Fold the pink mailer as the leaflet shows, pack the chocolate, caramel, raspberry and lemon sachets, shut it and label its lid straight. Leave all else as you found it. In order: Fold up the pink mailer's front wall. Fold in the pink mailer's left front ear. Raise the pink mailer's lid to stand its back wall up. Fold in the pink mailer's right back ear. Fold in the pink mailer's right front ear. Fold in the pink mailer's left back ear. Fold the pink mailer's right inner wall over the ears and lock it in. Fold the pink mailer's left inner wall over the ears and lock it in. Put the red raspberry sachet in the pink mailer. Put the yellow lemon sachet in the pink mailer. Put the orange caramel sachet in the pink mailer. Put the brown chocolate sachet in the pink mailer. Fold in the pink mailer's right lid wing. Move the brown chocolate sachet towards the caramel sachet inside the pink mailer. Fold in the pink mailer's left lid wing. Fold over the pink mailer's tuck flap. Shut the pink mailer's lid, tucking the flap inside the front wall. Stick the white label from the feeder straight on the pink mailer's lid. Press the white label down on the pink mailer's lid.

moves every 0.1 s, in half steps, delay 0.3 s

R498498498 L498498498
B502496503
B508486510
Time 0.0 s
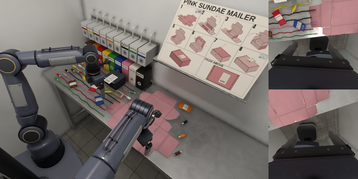C545 R512663331500600500562500422110e474597262 L457656402500600500563500422110e381596381

L502500498 B516474519
B523463526
R506502497 B527456532
B529452535
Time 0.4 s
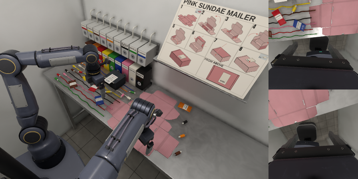C545 R513662331500600500563500423110e478597262 L457656402500600500564500423110e383596380

B530452535
B526458530
B521466525
B515476518
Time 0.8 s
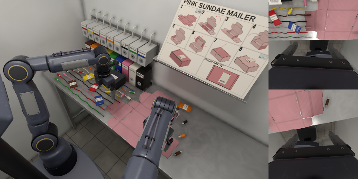C545 R534663335500600500571500430110e502597262 L471656399500600500572500430110e397596370

B507489508
hold
hold
hold
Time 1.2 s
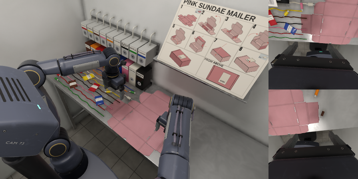C545 R547663338499600500576500435110e522597264 L480656398500600500576500435110e408596364

hold
hold
hold
hold
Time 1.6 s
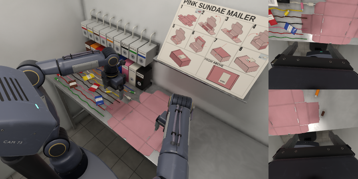C545 R547663338500600500576500435110e523597264 L479656398500600500576500435110e409596364

R487524536510480503460 L503514475500520500460
R475550574523460505460 L508530453500542500460
R471558587525452507460 L509536446500548500460
R471558589527450509500 L509536444500548500460
R471558589527452509460 L509536444500550500460
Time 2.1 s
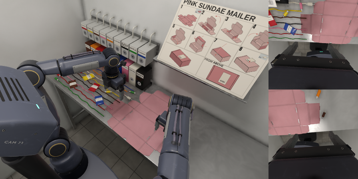C545 R546665342499600503580503440110e524597266 L480657396500600500572500431110e409596363

R469558589527452507460 L509536444500550500460
R469558589527452507460 L509536444500548498460
R473560584527454509460 L509534444500546498460
R477570574525460507460 L509534444500548500460
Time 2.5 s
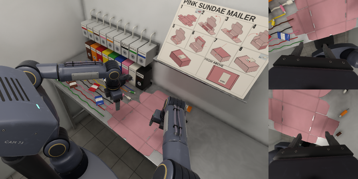C545 R540678361489597520595516473077e530600276 L482665384499600500542500409070e408596362

R480580559519468506460 L509536446500548500460
R487580536512480502461 L509536444500550500473
R495568511 L509534444500548500500
R498546498 L509534444500548500500
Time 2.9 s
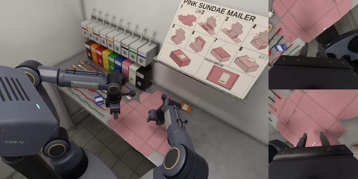C545 R534692379475592531597523510039e541608289 L484674373500600500506500400027e409596362

R497524496 L509536444500548500500
R491514491 L509536446498548500500
R480514485 L509536448498546500500
R471514478 L511542444500536500500
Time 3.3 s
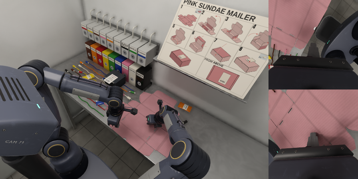C545 R533706384471590534595523520000e547615296 L487682361500600501469501405000e413596363

R466516474 L509548442500524500500
R466516474 L509554460500512498500
R466516474 L507558479
R473516479 L503542494
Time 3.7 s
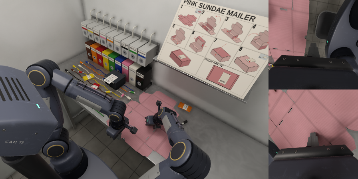C545 R531706382472589536596522520000e546613294 L489691349499600500439500420000e422596365

R480516483 L500522498
L500508500
hold
L498498500
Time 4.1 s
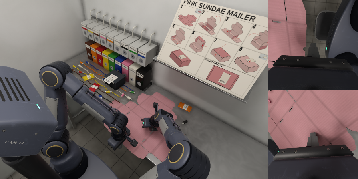C545 R527706379473589536596522520000e544611292 L491702343500600500435500424000e431598366

hold
hold
hold
hold
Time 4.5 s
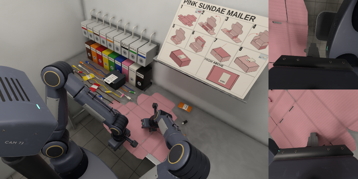C545 R526706379472589536596522520000e544611292 L491703343500600500435500424000e432598366

L498498498
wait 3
L497512506
L498526514
L498534514
L499530510
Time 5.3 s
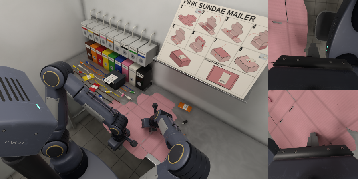C545 R526706378472589536596522520000e544611292 L491703343500600500435500424000e432598366

L506518511500504500500
L510504515502508498500
L508492511511506491500
L505484505523504479500
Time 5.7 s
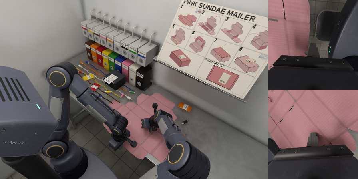C545 R526706378472589536596522520000e544611292 L491710346500600500435500424000e436600368

L507478507536502467500
L507476509541500462500
L509474511542498464500
L514472512538498469500
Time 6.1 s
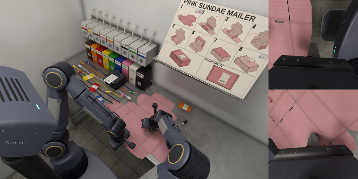C545 R526706378472589536596522520000e544611292 L492709348511599512433516428000e434598365

L516470514527498478500
L516470516515498488500
L519472520507498495500
L523476525506498497500
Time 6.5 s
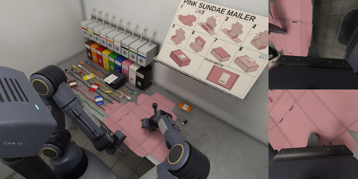C545 R526706378472589536596522520000e544611292 L494704350533586539441551437000e431594353

L528478531500500500500
L533478536494500503500
L538486541493500507500
L540498545491500509500
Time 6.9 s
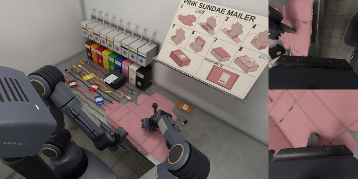C545 R526706378472589536596522520000e544611292 L498698354536582544444557440000e429594352

L538510543491500507500
L533518538491500507500
L519514524495500505500
hold
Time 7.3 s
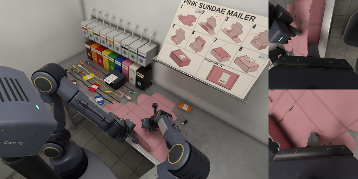C545 R526706378472589536596522520000e544611292 L507696363531587538441549436000e430595357

hold
L500498502
L493498505498496498500
L456490518487478492500
L416486533476460487500
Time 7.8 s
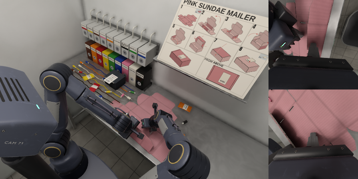C545 R526706378472589536596522520000e544611292 L510699367529589535439545435000e434597360

L390496539470450484500
L386512539467446482500
L387524543465446482500
L396530550465448482500
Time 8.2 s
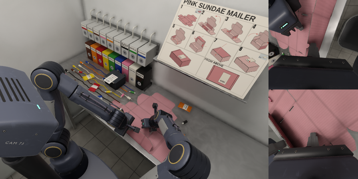C545 R526706378472589536595522520000e544611292 L501697370529590531453542423000e423595361

L415524558470458488500
L446512562475476497500
L502492560483510510500
L558472545491544521500
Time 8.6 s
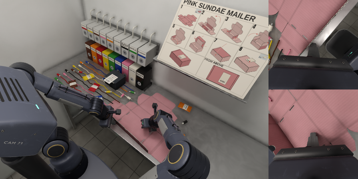C545 R525706378472589535595522520000e544611292 L477701380532593519493522403000e400596358

L582470511493560523500
L578480478492560519500
L561492456490556515500
L546508448496548513500
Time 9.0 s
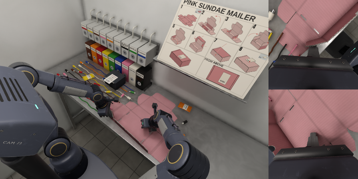C545 R525706378472589535596522520000e544611292 L476700393526596505488508401000e405596363

L545534462519538504500
L552554481538532495500
L533552492529518494500
R493512495 L510538497512506496500
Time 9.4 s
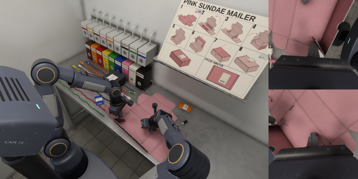C545 R525706378472589535595522520000e544611292 L490699385512599491448499415000e420599370

R493494495 L498522500
R498470498496502503500 L498522500
R520444515495516507500
R549436536493532509500
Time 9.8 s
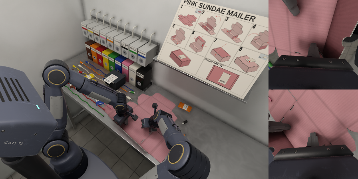C545 R525706378472589535595522520000e544611292 L498707383514599508436516425000e430599370

R573462549492548513500
R588494557488558518500
R595510560488562520500
R594512558488564518500
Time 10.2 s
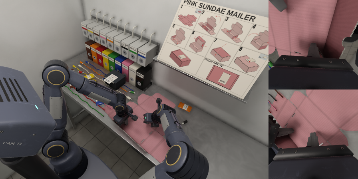C545 R530697381473590535596527507000e542609291 L498707383514599509435516425000e430599370

R594512556488564518500
R595512560488564518500
R594512558490562517500
R590516555490560515500
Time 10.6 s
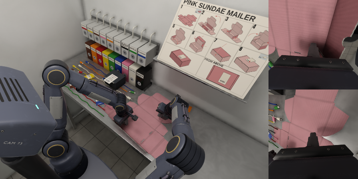C545 R550697394477589539584538461000e544616301 L498707383514599509435516425000e430599370

R568530539493542511500
R540542525497522504500
R517534510
R504520503
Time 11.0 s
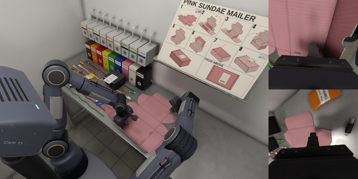C545 R569700405483590540556542429000e546628316 L498707383514599509435516425000e430599370

R500508498
R500506498500500500500
hold
hold
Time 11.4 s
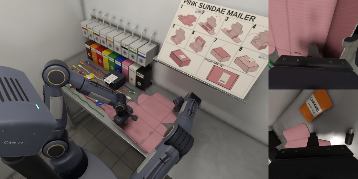C545 R576707410485591540543542420000e548635321 L498707383514599509435516425000e430599370

R491502491500502500500
R484498484500504500500
R484498486
hold
hold
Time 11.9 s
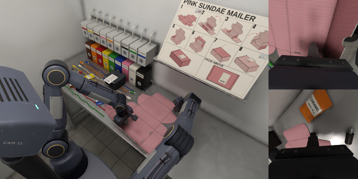C545 R576707410486590540542543420000e548634320 L498707383514599509435516425000e430599370

R494492497502498498500
R491484495505498495500
R491476495511500489500
R489470495514500482500
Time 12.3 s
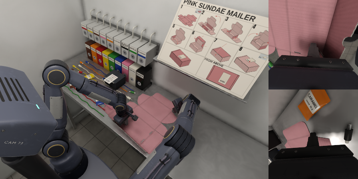C545 R575707408487590541541543419000e547631318 L498707383514599509435516425000e430599370

R487458494519498477500
R485448490523498477500
R480440485525498477500
R475434481525498477500
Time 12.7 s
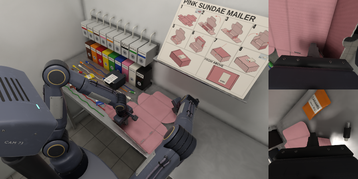C545 R575703408496588548545545422000e545624314 L498707383514599509435516425000e430599369

R471432476525496478500
R466430470528496480500
R459430465526494484500
R463438465523492489500
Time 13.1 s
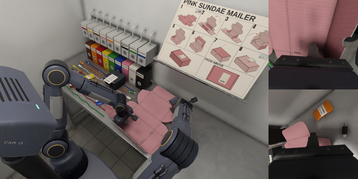C545 R572690405512576564554549432000e539612302 L498707383514599509435516426000e430599370

R501472494510490503500
R544510525500488516500
R559552535495486525500
R546580530493486527500
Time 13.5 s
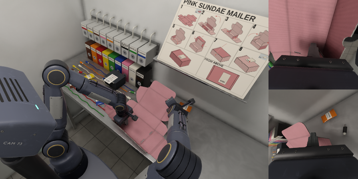C545 R566675399518560578563554444000e535604287 L498707383514599509435516426000e430599370

R534590528493488525500e579596532
R528588529495488523500e567598536
R522580529497488521500
R512562529496492517500
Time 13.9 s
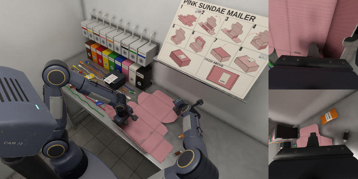C545 R576685405501563578558563448000e553619290 L498707383514599509435516426000e430599370

R505540520497496510500
R501520510499498506500
R500506502500498502500
hold
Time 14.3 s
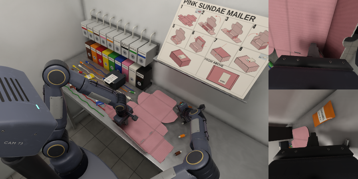C545 R581702411485565575552570451000e564638298 L498707383514599509435516426000e430599370

hold
hold
hold
hold
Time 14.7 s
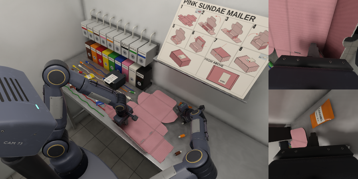C545 R581705412482564574551571451000e565641300 L498707383514599509435516426000e430599370

R498498500
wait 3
R486500516
R474498530
R475494525
R485482512502500502500
R482450502514498516500
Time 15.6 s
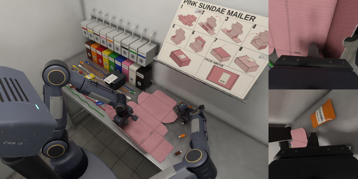C545 R580705414482564574551571451000e564641301 L498707383514599509435516426000e430599370

R477416493524496531500
R471394480524494531500
R468386470517494524500
R460392459511490519500
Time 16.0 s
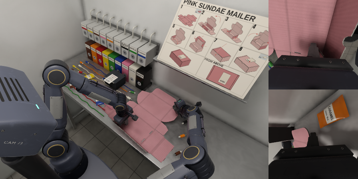C545 R576700417479560577548575454000e564641302 L498707383514599509435516425000e430599370

R451398450508488517500
R442406443504488514500
R435416436501488508500
R426430427499488506500
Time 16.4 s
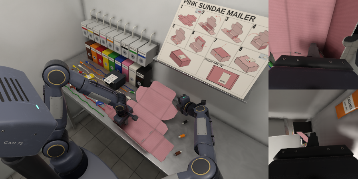C545 R569677411464544582533588467000e566636290 L498707383514599509436516425000e430599370

R421442422499490504500
R419456420496490503500
R414468414496488503500e454456427
R414484413496490503500e450462426
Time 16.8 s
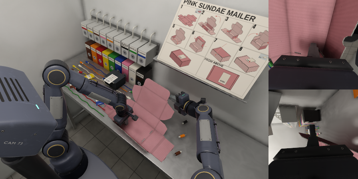C545 R555659397454539580529591472000e560624276 L498707383514599509436516425000e430599370

R428496417498492502500e445464433
R495506434498494502500
R569516455
R603536470
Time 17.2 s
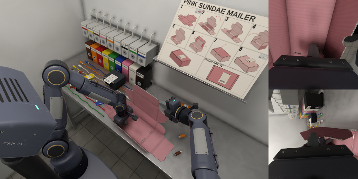C545 R540652381449540576529591472000e549613260 L498707383514599509436516425000e430599369

R600558479498498500500
R588576492496498499500
R573584506496498497500
R556592527495496495500
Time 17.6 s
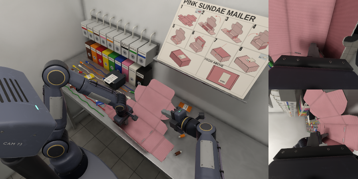C545 R543654368447540574529591472000e549614253 L498707383514599509436516425000e430599369

R542596543493496495500
R527596549494498497500
R518598546496500497500
R504588534496500497500
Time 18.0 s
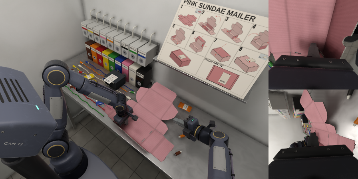C545 R563674369445543572532590470000e562627259 L498707383514599509435516425000e430599369

R493568521496500497500
R489542509
R493522505
R496508501
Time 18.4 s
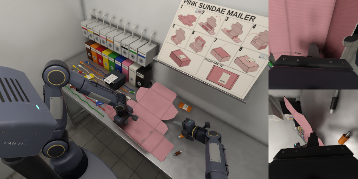C545 R567695378445547569534588467000e570640271 L498707383514599509435516425000e430599369

hold
hold
hold
R475508525493496491500e497494527
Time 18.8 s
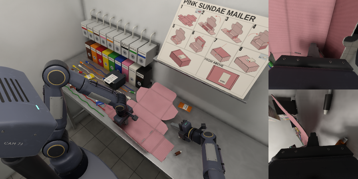C545 R565701380445548568535587466000e571643272 L498707383514599509435516425000e430599369

R454518546486494484500
R453516544488496487500
R466504531496498497500
R478480517515496518500
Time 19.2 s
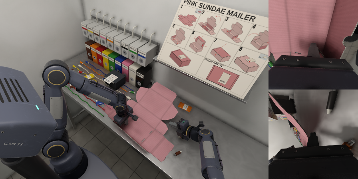C545 R562702383446553565539584464000e571642275 L498707383514599509435516425000e430599370

R483454506529494539500
R480442488525490535500
R468438474513486521500
R457444463504484512500
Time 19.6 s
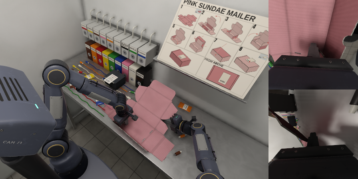C545 R555701389441547566535588468000e571643281 L498707383514599509435516425000e430599370

R454456456497484504500
R449474450492484499500
R443492449487486494500
R444518457480490485500
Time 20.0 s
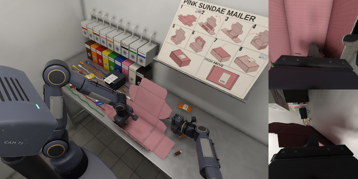C545 R549690383429532562523595478000e573647275 L498707383514599509436516425000e430599370

R445540467475494479500
R458544471479496481500
R468536474484498484500
R501514496493502491500
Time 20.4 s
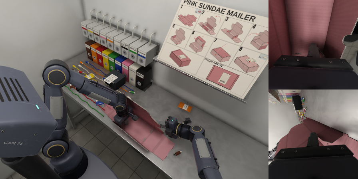C545 R538690374427544553533590470000e569637271 L498707383514599509435516426000e430599370

R536498515499504496500
R565510520503512492500
R570530511500516484500
R573546501499518478500
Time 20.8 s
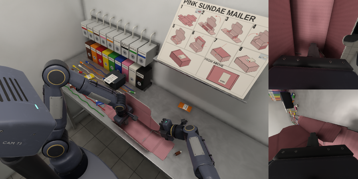C545 R536694371432554549540584463000e565630272 L498707383515598510435517426000e430599369

R563550492499518478500e502504486
R527534472500514484500
R482508458501510490500
R443478465493508481500
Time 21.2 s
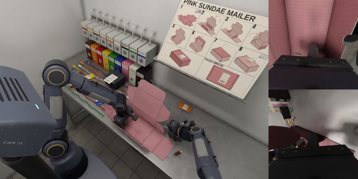C545 R551701373445562557545579458000e565631272 L498707383515599509435517426000e430599370

R423464482484508470500
R421470510479508466500
R432484535479506466500e431438560
R452498549487502479500e464474561
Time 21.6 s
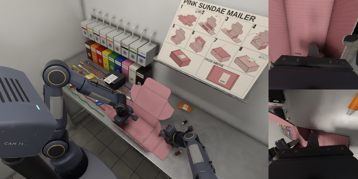C545 R545701366459570558552570452000e560623265 L498707383514599509435516426000e430599370

R470508550495502493500e491498556
R485514542e506510544
R494512531e510512531
R498508516e506508517
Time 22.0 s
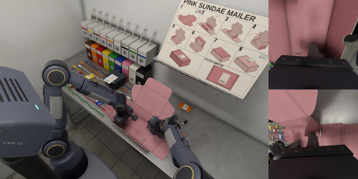C545 R533699374476583550562553442000e545609276 L498707383515599509435517425000e430599370

Re503502506
hold
hold
hold
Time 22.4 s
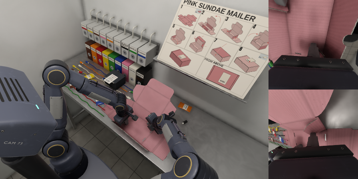C545 R531701380476583550562553442000e546611283 L498707383515599509435516425000e430599370

hold
R500502500
hold
hold
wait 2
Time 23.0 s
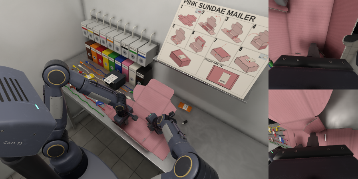C545 R531701380476583550562553442000e546611284 L498707383515599509435516425000e430599370

R509488475500496500500
R520478451502492502500
R533482447508492511500
R538490451511492519500
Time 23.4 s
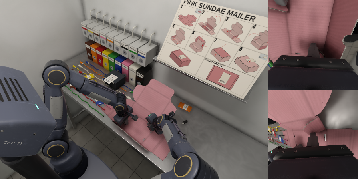C545 R532701379476583550562553442000e546611284 L498707383515599509435516425000e430599370

R515484444507482507500
R483472434503468492500
R470468437501454480500
R475474445501444476500
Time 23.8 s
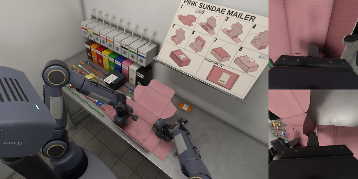C545 R539697367466578553562561450000e550613270 L498707383514599509435516426000e430599370

R475478447500438472500
R475482447502438471500
R472488443502436471500
R473496445501438474500
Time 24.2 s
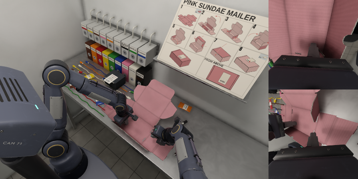C545 R533691354461583541584550477000e545609261 L498707383515599509435517426000e430599370

R471500447501440474500
R471504445500438472500
R469510450503440473500
R468522458503442475500
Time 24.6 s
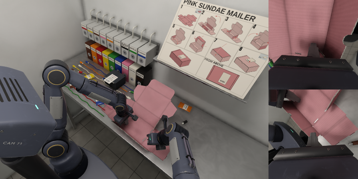C545 R527689342465590524593530521000e538605257 L498707383515599509435517426000e430599370

R470554484500460482500
R477580511499480490500e578538544
R518562532500492498500
R557526547
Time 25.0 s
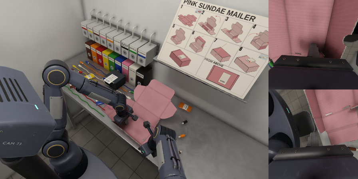C545 R521693332476596512579512560000e530601255 L498707383515598509435517426000e430599370

R554488576504500503500
R523468598507502507500
R486470591509502509500
R459484568509500509500
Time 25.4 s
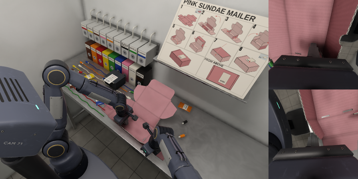C545 R526703340476597510575511565000e546610264 L498707383515599509435517426000e430599370

R447498539507500507500
R445508523507500505500
R453512508
R466514504
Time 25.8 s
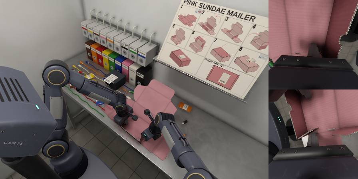C545 R524699357471594515575512565000e553615275 L498707383514599509435516426000e430599370

R493522523501504490500e500506534
R512532545502506482500
R513536535500504486500
R504536512
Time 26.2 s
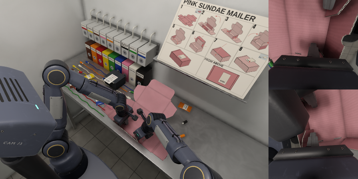C545 R514702361470594518575511565000e552616280 L498707383515599509435517426000e430599370

R500522500
hold
hold
L496498497
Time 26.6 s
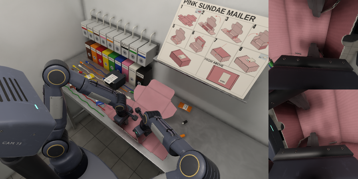C545 R516707366478596519577505563000e552617289 L498707383515598509435517426000e430599370

L496472501496494501500
L494446519493472495500
L493432541488450487500
L491434554486438486500
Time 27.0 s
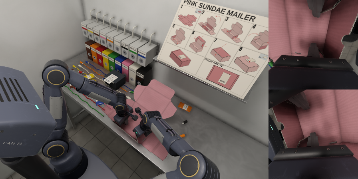C545 R516707366478596519577505563000e552617288 L498706383514599509436516425000e430599369

L487442558486438488500
L478466565486438488500
L471490570488438487500
L468502575488438487500
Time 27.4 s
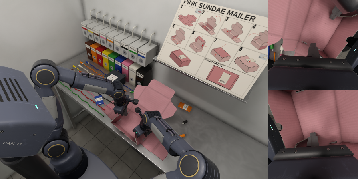C545 R516707366478596519577505563000e552617288 L496692392519598507470513406000e421597367

L472508576486438488500
L490510576486440488500
L512512579489442489500
L533514584493454491500
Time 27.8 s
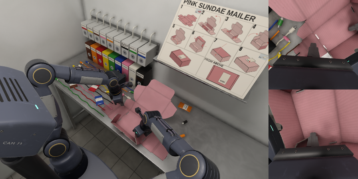C545 R516707366478596519577505563000e552617289 L490690408525596508518503402000e416597367

L547518583495470495500
L556536561498486498500
L555550531500498500500
L511542489504514501500
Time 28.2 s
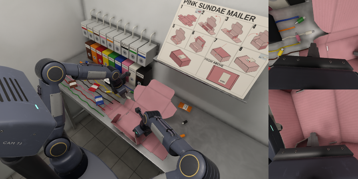C545 R516707366478596519577505563000e552617289 L494693426529595511553493416000e422600374

L461520453506528503500
L447490420509544507500
L464480398508558513500
L499486383506566515500
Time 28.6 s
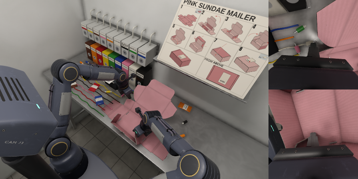C545 R516707366478596519577505563000e552617288 L500701429529595510551494414000e433606381

L536482403509566511500
L555496430507562509500
L558514452505556509500
L540538450506552517500
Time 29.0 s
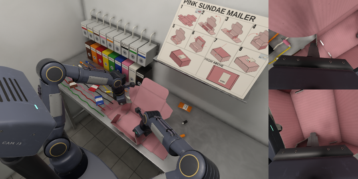C545 R516707366478596519577505563000e552617289 L496697409525597506511503401000e423600374

L517558445507544523500e564516500
L503556463504526516500e550514499
L498544488
L498522500500500500500
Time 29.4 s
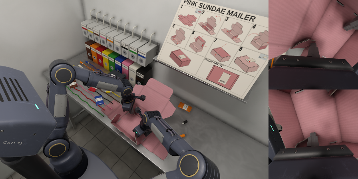C545 R516707366478596519577505563000e552617289 L506702397516599502469507405000e432602375

hold
hold
L496494501498500500500
L496466499498502500540
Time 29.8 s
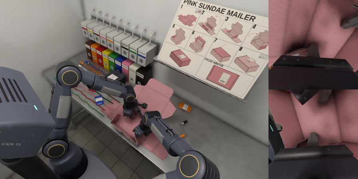C545 R516707366478596519577505563000e552617289 L507707394511599503462507408000e439604375

L491436493499510504540
L482422488497518508540
L475422497495524511540
L469430512497524510540
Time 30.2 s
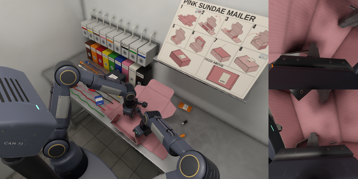C545 R516707366478596519577505563000e552617288 L506702393510599502460506409000e437603374

L461456529497522510540
L457486538497520510540
L466500531497514506540
L480502517498506502540
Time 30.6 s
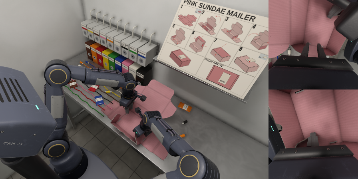C545 R516707366478596519577505563000e552617288 L500686394503600499444501417035e430600372

L491502507500502502539
hold
hold
hold
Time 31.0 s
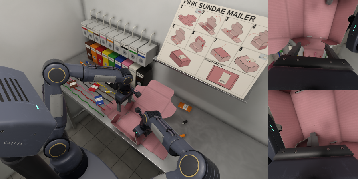C545 R516707366478596519577505563000e552617288 L494686400498600497437497422092e427601374

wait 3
L500502500
hold
L500500500
hold
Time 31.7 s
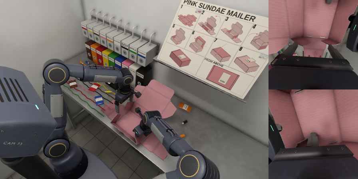C545 R516707366478596519577505563000e552617288 L494686400498600498437497422110e427601374

hold
L505510507493500507500
L508518513485500512500
L498514502
L481504480498500500500
L472506467
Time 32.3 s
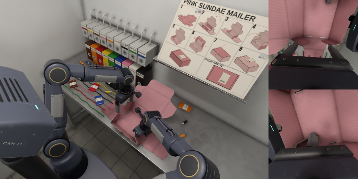C545 R516707366478596519577505563000e552617289 L495687400496600496437494422110e430602375

L472508467
L472512467497500504500
L474516471
L484518482502500498500
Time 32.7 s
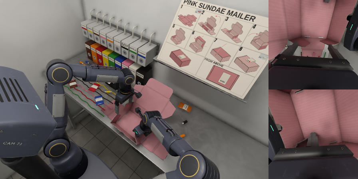C545 R516707366478596519577505563000e552617289 L493688398494600493438490422110e429602375

L493520495507500493500
L500516502
L505512507498500500489
L508514511
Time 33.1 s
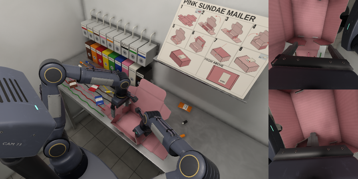C545 R516707366478596519577505563000e552617289 L488690393494600494438492422109e424600372

R500516500 L510516513496502503474
R500494500 L512520513500500500500
R504468499 L511520507504500497481
R517434504502508500500 L514522498505500495500
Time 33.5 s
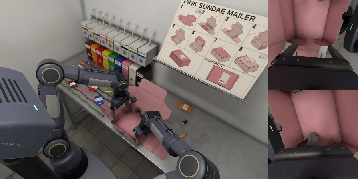C545 R516707366479596519577505563000e552617289 L488690393497600496437495422104e424599372

R533414504500520500500 L517520490507502493494
R540418499498536498500 L518522482
R545434490498550498500 L515520478500502500516
R550468469496558499500 L510520483498500500500
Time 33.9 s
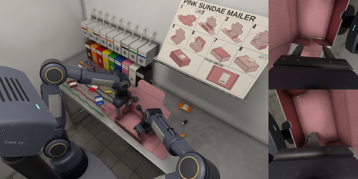C545 R518700367479596520579505561000e550615285 L491691395498600499438498422067e425600372

R556500448496560499500
R553516441496558497500
R555520440496558497500
R554522438496558499500
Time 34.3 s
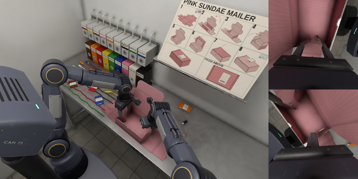C545 R528686364487596523595505530000e543607276 L495691392500600501437501422070e427600372

R554522438498558498500
R553522441496558497500
R555524440496558497500 L496520501
R555530444496554497500
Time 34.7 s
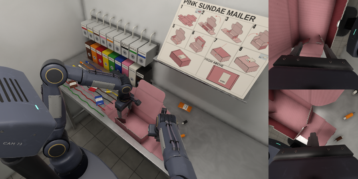C545 R540690350500597523599504486000e534602266 L495691392501600501437501422075e427600372

R552540451496548499500
R536552467498528498500
R518558484e532514512
R507544495
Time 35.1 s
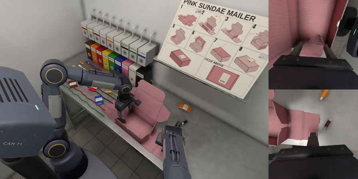C545 R552696338511598519584501446000e529600261 L495691392501600501437501422075e427600372

R502524500
R498510500500500500500
hold
hold
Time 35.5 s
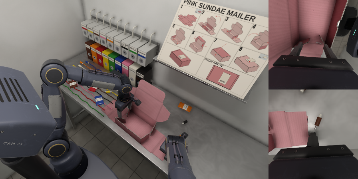C545 R558707333514598516577500436000e535602263 L495691392501600501437501422075e427600372

R499502506500502500500
R502498512
R504498518500502500500
R504498518
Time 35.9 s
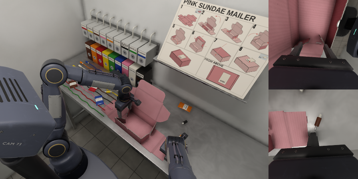C545 R558708333514598516576500435000e535602263 L495691392501600501437501422075e427600372

R496498515
R491498511
R493498507
hold
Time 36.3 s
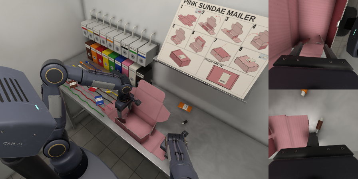C545 R558708336514598516575500434000e536603265 L495691392501600501437501422075e427600372

hold
R497496504
R497492504
R497486504504500503500
R497482504507500507500
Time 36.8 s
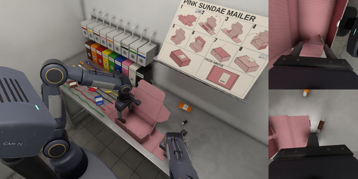C545 R558707337514598515575499434000e537603266 L495691392501600501437501422075e427600372

R495478505510500513500
R493476507515500518500
R491476507521498521500
R487474510523498525500
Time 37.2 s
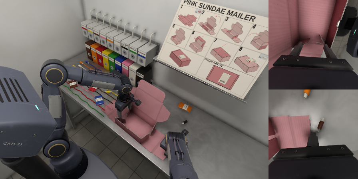C545 R558705337512598517575502434000e536603265 L495691392501600501437501422075e427600372

R484474514526500529500
R480476519526500531500
R473486526524500529500
R464494533521500523500
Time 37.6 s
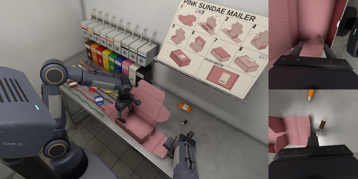C545 R556700338497595530574523436000e534602259 L495691392501600501437501422075e427600372

R457490538516500518500
R456488536512500513500
R471520524507500507500
R482552515
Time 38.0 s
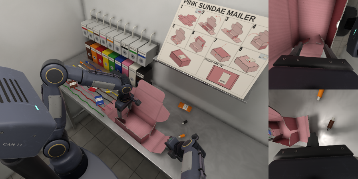C545 R552696342479586546566547442000e536604256 L495691392501600501437501422075e427600372

R480524515499498496500
R480476517495500491525
R476454519
R476460519498500498540
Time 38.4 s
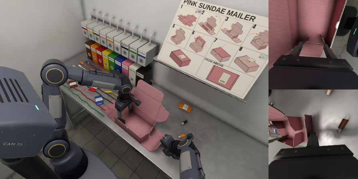C545 R546700347474582550563554444000e540607258 L495692392500600501437501422076e427600372

R471470524500500500540
R467478528500500500527
R478488519
R491496507
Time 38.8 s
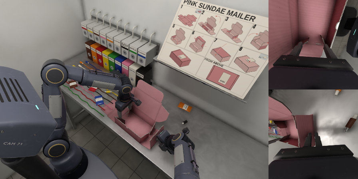C545 R542694350477585548565550443018e535603259 L495692392501600500437501422077e427600372

hold
hold
R481496523504502497500
R463494541507506493497
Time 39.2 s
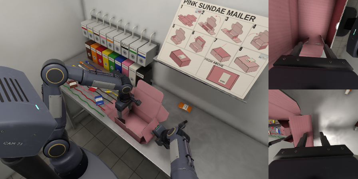C545 R538691354477585548565550443045e535602260 L495692392501600500437500422076e427600372

R464498545509508491500
R473502538509508491485
R485502526509508493500
R492502519509508491505
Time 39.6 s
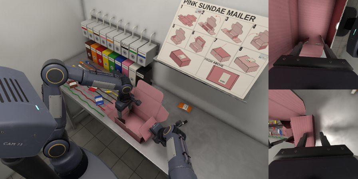C545 R534690358480584550565550443045e534602262 L495692392500600500437500422076e427600372

R492504519501508478500e485492520
R489508522492508467508e479488539
R491512521484506458500e475488556
R496516517480506454500
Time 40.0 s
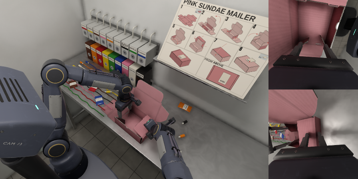C545 R530690365488581557565550443031e533601265 L495692392500600500437500422076e427600372

R502520512482504458500
R504526512487502463497
R505534509492502471500
R503536506497502480500
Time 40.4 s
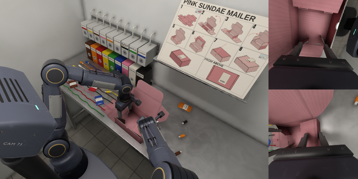C545 R528692368515587548573522436039e528599276 L495692392500600500437500422076e427600372

R502540502501500490495
R502538500502500498462
R509526493
R513512488
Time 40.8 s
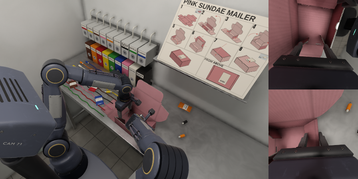C545 R529697370536583541575500434038e524599287 L495692392500600500437500422076e427600372

R512510486
R512506486
R513504488
R513502488
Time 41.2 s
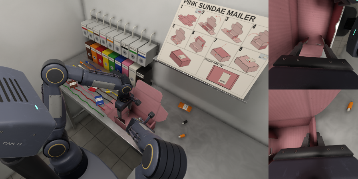C545 R531701369536582544575502434022e524599288 L495692392500600500437500422076e427600372

R511502489
hold
hold
hold
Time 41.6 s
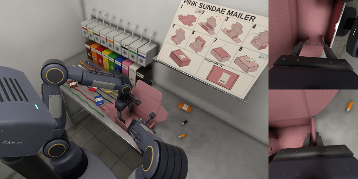C545 R531700369536582544575503434016e525599287 L495692392500600500437500422076e427600372

hold
R505514493498500500505 L496506501
R505524493 L496494501
R505532493 L498480500
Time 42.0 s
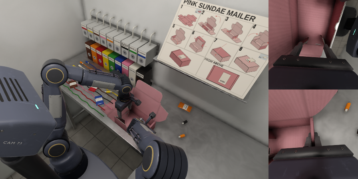C545 R532700368537582543575500434009e524599287 L495692392500600500437500422076e427600372

R505536493 L500472500
R505534495 L500480498
R505526495
R505524495
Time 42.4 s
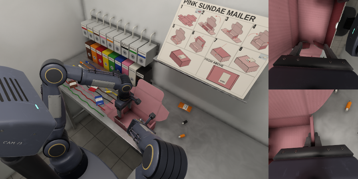C545 R532702368537582543575500434010e525599288 L495689392500600500437500422077e426600371

R505522495
R505524495
R505526495 L500500500
hold
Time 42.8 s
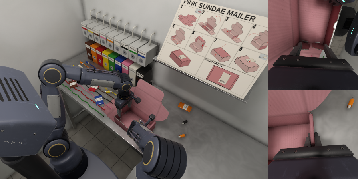C545 R532705368536583542575500434010e525600290 L495687392500600500437500422077e425599371

R506522497
hold
hold
R506512497502500498490 L500490500
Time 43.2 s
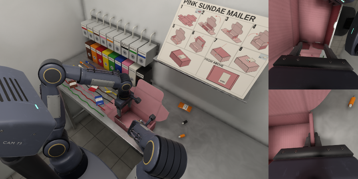C545 R532705368536584541575500434009e525600291 L495688392500600500437500422077e426599371

R510502497 L501486504500498500460
R523500491 L499496520502484498460
R537500487 L495508537501468496460
R540500483502498498500 L483514537501454494500
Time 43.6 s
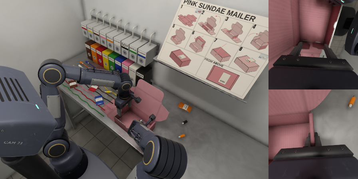C545 R532705368535584541575501434009e525600291 L495686392500600500437500422077e425599371

R542502480 L472516530501444492460
R542502480502498498500 L467516525501440490460
R542502482 L469518524501440490462
R538502483502498498500 L469518522501442492500
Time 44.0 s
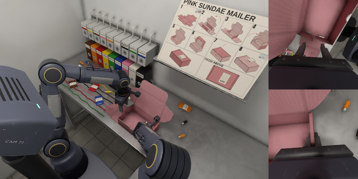C545 R538705365536583542576500435009e527600287 L492688400503600501461502408045e424599371

R534502485 L469518522501442492500
R527502488 L469516522503442492500
R517502492 L469516522503442492500
R511502494502500498500 L469518522501440492500
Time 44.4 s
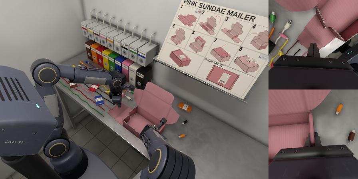C545 R546705362535583543577500436009e528600283 L485692405510599504506504400000e419598369

L471520522501442492500
L473524522501440492500
L476530517501444492500
L485540510501460494500
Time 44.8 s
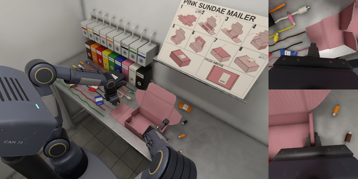C545 R548705362535584543577500436009e529600282 L479696411513599511549503413000e416597368

L492544503501478496500
L496536501
L500520498
L500508498
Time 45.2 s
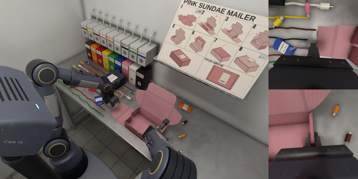C545 R548705362535584542577500436009e529600282 L475704414513598516576500435000e417597368

hold
hold
R504504497 L503502496
R504506497 L505498493
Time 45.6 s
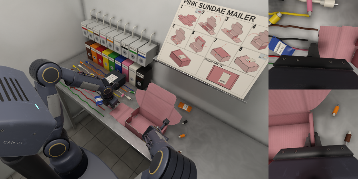C545 R548705362535583543577500436009e529600282 L474707414514598517578500437000e420598369

L511498491
R505506495 L511498491
L507498495
hold
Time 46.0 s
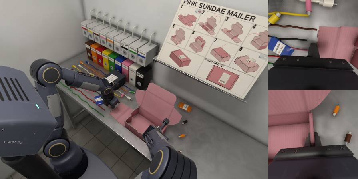C545 R548705362534584542577500437009e529600282 L475707414513598516578500437000e420598369

L503498496
hold
L503496496
L503494496
L503490496
L503486496497502496500
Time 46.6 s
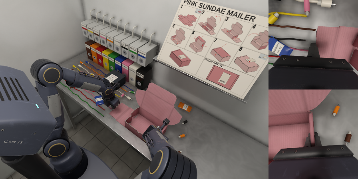C545 R548705362534584542577500437009e529600282 L476707413513598517578500437000e421598369

L503480496495502493500
L503478494490500487500
L505476493486500484500
L509474491481500478500
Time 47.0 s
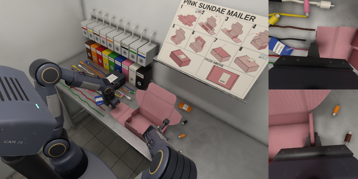C545 R548705362534584542577500437009e529600282 L476705413514598515577499437000e420598369

L513472488478502473500
L516474484476502469500
L520474481473500467500
L527482476476500471500
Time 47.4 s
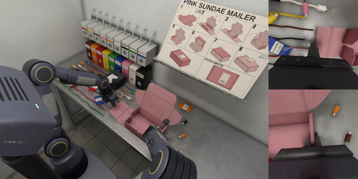C545 R548705361534584542577500437009e529600282 L477701413527596504576481438000e414598369

L536490469480502474500
L543488462485502480500
L541486462490500487500
L527520474495500493500
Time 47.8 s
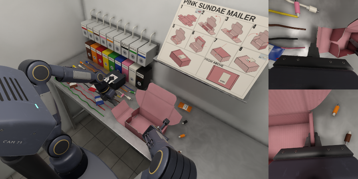C545 R548705361534584542577500437009e529600282 L481696409547587488569455444000e409599371

L516552484
L512524486503500504500
L516474484507500507525
L521454479505500505500
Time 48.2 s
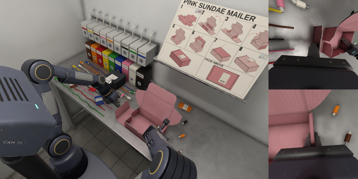C545 R548705361534584542577500437009e529600282 L488699404554582483565446447000e410600373

L523460479500500502540
L527470476500502500540
L531478472500502500535
L523486479
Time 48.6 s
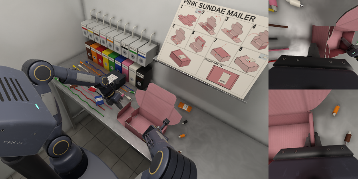C545 R548705361534584542577500437009e529600282 L492695400551585485567450445004e411599371

hold
hold
hold
L524496483506496497500
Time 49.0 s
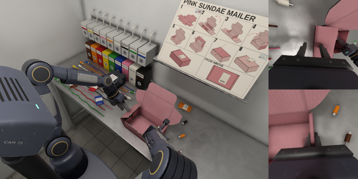C545 R548705361534584542577500437009e529600282 L497691396551585485567450445046e412598370

L546492468509492493496
L550496467509492493500
L539502477509494493485
L528502486511494492500
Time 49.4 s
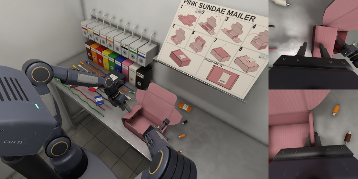C545 R548705361534584542577500436009e529600282 L500690394553584488567450445046e412598369

R504506499 L520498495511492494495
L520502495521492503500
L523508493532492514508
L521514493537494523500
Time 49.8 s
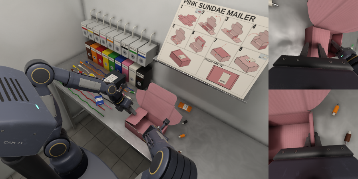C545 R548705361534584542577500436009e529600282 L508690390558582497567450445031e415597368

L518518498542496527500
L516524498540498525500
L514528500535498520496
L512532500528498510500
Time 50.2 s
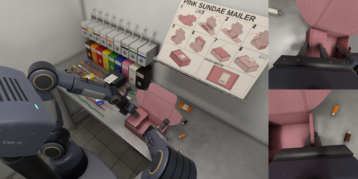C545 R548705361535584541577500436009e529600282 L511692390547586519575473439041e423595359

L510534501519500504500
L506538499510502501490
L502534500
L497522504500500498490
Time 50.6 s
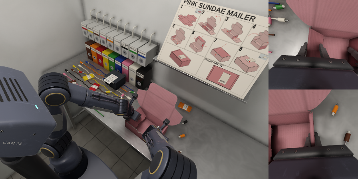C545 R548705361535584541576500435009e529600283 L513696390535585540578497437042e439594343

L487510510500498500490
L491500507502498500490
R500506502 L491496507502498500490
L493494509502498502490
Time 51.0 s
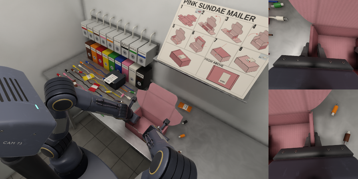C545 R549705361535584541577499436009e529600282 L512702391536583543577500436027e445596339

L493496509502498502490
L495498507502498502490
L497498504503498504490
L499498504503500504491
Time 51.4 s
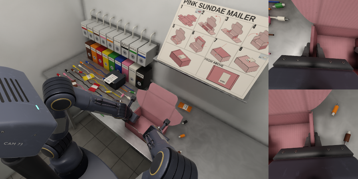C545 R548705361534584542577500436009e529600282 L511701392536583543577499436021e443595339

L499500504502500502492
L498500502502500500493
L500498500500500500494
L504498499500498500495
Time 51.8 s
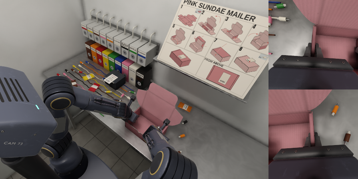C545 R548705361535584541577500436009e529600282 L510701393536583543577500437012e443595340

L504498499500498500495
hold
L502500498500500500505
L502508498
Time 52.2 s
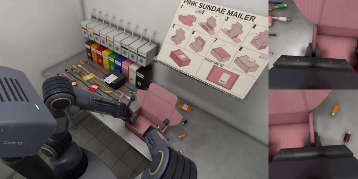C545 R548705361535584541577500436009e529600282 L510701393535583543577500437009e443595340

L502516498
L504522497
L502526500
L502526500
L502524498
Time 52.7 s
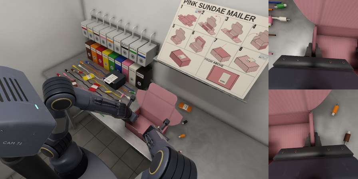C545 R548705361535584541577500436009e529600282 L510701393536583543577500436010e444596339

L502524498
L504520499
L504522499
L504524499
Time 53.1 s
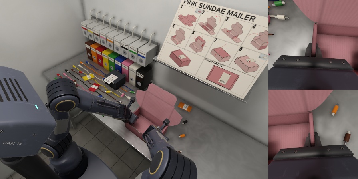C545 R548705361535584541577500436009e529600282 L510704393535583543577501436010e447597339

hold
hold
hold
R500502502504498497506 L504510499504498497506
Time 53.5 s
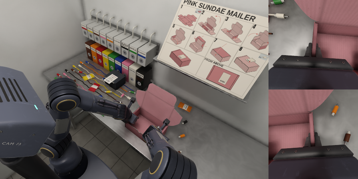C545 R548705361535584541577500436009e529600283 L510705393534584542577501436010e447597340

R500500502504498497515 L504502499504498497515
R500498502 L504498499
hold
hold
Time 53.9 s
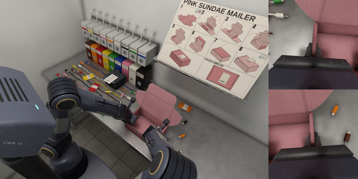C545 R548705361535584541577499436009e529600282 L510705393534584542577500436012e447597340

L500502502
hold
R502498498 L500500502
R502482498 L500482502e481494509
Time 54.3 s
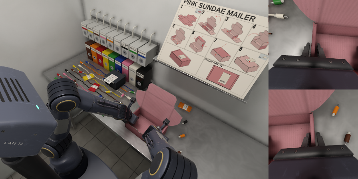C545 R548705361535584543578500437024e529600282 L510705393535583543577500437024e447597339

R502456498 L498456500e454486518
R497420492 L492418497e420476521
R500398482 L481394496500500500500e396476524
R519416459 L452414516494496503500
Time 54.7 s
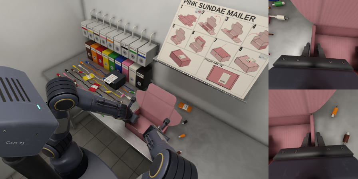C545 R549703361535583543578500437024e528600281 L511702393535583543578500437024e445596340

R542442436498498502540 L423444542489492506540
R560478421495496505540 L405478559485490508540
R572504420493496505540 L398500566483488510540
R582520449492496503540 L396510566483488512540
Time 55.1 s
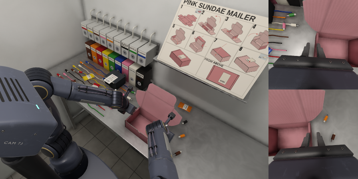C545 R552684355535583543578500437024e523597264 L503683395533585542579500438024e424592346

R591526484492494503540 L396510568483488512540
R585530531491494505540 L398510570483488512529
R573528567493494505540 L403510573483488510500
R570528584493494505540 L406512581481488511500
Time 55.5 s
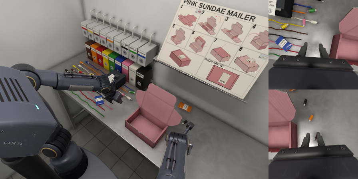C545 R568685342531586540579500439024e519597255 L481683410523592533584498445048e409593354

R570528586492496503540 L411514586481488513500
R568528584492496503540 L419514589483488512500
R566526586492494503528 L419514591485488510500
R554522592495494505500 L421514591491494507500
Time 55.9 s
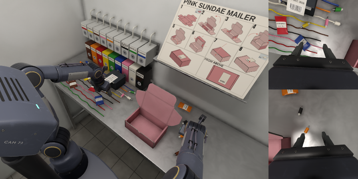C545 R585691356525590536582500443068e534602272 L460685427513597521588498453070e408594357

R540518602495496505500 L421514589
R514510609494496503500 L431516574e523526551
R490502610496496501500 L450518551502500500500
R478496612 L473516528
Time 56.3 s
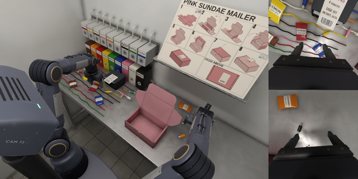C545 R599697376520593531584500446103e548614291 L443688448506599512591500459070e420598369

R478496608 L491514509
R482498591
R485498573
R492496545
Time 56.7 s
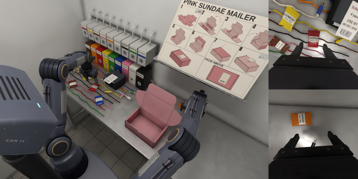C545 R597698401518594529586500448103e549629313 L434692458506599512591500459070e423603378

R495498523
R497498506
hold
hold
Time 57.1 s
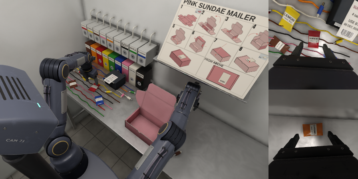C545 R594699415518594529585500448103e545643329 L434693458506599513591500459070e423603378

hold
hold
L501498496
R501498496
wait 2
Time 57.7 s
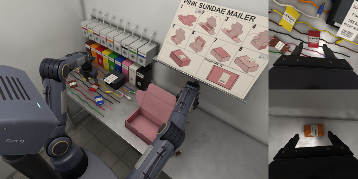C545 R594698416518594529585500448103e544644330 L434693458506599513591500459070e423603378

hold
R500506498500502500497 L500524500500500500497
R504514499 L501550504
R509528505500502500500 L503558506
R513536508500504500500 L503548506500500500496
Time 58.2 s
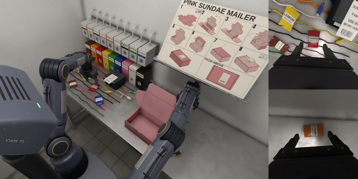C545 R595698416518594529585500448103e545644330 L434693457506599513591500459070e423603378

R509530505500504500496 L502532502
R504516501 L500516500502500500496
R500504498502500500496 L500504498
L500500498500500500496
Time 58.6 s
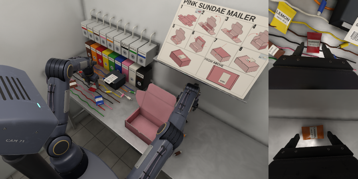C545 R596704417519594529584500446100e545650333 L434704459505599512591500459063e426607384

R499496496500500500496
L500498498500500500496
R497498496500500500496
hold
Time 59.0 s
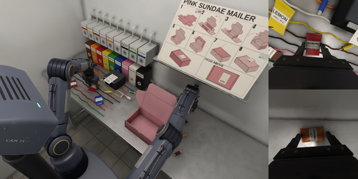C545 R597706418519594529584500446092e545652334 L434707459505599513591500459055e427607385

R499498496500500500496 L500498498500500500496
hold
hold
R497500496500500500496 L500498498500500500496
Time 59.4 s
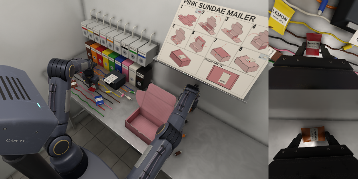C545 R597706418519594529584500446085e545653334 L434707459505599513591500459053e427607385

hold
R497500496500500500496
hold
R496500497
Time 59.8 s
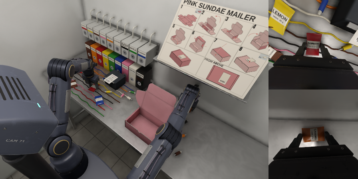C545 R597706418519594528584500446081e544653334 L434707459505599512591500459051e427607385

R495500495502500500496
hold
R499500496500500500500
hold
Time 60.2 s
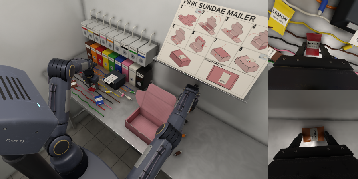C545 R597706418519594529584500446080e544653334 L434707459505599512591500459051e427607385

R496484488 L499470494
R492458473 L498422488
R495448450 L498388484
R503468431 L498380486500502500500
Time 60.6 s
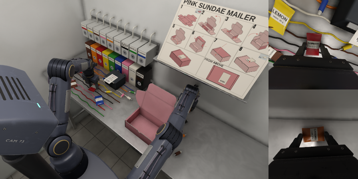C545 R597706417519594528584500446079e545652333 L434706459505599512591500459051e427607385

R512488420 L519400473500506500500
R514498420500502502500 L551442447500508500500
R513498418500504500500 L577474423500510500500
R514498420500504500500 L584492416500510500500e492482455
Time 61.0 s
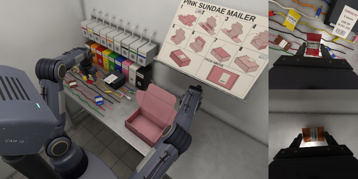C545 R597698406519594529584500445079e547636323 L434683457506599513591500458051e421601376

R513498418 L586500414500510500500e497486462
R510496420498504500500e508470438 L584502414500508500500
R496492424e498466440 L584502414500510498500
R480488426500502500500 L582502417498510498500
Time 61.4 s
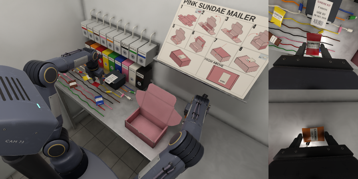C545 R600698389520594529583500444079e549624308 L451678441506599513588501452051e417597365

R467484430500504500500 L582502417498510500500
R457480435 L584502414500510500500
R452478440500502500500 L584502416500510500500
R450478440500504502500 L584500416500508498500
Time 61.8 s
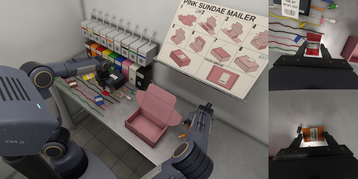C545 R598697372521594528581500442079e548616294 L469679422508599512584500446051e416595359

R450480440 L582500419500508498500
R450480440498502500500 L584500418500510500500
R450478440498504500500 L586500420500508500500
R450478440500504500500 L591498423e565506471
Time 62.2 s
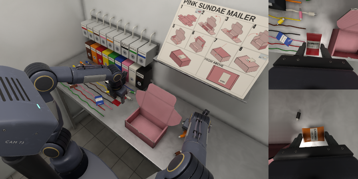C545 R587692359521594528579500439079e540606281 L488679404508599512580500440051e422594356

R450478440500504500500 L589506428498502498500e571510471
R450478440 L586522434
R456470445 L566552453
R467456452500502502500 L536588481
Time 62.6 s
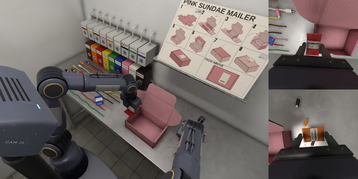C545 R577688345522594527578500437079e531600269 L508680387508599511577501437051e434594351

R480458468 L512600500
R490480487 L501584508
L499560508
L499534504
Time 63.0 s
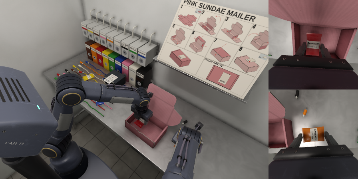C545 R569681334522594527577501436079e520597256 L520694379508599511577500436051e449598347

L498514502
hold
hold
hold
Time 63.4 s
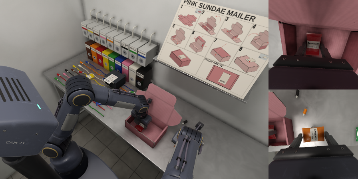C545 R568679333521594527577501436079e518597254 L521706380509599510577500436051e456602349

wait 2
R498496502 L496498501
hold
L496500501
R496498501
hold
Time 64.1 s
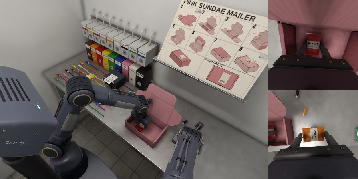C545 R568679334522594527577501436079e518597255 L521706380509599510577500436051e456602349

L498498500502500500515
hold
L498498498500500500500
hold
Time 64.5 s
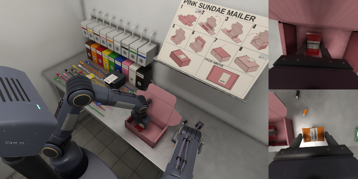C545 R568679334522594527577501436079e518597255 L521706380509599511577500436051e456602349

hold
hold
L498496500
L498480500
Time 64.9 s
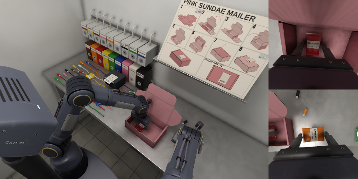C545 R568679334522594527577501436079e518597255 L521706380509599511577500436066e456602349

L496456499
L494424497
L488398498
L461404513
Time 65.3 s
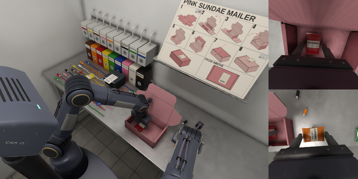C545 R568679334521594527577501436079e518597255 L521703380509599511577500436066e455602349

L434430537500502500500
R498498500 L415466558500504500500
L406492569500506500504
L401506574500508502500
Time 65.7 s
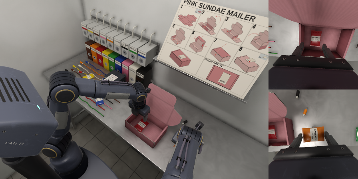C545 R568679334521594527577501436079e518597255 L515684382509599511577500436066e444597348

L403506573500508502500
L404506571500508500500
L402506571500510500500e449500515
L404506571500510500500e461502511
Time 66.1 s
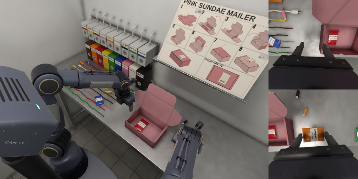C545 R568679334521594527577501436079e518597255 L495682397509599510573500432070e428594354

L407506575500508500500
L408506581500508502500
L416506586502508502500
L425506589502508500500
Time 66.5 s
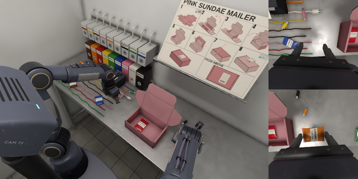C545 R568679334522594527577501436079e518596255 L474684413511599509568499427070e417594358

L427506592500508500500
L428506596500508500500
L428508596502510500500
L427508592502510500500
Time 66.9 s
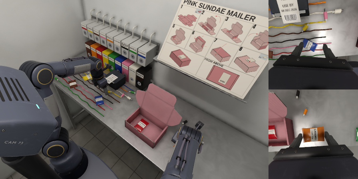C545 R568679334522594527577501436079e518597255 L456685433511599509564500423070e415596363

L428506594502508500500
L430506594
L429508592500502502500
L426508595
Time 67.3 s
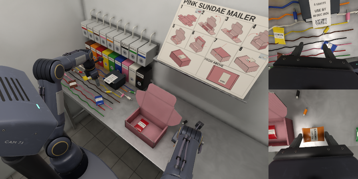C545 R568679334522594527577501436079e518597255 L440687454512599508558499419070e420601375

L429508592502500500500
L438510579
L455512558
L474512534
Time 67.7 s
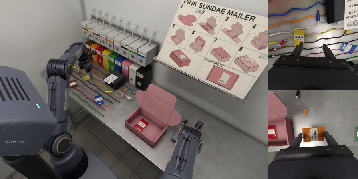C545 R568679334522594527577501436079e518597255 L425689475511599507557499418070e421613392

L491512511
L500506500
hold
hold
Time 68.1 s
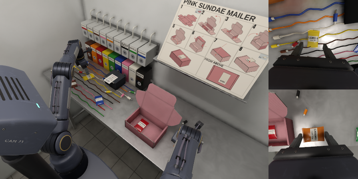C545 R568679334522594527577500436079e518597255 L416692487512599508557500418070e418626404

hold
hold
hold
L501496496
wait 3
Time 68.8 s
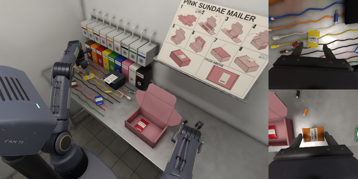C545 R568679334522594527577500436079e518597255 L416693487511599508557500418070e418626404

L504526499500500500497e511510507
L506552501
L508558503
L506546503
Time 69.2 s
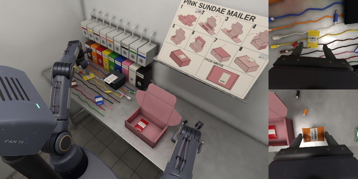C545 R568679334522594527577500436079e518597255 L417693487511599508557500418070e418626404

L504532499
L502514498500500500496
L502504498
L500500498502500500496
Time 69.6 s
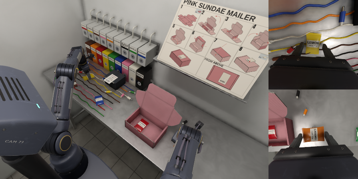C545 R568679334522594527577500436079e518597255 L418705487511599508557500418067e420629407

hold
L500496498500500500496
hold
L500498498500500500496
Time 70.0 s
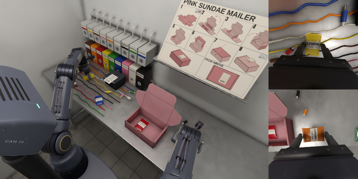C545 R568679334522594527577500436079e518597255 L418707487511599508557500418059e420630407

hold
hold
L500498498500500500496
hold
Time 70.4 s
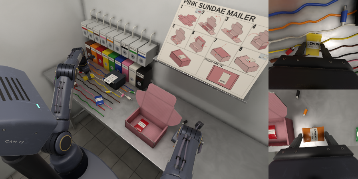C545 R568679334522594527577500436079e518597255 L418707487511599508557500418053e420630407

L500490498
L495444495500500500496
L491396491
L494372489
L506380481
L536422453500496500500
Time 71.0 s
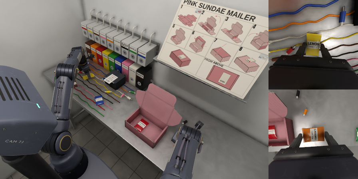C545 R568679334522594527577500436079e518597255 L418702487511599508557500418051e420629406

L564468423500494500500
L580490405500494500500e525420414
L582496402500492500500
L580500405498492500500
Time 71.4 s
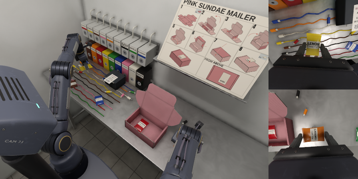C545 R568679334522594527577500436079e518597255 L421679482512599508558500419051e419619399

L582502404498494500500
L582502404500492500500
L580500405500492500500
L580500405498494500500
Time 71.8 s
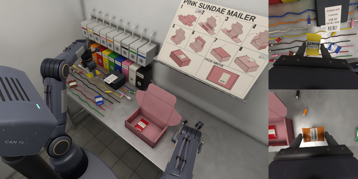C545 R568679334522594527577500436079e518597255 L439678461511599509563500422051e422604380

L582500404498494498500
L582500404500492498500
L582500402500492500500e505488465
L582500404498492500500
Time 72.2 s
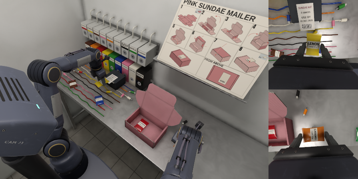C545 R568679334522594527577500436079e518597255 L457679441510599510567501426051e419597367

L584502404498492500500
L582502402500492500500
L582500404500492498500
L583500408500492498500
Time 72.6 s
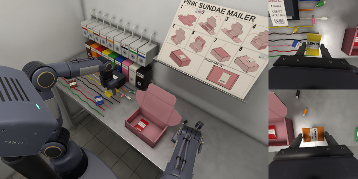C545 R568679334522594527577500436079e518596255 L475679420510599510571500430051e420595359

L589500408500494500500
L593498413500496500500e566504467
L594496421498496498500e570508465
L595496423
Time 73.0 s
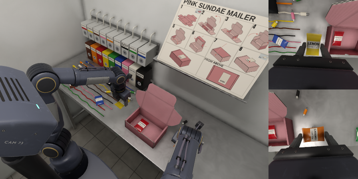C545 R568679334522594527577500436079e518596255 L494680399509599511575501434051e426594354

L595500423
L595512425
L584530434
L556570462
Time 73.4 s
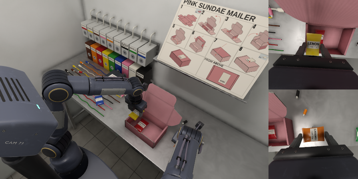C545 R568679334522594527577501436079e518596255 L515679381509599511577500436051e441595347

L525600491
L507598505
L501576508
L499544504
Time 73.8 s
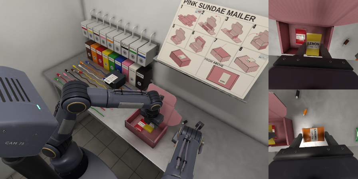C545 R568679334522594527577501436079e518596255 L533687367508599511577500436051e457602341

L496522503
L496508501
hold
hold
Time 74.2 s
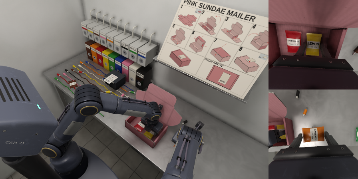C545 R568679334522594527577501436079e518596255 L534705368509599510577500436051e465606342

L498498500500500500515
hold
hold
hold
hold
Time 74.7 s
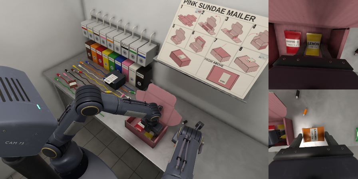C545 R568679334522594527577501436079e518596255 L534706368509599511577500436051e465607342

hold
L498488500
L498468500
L494436499
L489400495
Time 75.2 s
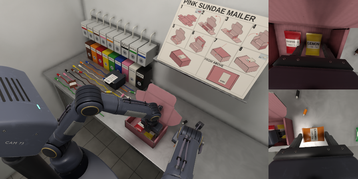C545 R568679334522594527577501436079e518596255 L534706368509599511577500436066e465607342

R476498519 L471394506
R439500554 L439422530
R414502582 L414454552500492500500e429470513
R407500591 L400484566500480500500
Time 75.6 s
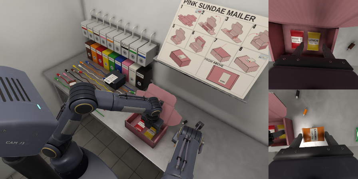C545 R568679334521594527577501436079e518596255 L534692368509599510577500436066e459603342

R411498588500500500500 L398504568500472502504
R409498589 L395508572500468502500
R411500590 L395506572500466500500
R415504588 L396506568502466500500
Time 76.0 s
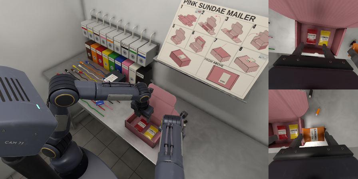C545 R553680349522594526577500436079e522597262 L517681378509599511581499442066e443596345

R431530576 L396506568502466502500
R462574549 L398506568500468502500
R487594526 L398506568500466500500
R499584510 L398504570500466500500
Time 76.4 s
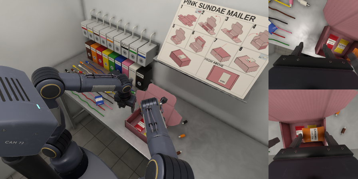C545 R534680369522594526577500436079e525598281 L494683394506599513593500464070e429593349

R503560504 L398504570500466502500e471502512
R502532500 L400506568500468502500e481502511
R502514498 L400506568502468500500e485502512
L396504570502466500500
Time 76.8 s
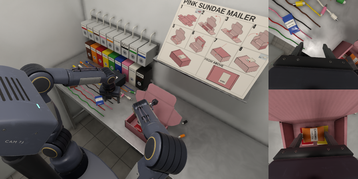C545 R529698377522594526577500436079e526602295 L472684410502599514599499489070e418593353

R500500498 L398504568500466502500
L398506568500468502500
L396506570502468500500
L396506570502468500500
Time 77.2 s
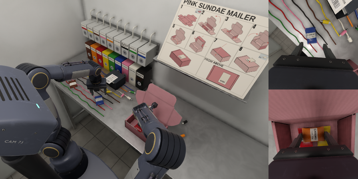C545 R529703377522594526577500436079e527603298 L449686425499599514599499514070e414594356

L398504568500476500500
L398504570500488502500
L396506570
L400506568
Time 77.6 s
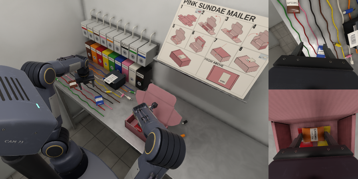C545 R529703378522594526577500436079e527603298 L427688441495599513592500538070e418596363

L409506560
L426510548
L453512528502500500500
L479514511
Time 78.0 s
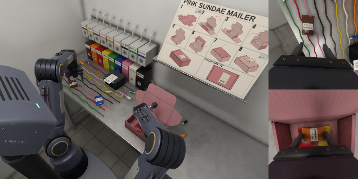C545 R529703378522594526577500436079e527603298 L405689457494599512590500543070e420602377

L498510500
hold
hold
hold
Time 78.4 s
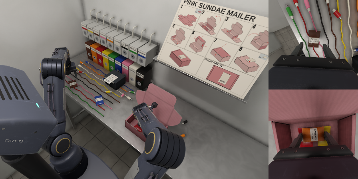C545 R529703378522594526577500436079e527603298 L393692465494599513590500543070e418608386

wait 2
R501498496
hold
R501500496
hold
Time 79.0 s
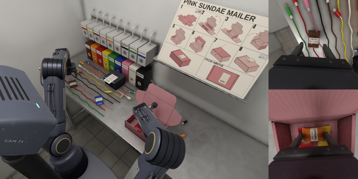C545 R529703378522594526577500436079e527603298 L394693464494599513590500543070e418608386

hold
hold
R500498498500500500515 L498524500500500500497
R500494498 L495552505
R500478498 L495558507
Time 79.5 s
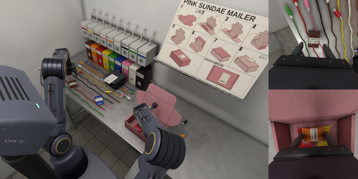C545 R529703377522594526577500436079e527603298 L394693464494599513590500543070e418608386

R499454496 L497548504
R499424490503500504500 L496528501
R500404484505498509500 L500514500502500500496
R524418467511498525500 L500504498
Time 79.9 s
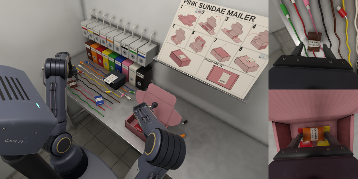C545 R529701377522594526577500436094e527603297 L393702466494599512590500543070e419611391

R550444449517496538500 L500500498500500500496
R568470437520494544500 L502496498
R574486434520494544496 L502496498500500500496
R576492435522496544500
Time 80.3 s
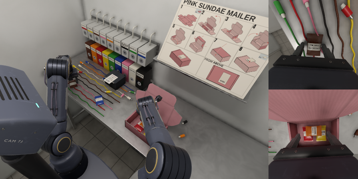C545 R531683374513594530577510437094e527599283 L392707466494599513590500543063e419613393

R576492435522496544500 L500498498500500500496
R580492433522494544500 L500498498
R575494438521494540496e550532483
R569494442514496530500 L500498498500500500496
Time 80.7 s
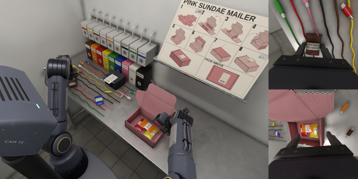C545 R546679360481587545570544444094e531600265 L392707466494599513590500543055e419613393

R554494453508498517496
R532496470
R518500482500500502496 L498498498500500500496
hold
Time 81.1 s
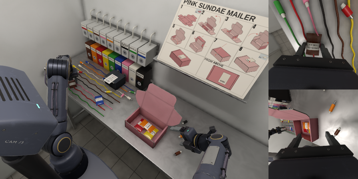C545 R563677347456571555555570454086e540606260 L393706466494599512590500543052e419613393

R502500498498500500496
hold
R498500498500500498496
hold
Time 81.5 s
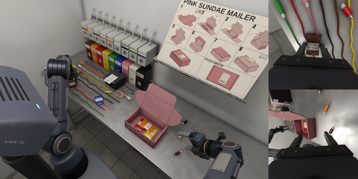C545 R568677342454568557553572456078e542607260 L392706466494599512590500543051e419613393

R500498498500500500496
R500498498
R500498498500500500496
hold
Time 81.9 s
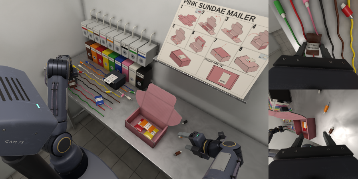C545 R568677342454569556554572455070e542607260 L392706466494599512590500543051e419613393

R500498498502500500496
hold
R498500498500500500496
R498500498
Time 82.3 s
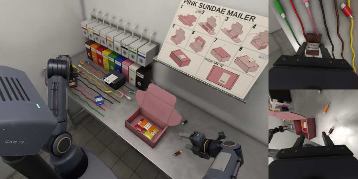C545 R568677342454569556553572455062e542607260 L392706466494599512590500543051e419613393

R500500498500500500496
hold
R500498498500500500496
hold
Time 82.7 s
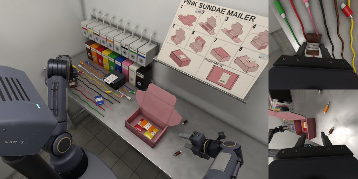C545 R568677342454569556554572456054e542607260 L392706466494599512590500543051e419613393

R498498498500500500496
hold
R500500498500500500496
hold
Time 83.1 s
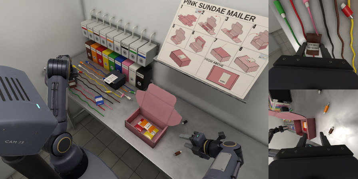C545 R568677342454569556553572456046e542607260 L392706466494599512590500543051e419613393

R500498498500500500496
hold
R498498498500500500496
hold
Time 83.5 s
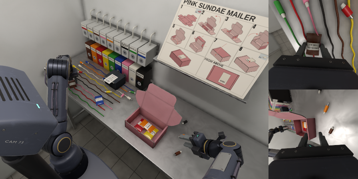C545 R568677342454569556553572455038e542607260 L392706466494599512590500543051e419613393

R500500498502500500496
hold
R500498498500500500496
R498498498
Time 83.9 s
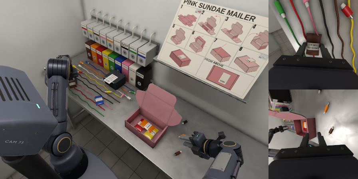C545 R568677342454569556553572455030e542607260 L392706466494599512590500543051e419613393

R498500498500500500496
hold
R500498498500500500496
hold
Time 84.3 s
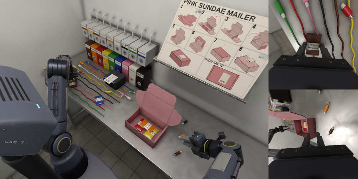C545 R568677342454569556553572456022e542607260 L392706466494599512590500543051e419613393

R500498498500500500496
hold
R500500498500500500497
hold
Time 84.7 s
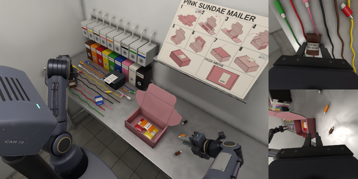C545 R568677342454569556553572456014e542607260 L392706466494599512590500543051e419613393

R498498498500500500497 L500496498
L503458494e506484483
L510410487e503466461
L532402470502502500500e502456441
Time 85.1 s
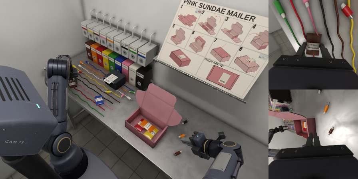C545 R568677342454569556553572456004e542607260 L392706466494599512590500543051e419613393

R499500496 L560428452500506500500e503454431
L583458441498516500500
L596478435500528500500
L598492433500532500500
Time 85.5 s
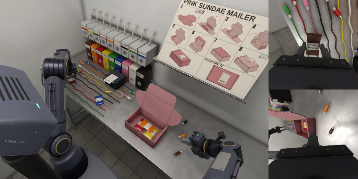C545 R568677342454569556553572455000e542607260 L396692463494599513591500542051e419607385

L600492430498534500500
L600492430498534500500
L596492433500534498500
L596490433500534498500
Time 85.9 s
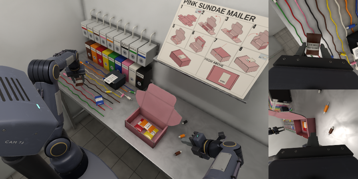C545 R568677342454569556553572456000e542607260 L416686450496599514597500526051e417598369

L598490433500534500500
L600492432500534500500
L598492433498532500500
L598490431498534500500
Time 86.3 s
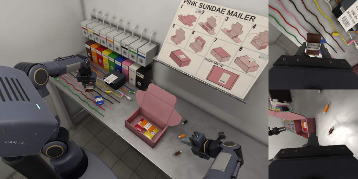C545 R568677342454569556553572456000e542607260 L438684435500599514600500500051e410595360

L598490433500534498500e527496488
L600490432500534498500
L596492433500532500500
L600492432500534500500
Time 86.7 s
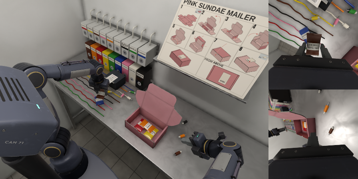C545 R568677342454569556553572456000e542607260 L460683420503599514597501474051e411594357

L600490432500534498500
L596492431498528498500
L594492429498522498500
L596494429500514498500
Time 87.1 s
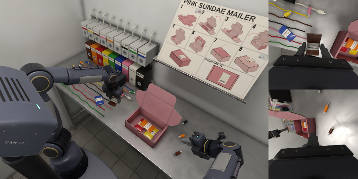C545 R568677342454569556553572456000e542607260 L482681405506599513587501450051e420593355

L593496427
L591498425e572512466
L589502428500500500500
L575536444
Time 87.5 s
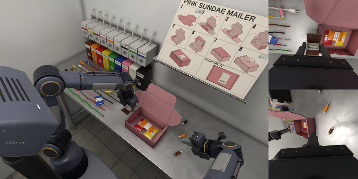C545 R568677342454569556553572456000e542607260 L504679390509599511577500436051e432594352

L552574469
L527584492
L508574503
L501552504
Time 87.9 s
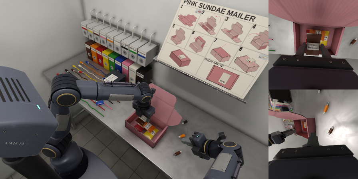C545 R568677342454569556553572456000e542607260 L523683375508599511577501436051e448598345

L499528504
L498510502
hold
hold
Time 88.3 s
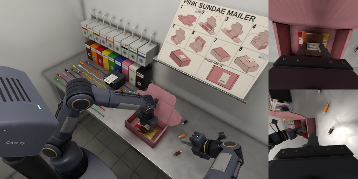C545 R568677342454569556553572456000e542607260 L528699374508599511577500436051e458602345

hold
R498498500
L496498501
L494500503
hold
L496498501
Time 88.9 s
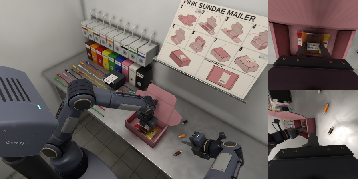C545 R568677342454569556553572456000e542607260 L528700374509599511577500436051e458603345

hold
hold
L498498500500500500515
hold
hold
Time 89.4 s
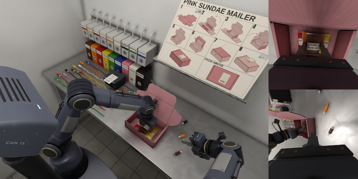C545 R568677342454569556553572456000e542607260 L527700374509599511577500436051e458603346

hold
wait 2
L498492498
L498472498
R503498510 L488446504500500500479
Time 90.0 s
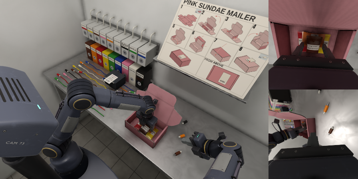C545 R568677342454569556553572456000e542607260 L527700374509599511577500436066e458603346

R523498535 L471420510
R538498558 L447420523
R541498567 L423454546
R541498565 L415498560500500500500
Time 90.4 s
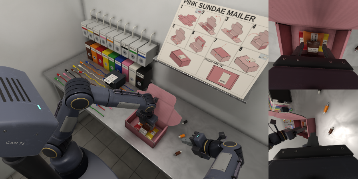C545 R569677343454569556553572456000e542608260 L527694375508599511577500436066e455601345

R540496561 L427538556
R533498550 L456556546
R521498534 L493552541
R510498517 L517536534500500500460
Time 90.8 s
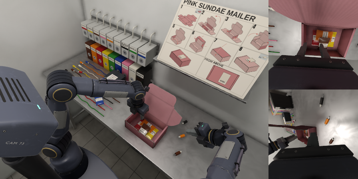C545 R578677356453569556553572456000e552615270 L512684384509599511577500436045e440596349

L517518522500500500460
L509504511500500500460
hold
L498500500502500500460
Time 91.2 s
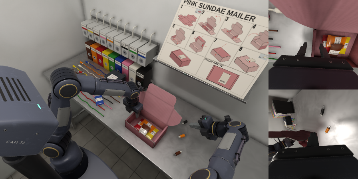C545 R584677364454569556553572455000e557620277 L509695393509599510577500436045e444598354

L498500500
hold
hold
hold
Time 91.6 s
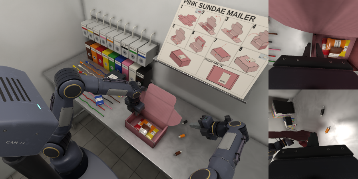C545 R584677364454569556553572456000e557620276 L511696394509599511577500436011e446599355

hold
hold
R496498501
R494498501
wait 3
R472506520
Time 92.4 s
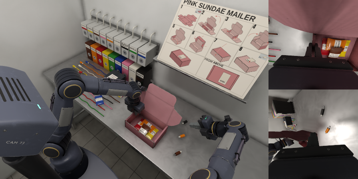C545 R584677364454569556553572456000e557620276 L511696394509599511577501436009e446599355

R445516540
R434520547
R436518537500500498500
R443506495499502496500
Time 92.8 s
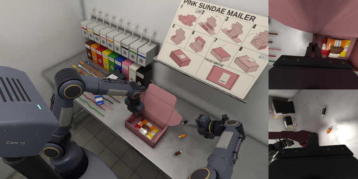C545 R580678367454569556553572456000e556620277 L511696394509599511577501436009e446599355

R447496452497502494500 L496498501500500500500
R449490432497502492500
R449490436497502492500
R448494454497502490500
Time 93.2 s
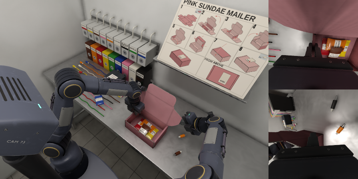C545 R567681370456570556554571455000e553616277 L511696395509599511577500436009e446599355

R446502475496502488500
R443500499498506488500
R446496515502508486500
R453490526506508487500
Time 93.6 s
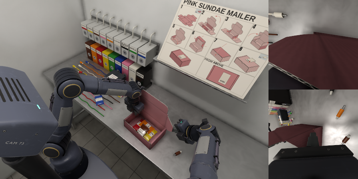C545 R557680359462574555558566452000e541606266 L511696394509599511575500434009e445599355

R462486535509508491500
R472486546507508495500
R481486553508506497500
R493490553
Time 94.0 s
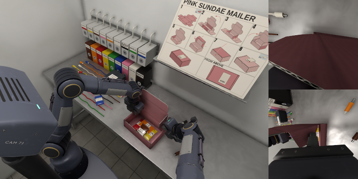C545 R547680363473576559561561449000e533602263 L510696395509599511576500435009e445599356

R501496550
R506500544 L501498496
R507502535
R505502520
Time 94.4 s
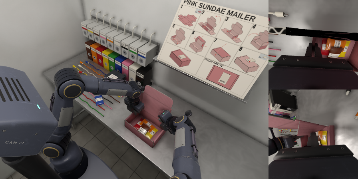C545 R544678373477574563561562450000e534602267 L510696395508599511577501436009e446599355

hold
R500498500
hold
hold
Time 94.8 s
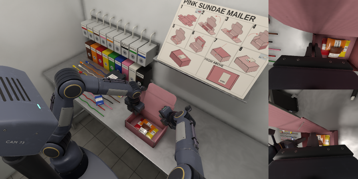C545 R546678379477574563560562450000e538604273 L511696395508599511577500437009e446599355

hold
hold
R498498502
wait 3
R500500500
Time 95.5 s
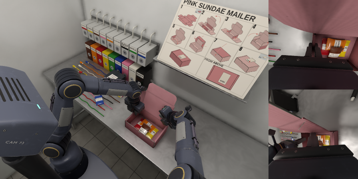C545 R546678380477574563560562450000e538604273 L511696395509599511577500436009e446599355

hold
hold
hold
hold
hold
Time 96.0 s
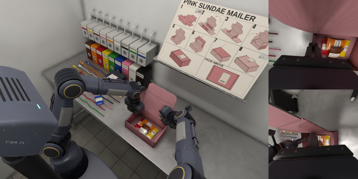C545 R546678380477574563560562450000e538604273 L511696395509599511577500436009e446599355

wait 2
R498498502
hold
R497500492
R489502449
R482504410
R497502414494494503500
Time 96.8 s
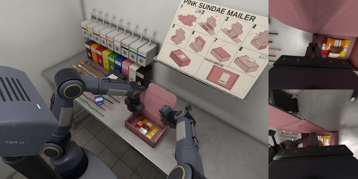C545 R546678380477574563560562450000e538604273 L511696395509599511577500436009e446599355

R516500435489490508500
R513500428491492507500
R496498412
R490498439
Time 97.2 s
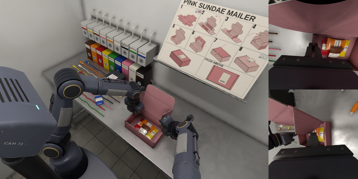C545 R545679364474575561561562450000e533601264 L511696394509599511577500436009e446599355

hold
R498500500
hold
hold
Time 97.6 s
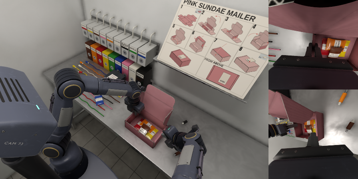C545 R546679350471576559560562450000e525599257 L511696394509599511577500436009e446599355

hold
R494498501498500498540 L498496500500500500515
R478500505489498493540
R461502509479496491540 L498494500
R455502512474496489540 L498478498
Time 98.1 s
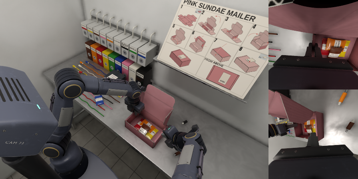C545 R546679351471576558560562450000e526599257 L511696394509599511577500436009e446599355

R455502514474496487540 L496454499500500498500
R456502518474496487540 L480432503495500493500e453484496
R457502524474496487540 L459420511488500487500
R459504528472496488532 L437438530478500475500
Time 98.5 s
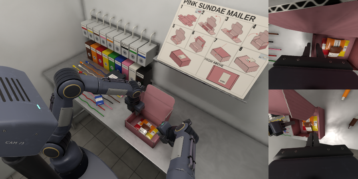C545 R539679353475585547565551443009e526599259 L511694395509599511577500436024e445598355

R463506529472496490500 L424470552469500464476
R466508533474496489500 L426486568464500458500
R470514532474496487500 L443488576462500457500
R477524527474496487500e517520582 L498490579464500454500
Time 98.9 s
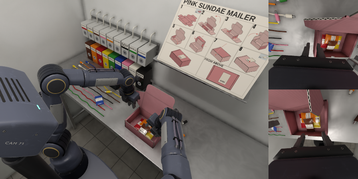C545 R531680357482594528571532437066e530599268 L503679398520598502576486436024e429595357

R485534524476496489500 L551494580466500454500
R493546521479496491500 L566498572473500465500
R496550519483496492500 L551500552483500480500
R495538511 L532498528493500491500
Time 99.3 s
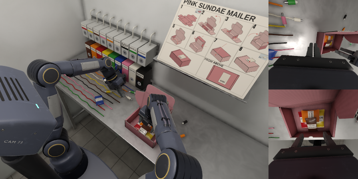C545 R524684364490599507575512435070e533603285 L493677414550583476565446446000e421598369

R497520504 L518498512
R500508500 L508496503
hold
hold
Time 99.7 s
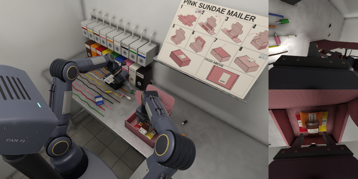C545 R523694369496600494577500436070e535608299 L505677427563569465553428455000e431607384

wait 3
L501500496
R501498496
L501498496
hold
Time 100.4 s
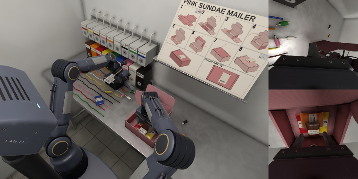C545 R523695369496600495577500436070e535608300 L506677427564569465553428455000e432608384

hold
R500512498500500500496
R500524498
R499534496
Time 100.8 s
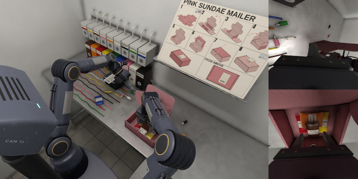C545 R523695369496600495577500436070e535608299 L506677427563569465553428455000e432608384

R499538496500502500496
R500528498
R500514498500500500496
R499506496
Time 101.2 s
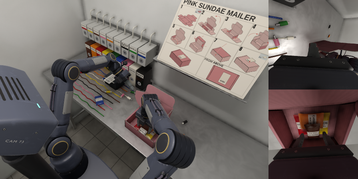C545 R523700369496600495577500436066e536609301 L506677427563569465553428455000e432608384

R500500498500500500496
R500498498
R498498498500500500496
hold
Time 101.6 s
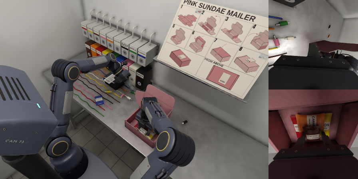C545 R523704369496600494577500436058e536610302 L506677427563569465553428455000e432608384

hold
R500498498500500500496
hold
hold
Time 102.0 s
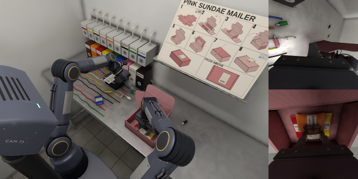C545 R523704369496600494577500436053e536610303 L506677427563569465553428455000e432608384

R507484507511500492496
R515470518522500483500
R520474528527500476500
R525488533529500476500
R522502529522498483500
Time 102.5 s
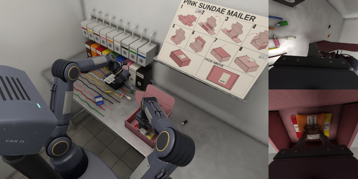C545 R524703370498600497577500436051e535609301 L506677427563569465554428455000e432608384

R517508520511500491500
R509510511505500495500
R504508503
hold
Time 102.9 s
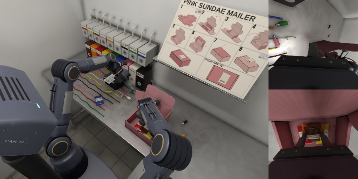C545 R529700376513598516577500436051e532605298 L506677427563569465553428455000e432608384

hold
hold
R500502498500500500515
hold
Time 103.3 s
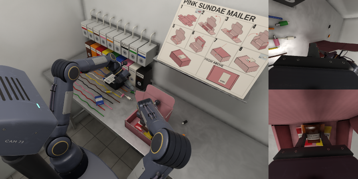C545 R530701378515597518577500436051e531606299 L506677427563569465553428455000e432608384

hold
hold
hold
hold
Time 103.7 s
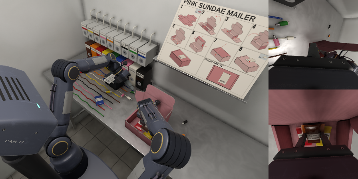C545 R530702378515597518577500436051e531606300 L506677427563569465553428455000e432608384

hold
hold
R499490496
R499470496
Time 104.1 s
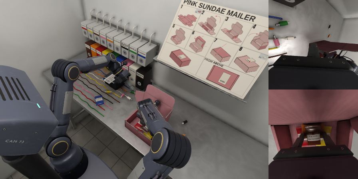C545 R530702378515597518577500436066e532606300 L506677427563569465553428455000e432608384

R493448491
R478428475498500500500
R476424453498500502474
R489442429
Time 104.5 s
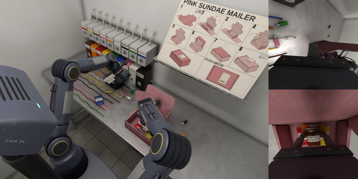C545 R530699378515597518577500436066e531605298 L506677427563569465553428455000e432608384

R513464414498500500500
R537486412
R552508421496500503500
R552536439
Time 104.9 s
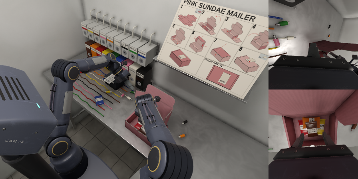C545 R527685368514597518577500436066e527600285 L506677427563569465553428455000e432608384

R546554464
R534554498
R524546517500502500460e529514537
R515524518e524512527
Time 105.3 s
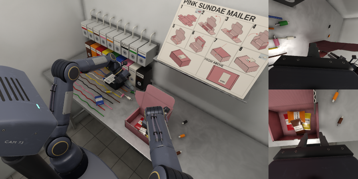C545 R536687352513598516577500436040e526598270 L506677427563569465553428455000e432608384

R508506511
hold
R500498500
hold
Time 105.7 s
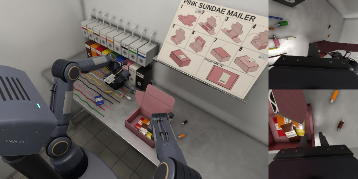C545 R542696353513598516576500436040e531600275 L506677427563569465554428455000e432608384

hold
hold
hold
L521506477
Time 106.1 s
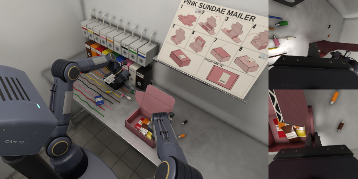C545 R543696354513598516577500436009e531600276 L506677427563569465553428455000e432608384

L545514456
L555514446e526496482
L544512448e522492481
L501502443502500500500
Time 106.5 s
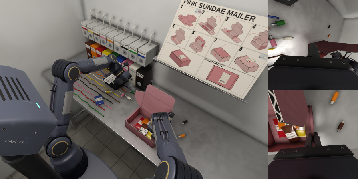C545 R543696354513598516577500436009e531600276 L510678424564569465553428455000e432608384

L452490442504498501500
L444492443507498505500
L463502448509498505500
L479508448509498507500
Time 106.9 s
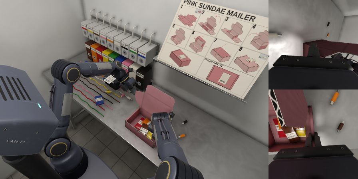C545 R543696354513598516577500436009e531600276 L514680412563570466554429455000e434605379

L489508445509498507500
L507502447513494504500
L522496451514492500500
L535492459514490496500
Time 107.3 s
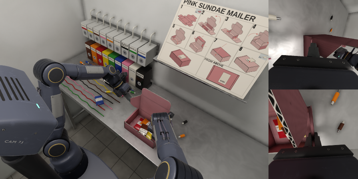C545 R543696354513598516578500437009e531600276 L507680401561574472558434452000e423598370

L540488470511490494500
L546486484507492493500
L552486493505494493500
L553492503
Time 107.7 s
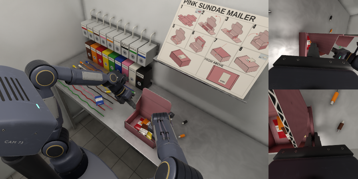C545 R543696354513598516577500436009e531600276 L512679392563576484561439449000e419596363

L550496510
L540500515
L530502514
L517500508
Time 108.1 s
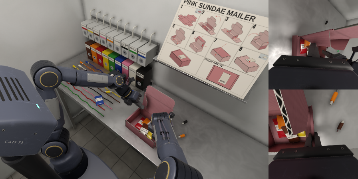C545 R543696354513598516576500435009e531600276 L523678392566574489561439450000e423596363

L506498503
hold
hold
L500500500
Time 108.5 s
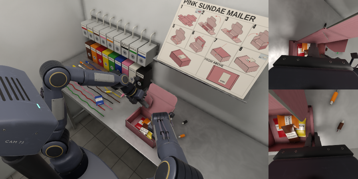C545 R543696354513598516576500435009e531600276 L528678394566574489561438449000e430597365

hold
hold
hold
hold
hold
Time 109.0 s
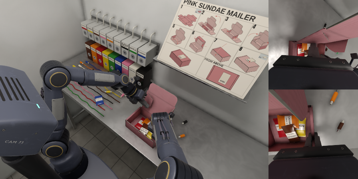C545 R543696354513598516576500435009e531600276 L529678394566574489560438450000e430597365

L500498500
hold
L500500500
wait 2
L498498500
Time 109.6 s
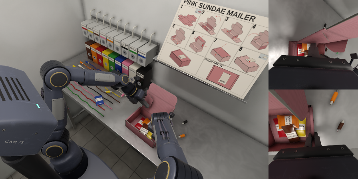C545 R543696354513598516576500435009e531600276 L529678394566574489560438450000e431597365

hold
L500498500
L500500500
L500500500
hold
L492498497
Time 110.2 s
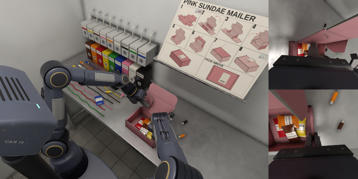C545 R543696354513598516576500435009e531600276 L529678395566574489560438450000e431597365

L453502478
L415504465
L415502481495506505500
L432500507491510509500
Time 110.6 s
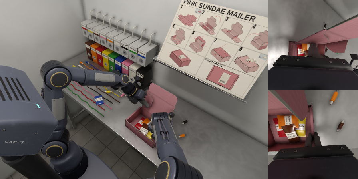C545 R543696354513598516576500435009e531600276 L528678394566574489560438450000e430597365

L426500502493508507500
L413498481
L441498480
L479500491
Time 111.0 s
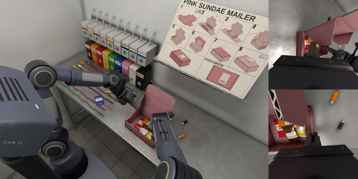C545 R543696354513598516577500436009e531600276 L512679391564576484560439449000e418596363

hold
hold
L498498498
hold
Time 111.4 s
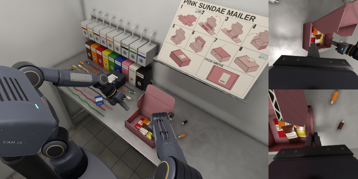C545 R543696354513598516577500436009e531600276 L500679389563576483560438449000e408595360

L500474498494496501500
L502434500484488504500
R500496498500500498515 L500412500473478508540
L500416500461468513540
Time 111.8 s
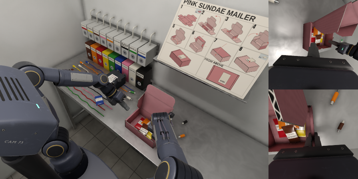C545 R543696354513598516577500436009e531600276 L500679389563576482560439449000e408595360

R500486498500500500500 L509426505453460514540
R498468498 L520434514449458515540
R509446495503498504500 L531442522449460515540e552498509
R526430484504496514500 L538452531451460512530
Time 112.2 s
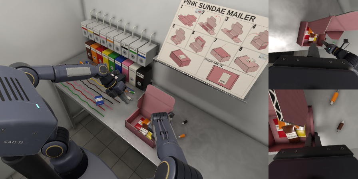C545 R543696354514598516577500436015e531600276 L500663389561576478571435473000e404595358

R556442481508494529500 L547456536449458513500
R582484483512490545500 L545460538449458515500
R596518506515486554476 L547462538451458514500
R592532538518484558500 L552462540451458514500
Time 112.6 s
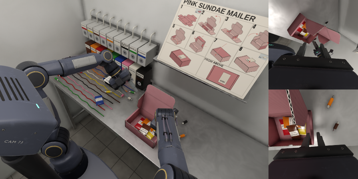C545 R546685353509598518577505437024e529599270 L507650394561572468579442521055e414595360

R569538568518484558500 L558478525457464512500
R547538585518486558500 L569508503471476506500
R514536589519486556500 L573528484482486502500
R463534586520486560500 L563536474
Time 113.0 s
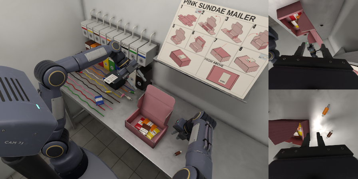C545 R564686355470591527574540446024e544608274 L517642403564567462571467562056e428598366

R422528579517486556500 L545530472
R401524572514490543500 L524520481
R401520559507494525500 L509508491
R412516538504498512500
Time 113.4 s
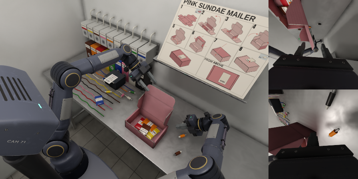C545 R568694373431564532553576462000e564635292 L533646401567563460563480575056e439601368

R434510519
R460504505 L498500498
R480502501
R492500499
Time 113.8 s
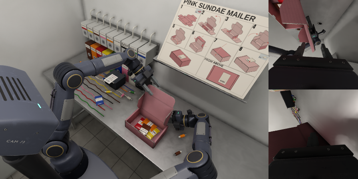C545 R548699386416544531536588470000e566645300 L537649399567563460563480575056e441601368

hold
hold
hold
hold
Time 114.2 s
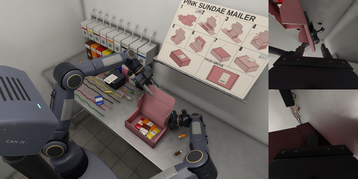C545 R542700387416545532536588470000e566643300 L537649399567563460563480575056e441601368

hold
L496498501
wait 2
L498498498
hold
L493498491500500500460
L478498473500498500460
L471498465502498500460
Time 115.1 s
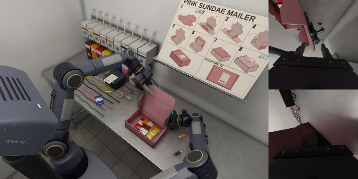C545 R542700387416545532536588470000e566643300 L536649399567563460563480575056e441601368

L479498479
L491500491507502493460
L491504489527502476461
L485504482546500464500
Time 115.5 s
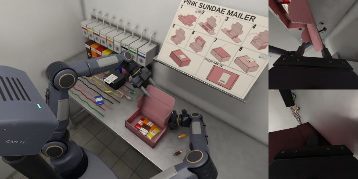C545 R542700387416545532536588470000e566643300 L532649394568563462562479575046e436599365

L483506480551500459500
L486508486549500457500
L489510491545498462500
L491508491542498466500
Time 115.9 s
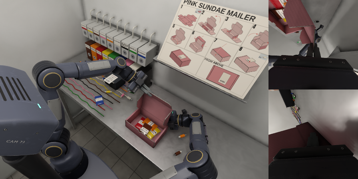C545 R542700387416545532536588470000e566643300 L530650391579556475556451567003e425596362

L493508491538500469500
L493510493536500469500
L493510495535500471500
L493510495537500471500
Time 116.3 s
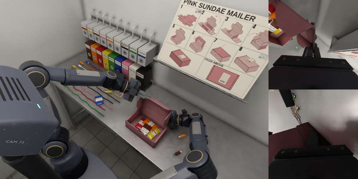C545 R542700387416545532536588470000e566643300 L528653389592538490538420546002e413595361

L496512497540500466500
L498514498542500464500
L498518500545500462500
L498518500545498462500
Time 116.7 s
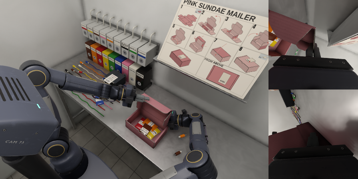C545 R542700387416545532536588470000e566643300 L527656387598519498519404522002e413596363

L498510500527498476500
L498502500509500493500
hold
hold
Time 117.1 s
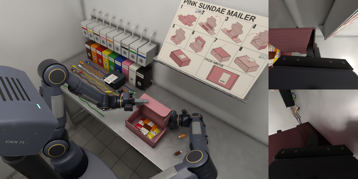C545 R542700387416545532536588470000e566643300 L527659387600492500492401490002e426599369

R499458508500502498500e496488499 L476502473502500498500
R498420516 L454504445504500497500
R485402512501502496500 L450506442498500502500
R470408502499504496500 L462508455491500507500
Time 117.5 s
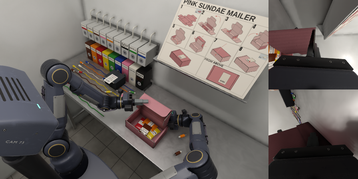C545 R542699387416545532536588470000e566643300 L526659387600491499491401489002e428599371

R464410487500504498500 L469508462489502509500
R462416471499504496500 L471512463489502509500
R458446455496506488500 L476514469491500507500
R457476449492506483500 L481512476493500507528
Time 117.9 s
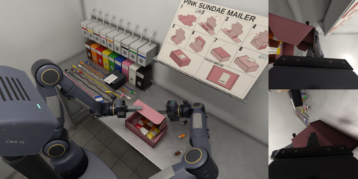C545 R538679389419547534537587469000e562634298 L517661376600494500494400492002e422597367

R471494463492504487500 L490506485495502505500
R485502482 L491502491496504503500
R495504495500500498500 L471500480498522500500
L443498463498542500500
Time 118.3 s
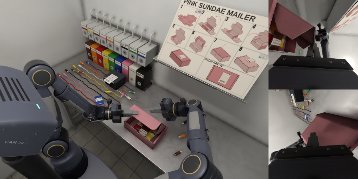C545 R530669380425555535544582464000e554619287 L512664370600499501499400499002e416596364

L438502460485540512500
L461510463463522527500
R497504496498500498500 L477512463452510537500
R495514493497502496500 L483514462449506543500
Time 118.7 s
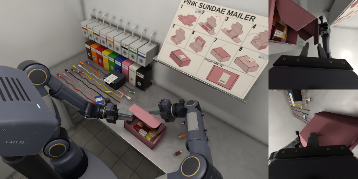C545 R529670379426557535545581463000e552617285 L506664366599500484500400500030e411596364

R493520491497502494500 L488516467451500545470
R492522489497502492500 L495520474458492548500
R492522489497502490500 L500524482464486551500
R493520491495502491500 L502524486472482550500
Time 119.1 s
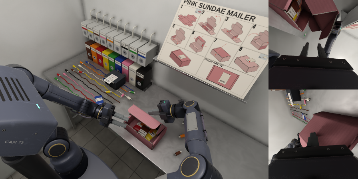C545 R528671378427558535546580462000e552616284 L499667357593519470530411535030e399596357

R493518493495502493500 L504522487476482548500
R493518493 L505520489478482545500
R495516493497500496500 L505520491479484541500
R495516495497500496500 L505518489483486541500
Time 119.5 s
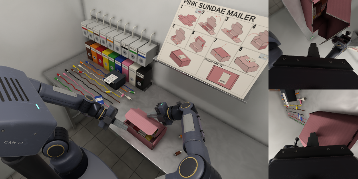C545 R527675376431563534549576459000e550614283 L500673353584546472553438558000e392597353

L505516489490488544500
R500504498 L507514491496490545500
L507514493498492545500
R500500498500500498500 L507516491499490553500
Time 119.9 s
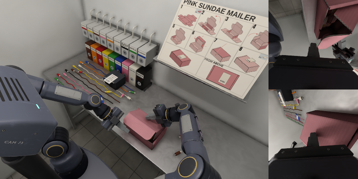C545 R526678375432565533551575457000e550614283 L501676351570566473561465571000e394596354

L509518491500488559500
L507514493502492542500
L503510496503498524500
L500504498501500510500
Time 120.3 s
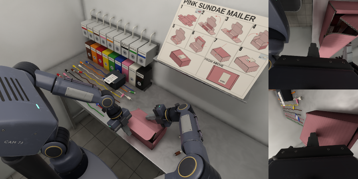C545 R526678375432566533551574457000e550614283 L503680350542587476565490575000e406595358

hold
hold
L500498498
R495494491502500502500 L501490504
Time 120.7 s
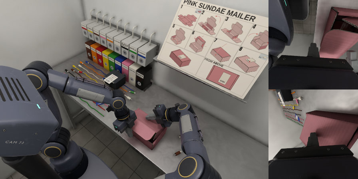C545 R526679375433566533551574457000e550614283 L504682349527594477564500577000e417594359

R490490485 L503484510
R492490489502500502500 L508496513502500498500
R496492497501500504500 L512514517
R498496500 L515522520504500497500
R498496500500498502500 L517520522503500496500
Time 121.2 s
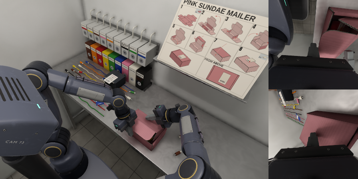C545 R526677374432565535551575458000e549613282 L505680350527594477564500576000e417594359

R498496500 L519516524503500496500
R498498500500498502500 L522512527505500495500
L522510527
R491504495498498500500 L522510527503498496500
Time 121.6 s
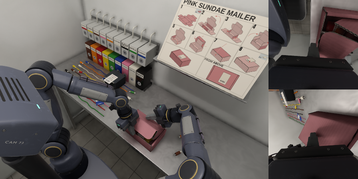C545 R526676374431563535549577459000e549613281 L508684354529593479565497576000e421595360

R487512490496500497500 L514510516
R482518484495500495500 L503504504
R479524481496498497500 L497500494
R481528480496498499500 L494496489
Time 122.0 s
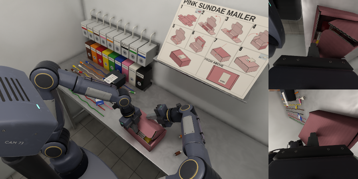C545 R527676375431563536549577459000e550613281 L512687359531593482564493576000e425596362

R484532484 L488494485
R488530487 L484492482
R491530489 L476486485
R493530493 L466480490
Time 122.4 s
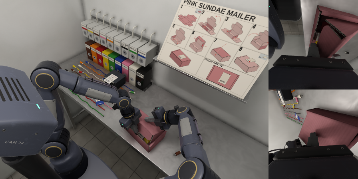C545 R524680372433565535551575457000e548612280 L512688358531593482564493576000e425595361

R495526495 L464474501
R496518497 L467470508
R497512496 L475476509
R497508496 L482484504
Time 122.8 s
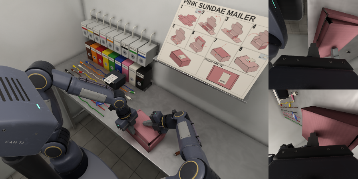C545 R522686370433566534551575457000e549613280 L507685356532593482564493577000e418595360

L492492501
hold
hold
hold
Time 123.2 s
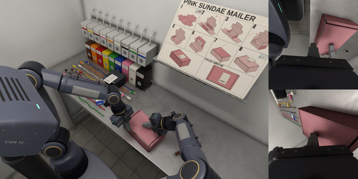C545 R522689370433566534551575457000e550614281 L501680357532593482564493577000e411594359

R499480496 L476494546517496492500
R503460494496504501500 L451492591536492485500
R509464493485522506500 L441490605542490480500
R521482489471542512500 L442490609542490480500
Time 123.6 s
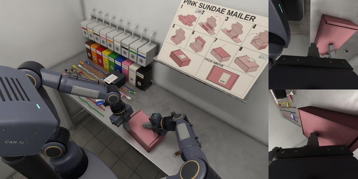C545 R522689369433566534551574457000e550614281 L501680359533593484564491577000e411594359

R526492486466554515500 L444490608542490482500
R526492486464556515500 L444490610544490482536
R524490487466554515500 L444488608544490480500
R522492487468552514500 L445490604542490480500
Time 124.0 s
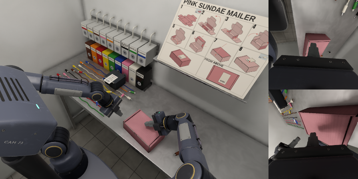C545 R526683367437567538535569437000e546610277 L489678382546588515555459573000e394597354

R519494489473540512500 L456492580532492486500
R513494492481528509500 L469496555523494491500
R511496494485524506500 L476498546519494493500
R509496493486522504500 L475494544519494491500
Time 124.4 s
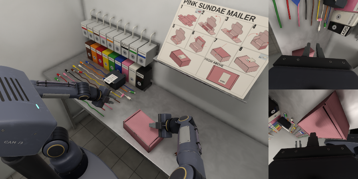C545 R531681365446571544497551414000e539605273 L477676405555572543542432560027e383599348

R507496493486518504500 L475494538515496492500e509496489
R505496495490514503500 L479496523512498496500e488506504
R504498497494508503500 L486496514508498499500e472516520
R501498496496506503500 L493500511506498497500e468520532
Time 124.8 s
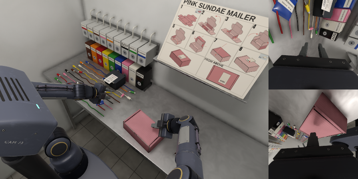C545 R534680364451574545479540411000e536603272 L472676415557561555535421551036e384599345

R501498496496506503500 L491496511506498497500e458528536
R502498498498506500500 L488488514508498497500e442540538
R502498498498506500500 L487492512508498497500e436552551
R502498498496506501500 L495510507e448556565
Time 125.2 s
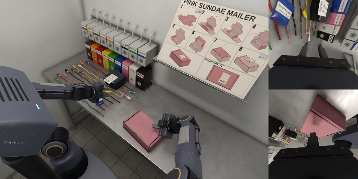C545 R535680363452575545472535411000e536602271 L469676419558557558533418547036e379601348

R502498498496506503500 L499514506e467544553
R501498496496506503500 L497506508502500500500e480528529
R503498496496504501500 L493500509504500497500e482522518
R501498496496504501500 L493500507506500497500e482522516
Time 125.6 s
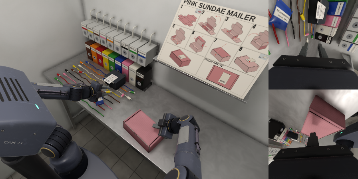C545 R535680363453576545468533411000e535602271 L468676422558554561531416544036e367612359

R502498498496506503500 L491500509506498497500e484522516
R502498498496506503500 L491498509506498497500e484524514
R501498496496506503500 L493500509e484526516
R501498496496506501500 L493500509504498499500e484526516
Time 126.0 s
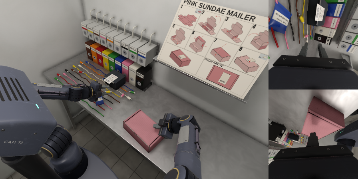C545 R536680363454577544464530412000e534602271 L466677424559551563530414542036e363618365

R502498498496506501500 L493498509506498497500
R504498497496506503500 L491500507506500497500
R505498495494508503500 L488502514506498497500
R511496491485524506500 L469510540517496492500e456588532
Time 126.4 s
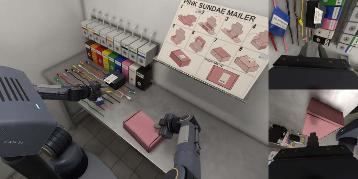C545 R536680362455578544459526412000e534602271 L465677427559548565528412539036e359623368

R517492488475540509500 L450520567528494486500
R517490490473540512500 L445524570523494489500e442644520
R517494490477534509500 L451522559e464600499
R513498492485526506500 L469514540e479556495
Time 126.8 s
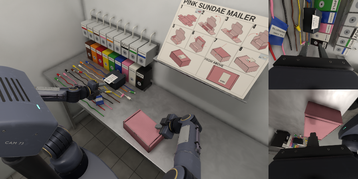C545 R539679361458580543447517417000e533601271 L460679434560538570523408531036e353634372

R507496495492514503500 L483506520e492528497
R503498496496506503500 L491500507
hold
hold
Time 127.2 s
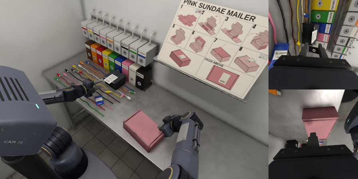C545 R542678360463584540428501430000e531600271 L451683445559531574519405524036e344657374

hold
L500498498502500500500
L504500503502500500492
L514508516e508534529
L526514529e516556548
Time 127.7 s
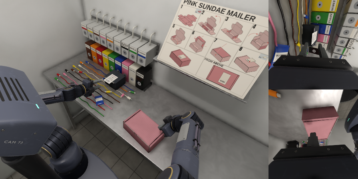C545 R542678360463584540427500431000e531600271 L451683446559531574519405525036e343658374

L531516534e521560552
L531514534e527554549
L527508533
L524504529
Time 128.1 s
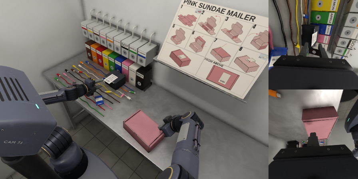C545 R542678360463584540427500431000e531600271 L454685450559531574519405524035e345665380

L516500518
L509500507
L502498502
hold
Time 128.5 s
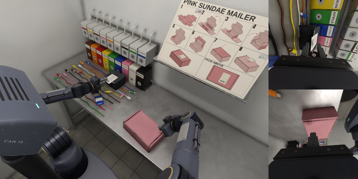C545 R542678360463584540427500431000e531600271 L460688458559531575519405524028e351673389

hold
L499498496500500500472
hold
hold
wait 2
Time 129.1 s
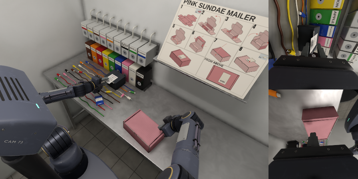C545 R542678360463584540427500431000e531600271 L461688459559531574519405524028e352674390

hold
L500498498
hold
hold
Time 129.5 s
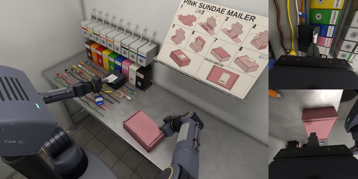C545 R542678360463584540427500431000e531600271 L461688459559531575519405524000e352674390

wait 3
L501498496
hold
hold
L499490492
L492480485500502500500
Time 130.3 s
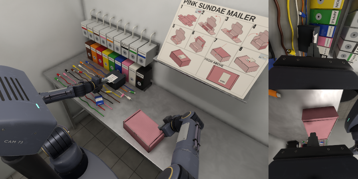C545 R542678360463584540427500431000e531600271 L461688459559531575519405524000e352674390

L477460463496508497500
L466446440489516493500e457400419
L471452429487518492500e466386408
L481468432487518492500e486384409
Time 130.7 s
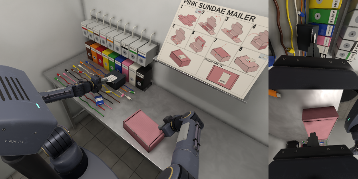C545 R542678360463584540427500431000e531600271 L460685457560531574519405524000e352672389

L485474435487520494500e517348399
L489478449491514495500e562316405
L494482467495506495500e591334425
L494490471496506497500e580388447
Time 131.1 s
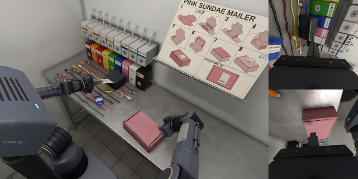C545 R542678360463584540427500431000e531600271 L454676442571534561518407532000e345649371

L496494468496508497500e545444460
L494490469496506497500e524470465
L494488469496506497500e512482466
L502490467498506498500e505490473
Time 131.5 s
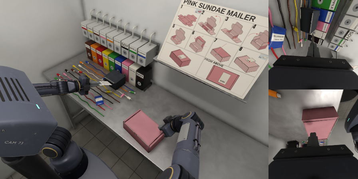C545 R542678360463584540427500431000e531600271 L453673435576535555517408535000e360616354

L520496467e500498488
L534498465e488510502
L538498465500500498500e468532514
L537498463e506494503
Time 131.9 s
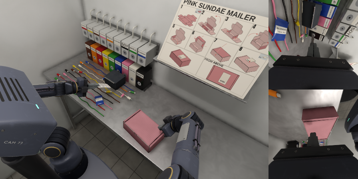C545 R542678360463584540427500431000e531600271 L453672428579535551517408537000e363611346

L547500458e565444491
L558500452500500502500e583434489
L562500449
L561500446
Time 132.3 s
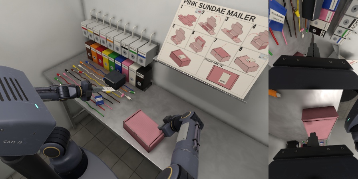C545 R542678360463584540427500431000e531600271 L461672420579534551516408537000e362613347

L561498446500498500500
L561498446502498502500
L559500446503500504500
L556498450501498506500
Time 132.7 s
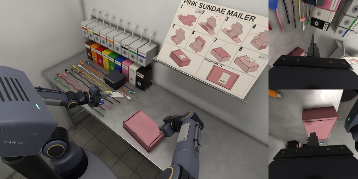C545 R542678360463584540427500431000e531600271 L475672409578535551517409537000e378601346

L552496453501498508500
L556498450503498508500
L563498445503498508500
L569500439501498510500
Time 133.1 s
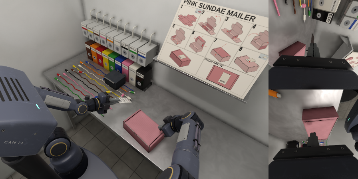C545 R542678360463584540427500431000e531600271 L488672398576538553520409536000e387598348

L574500432502496512500
L581502427502496512500
L583506423502496512500
L580512421504496512500
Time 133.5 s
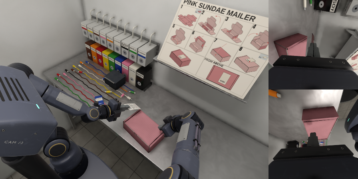C545 R542678360463584540427500431000e531600271 L502672386572542555526410535000e399596357

L566514433503496510500
L550514447501496508500
L528510466501498506500
L514504482
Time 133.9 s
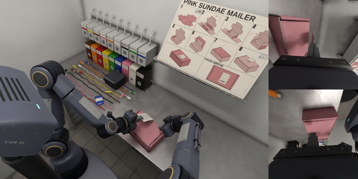C545 R542678360463584540427500431000e531600271 L520674370566548558534412534000e425596363

hold
hold
L498500500
hold
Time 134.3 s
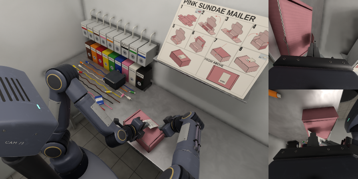C545 R542678359463584540427500431000e531600271 L526676363563550560536413534000e438598362

L496502499
L489512495
R494500503 L485526490500498500500
R480504517 L482532488
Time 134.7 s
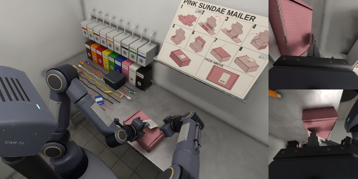C545 R542678360463584540427500431000e531600271 L526676363563550560536413534000e438598362

R464512533 L482532488
R457516540 L480530488
R459520538 L483528490498500500500
R471532526 L489520493
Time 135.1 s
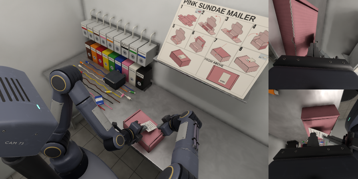C545 R540679362462584540427500431000e531600272 L523682361563550560536413534000e442599361

R482546516 L493510495
R493538505 L496504497
R496522501
R498508498
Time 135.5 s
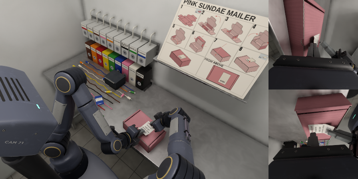C545 R532685369463584540427500431000e533601278 L521688360563550560536413535000e446600360

hold
hold
L498494498500500500513
L498488498
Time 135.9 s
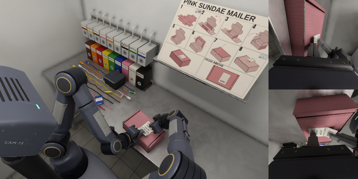C545 R532689370463584540427500431000e534602281 L521688359563550560536413535000e446600360

hold
L490490497498500500500
L458476505491500509500
R498504498 L428460520482500518500
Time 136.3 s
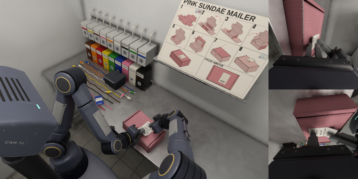C545 R532689370462584540427500431000e534602280 L521687360562550560536414535013e446600360

R496494499 L422450538479500523500
R491484493 L435450555479500523540
R477484477 L447456574477500523540
R463494463 L457466584479500521540
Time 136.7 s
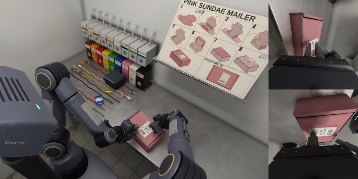C545 R532689370463584540427500431000e534602280 L510681362557561555544421542013e430596362

R474510473 L463474590484500516540
R491520491 L464476594488502514540
R498514500 L466478595493502507540
L466478593500500502540
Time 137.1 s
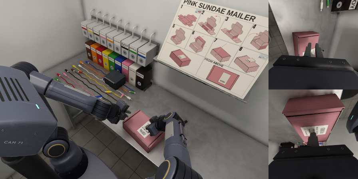C545 R526687365463584540427500431000e531600276 L500672379546577544555436554021e403596359

R498494498 L468480579502500502533
R493484493 L474482564
R477482477 L483488541
R463492463 L489492522
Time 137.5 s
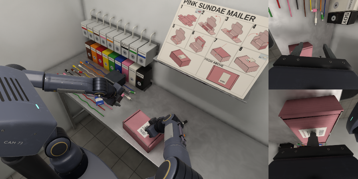C545 R526689365463584540427500431000e531600276 L492668401543581540558441556079e396596356

R472510473
R489520489
R498516498
hold
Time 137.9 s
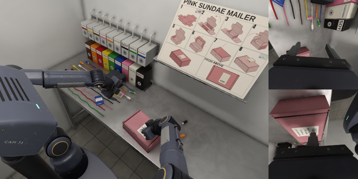C545 R521687360463584540427500432000e528598271 L489665409542581540559442556090e395596355

hold
hold
R511462489
R523422475500500500540
R542420452500500500540
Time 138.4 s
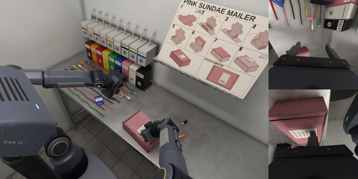C545 R520690359463584540427500431000e528599271 L489666409542581540559442556090e395596355

R560442436498500500540 L498498498
R571452428500500500540
R571456426500498500540
R562462435500500500540
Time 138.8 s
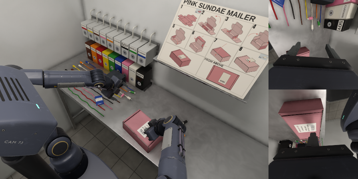C545 R526678354463584540427500431000e523597263 L489666409542581540559441556090e395596355

R550470447500500500540
R530482466498500500540
R516490482498500498536
hold
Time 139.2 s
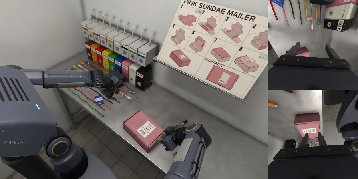C545 R541668339463584540427500431039e518596255 L489666409542581540559442556090e395596355

R500498498500500500500
hold
hold
hold
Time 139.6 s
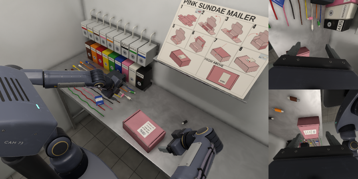C545 R545665334463584539427500431089e517596253 L489666409542581540559442556090e395596355

hold
hold
hold
hold
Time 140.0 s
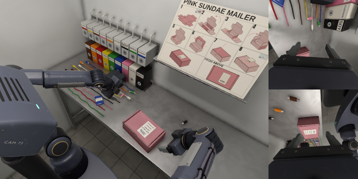C545 R545665334463584540427500431089e517596254 L489666409542581540559442556090e395596355

hold
hold
hold
hold
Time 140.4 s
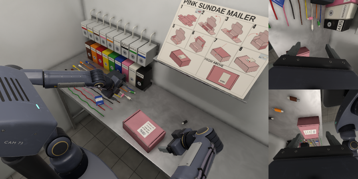C545 R545665334463584539427500431089e517596254 L489666409542581540559442556090e395596355

done
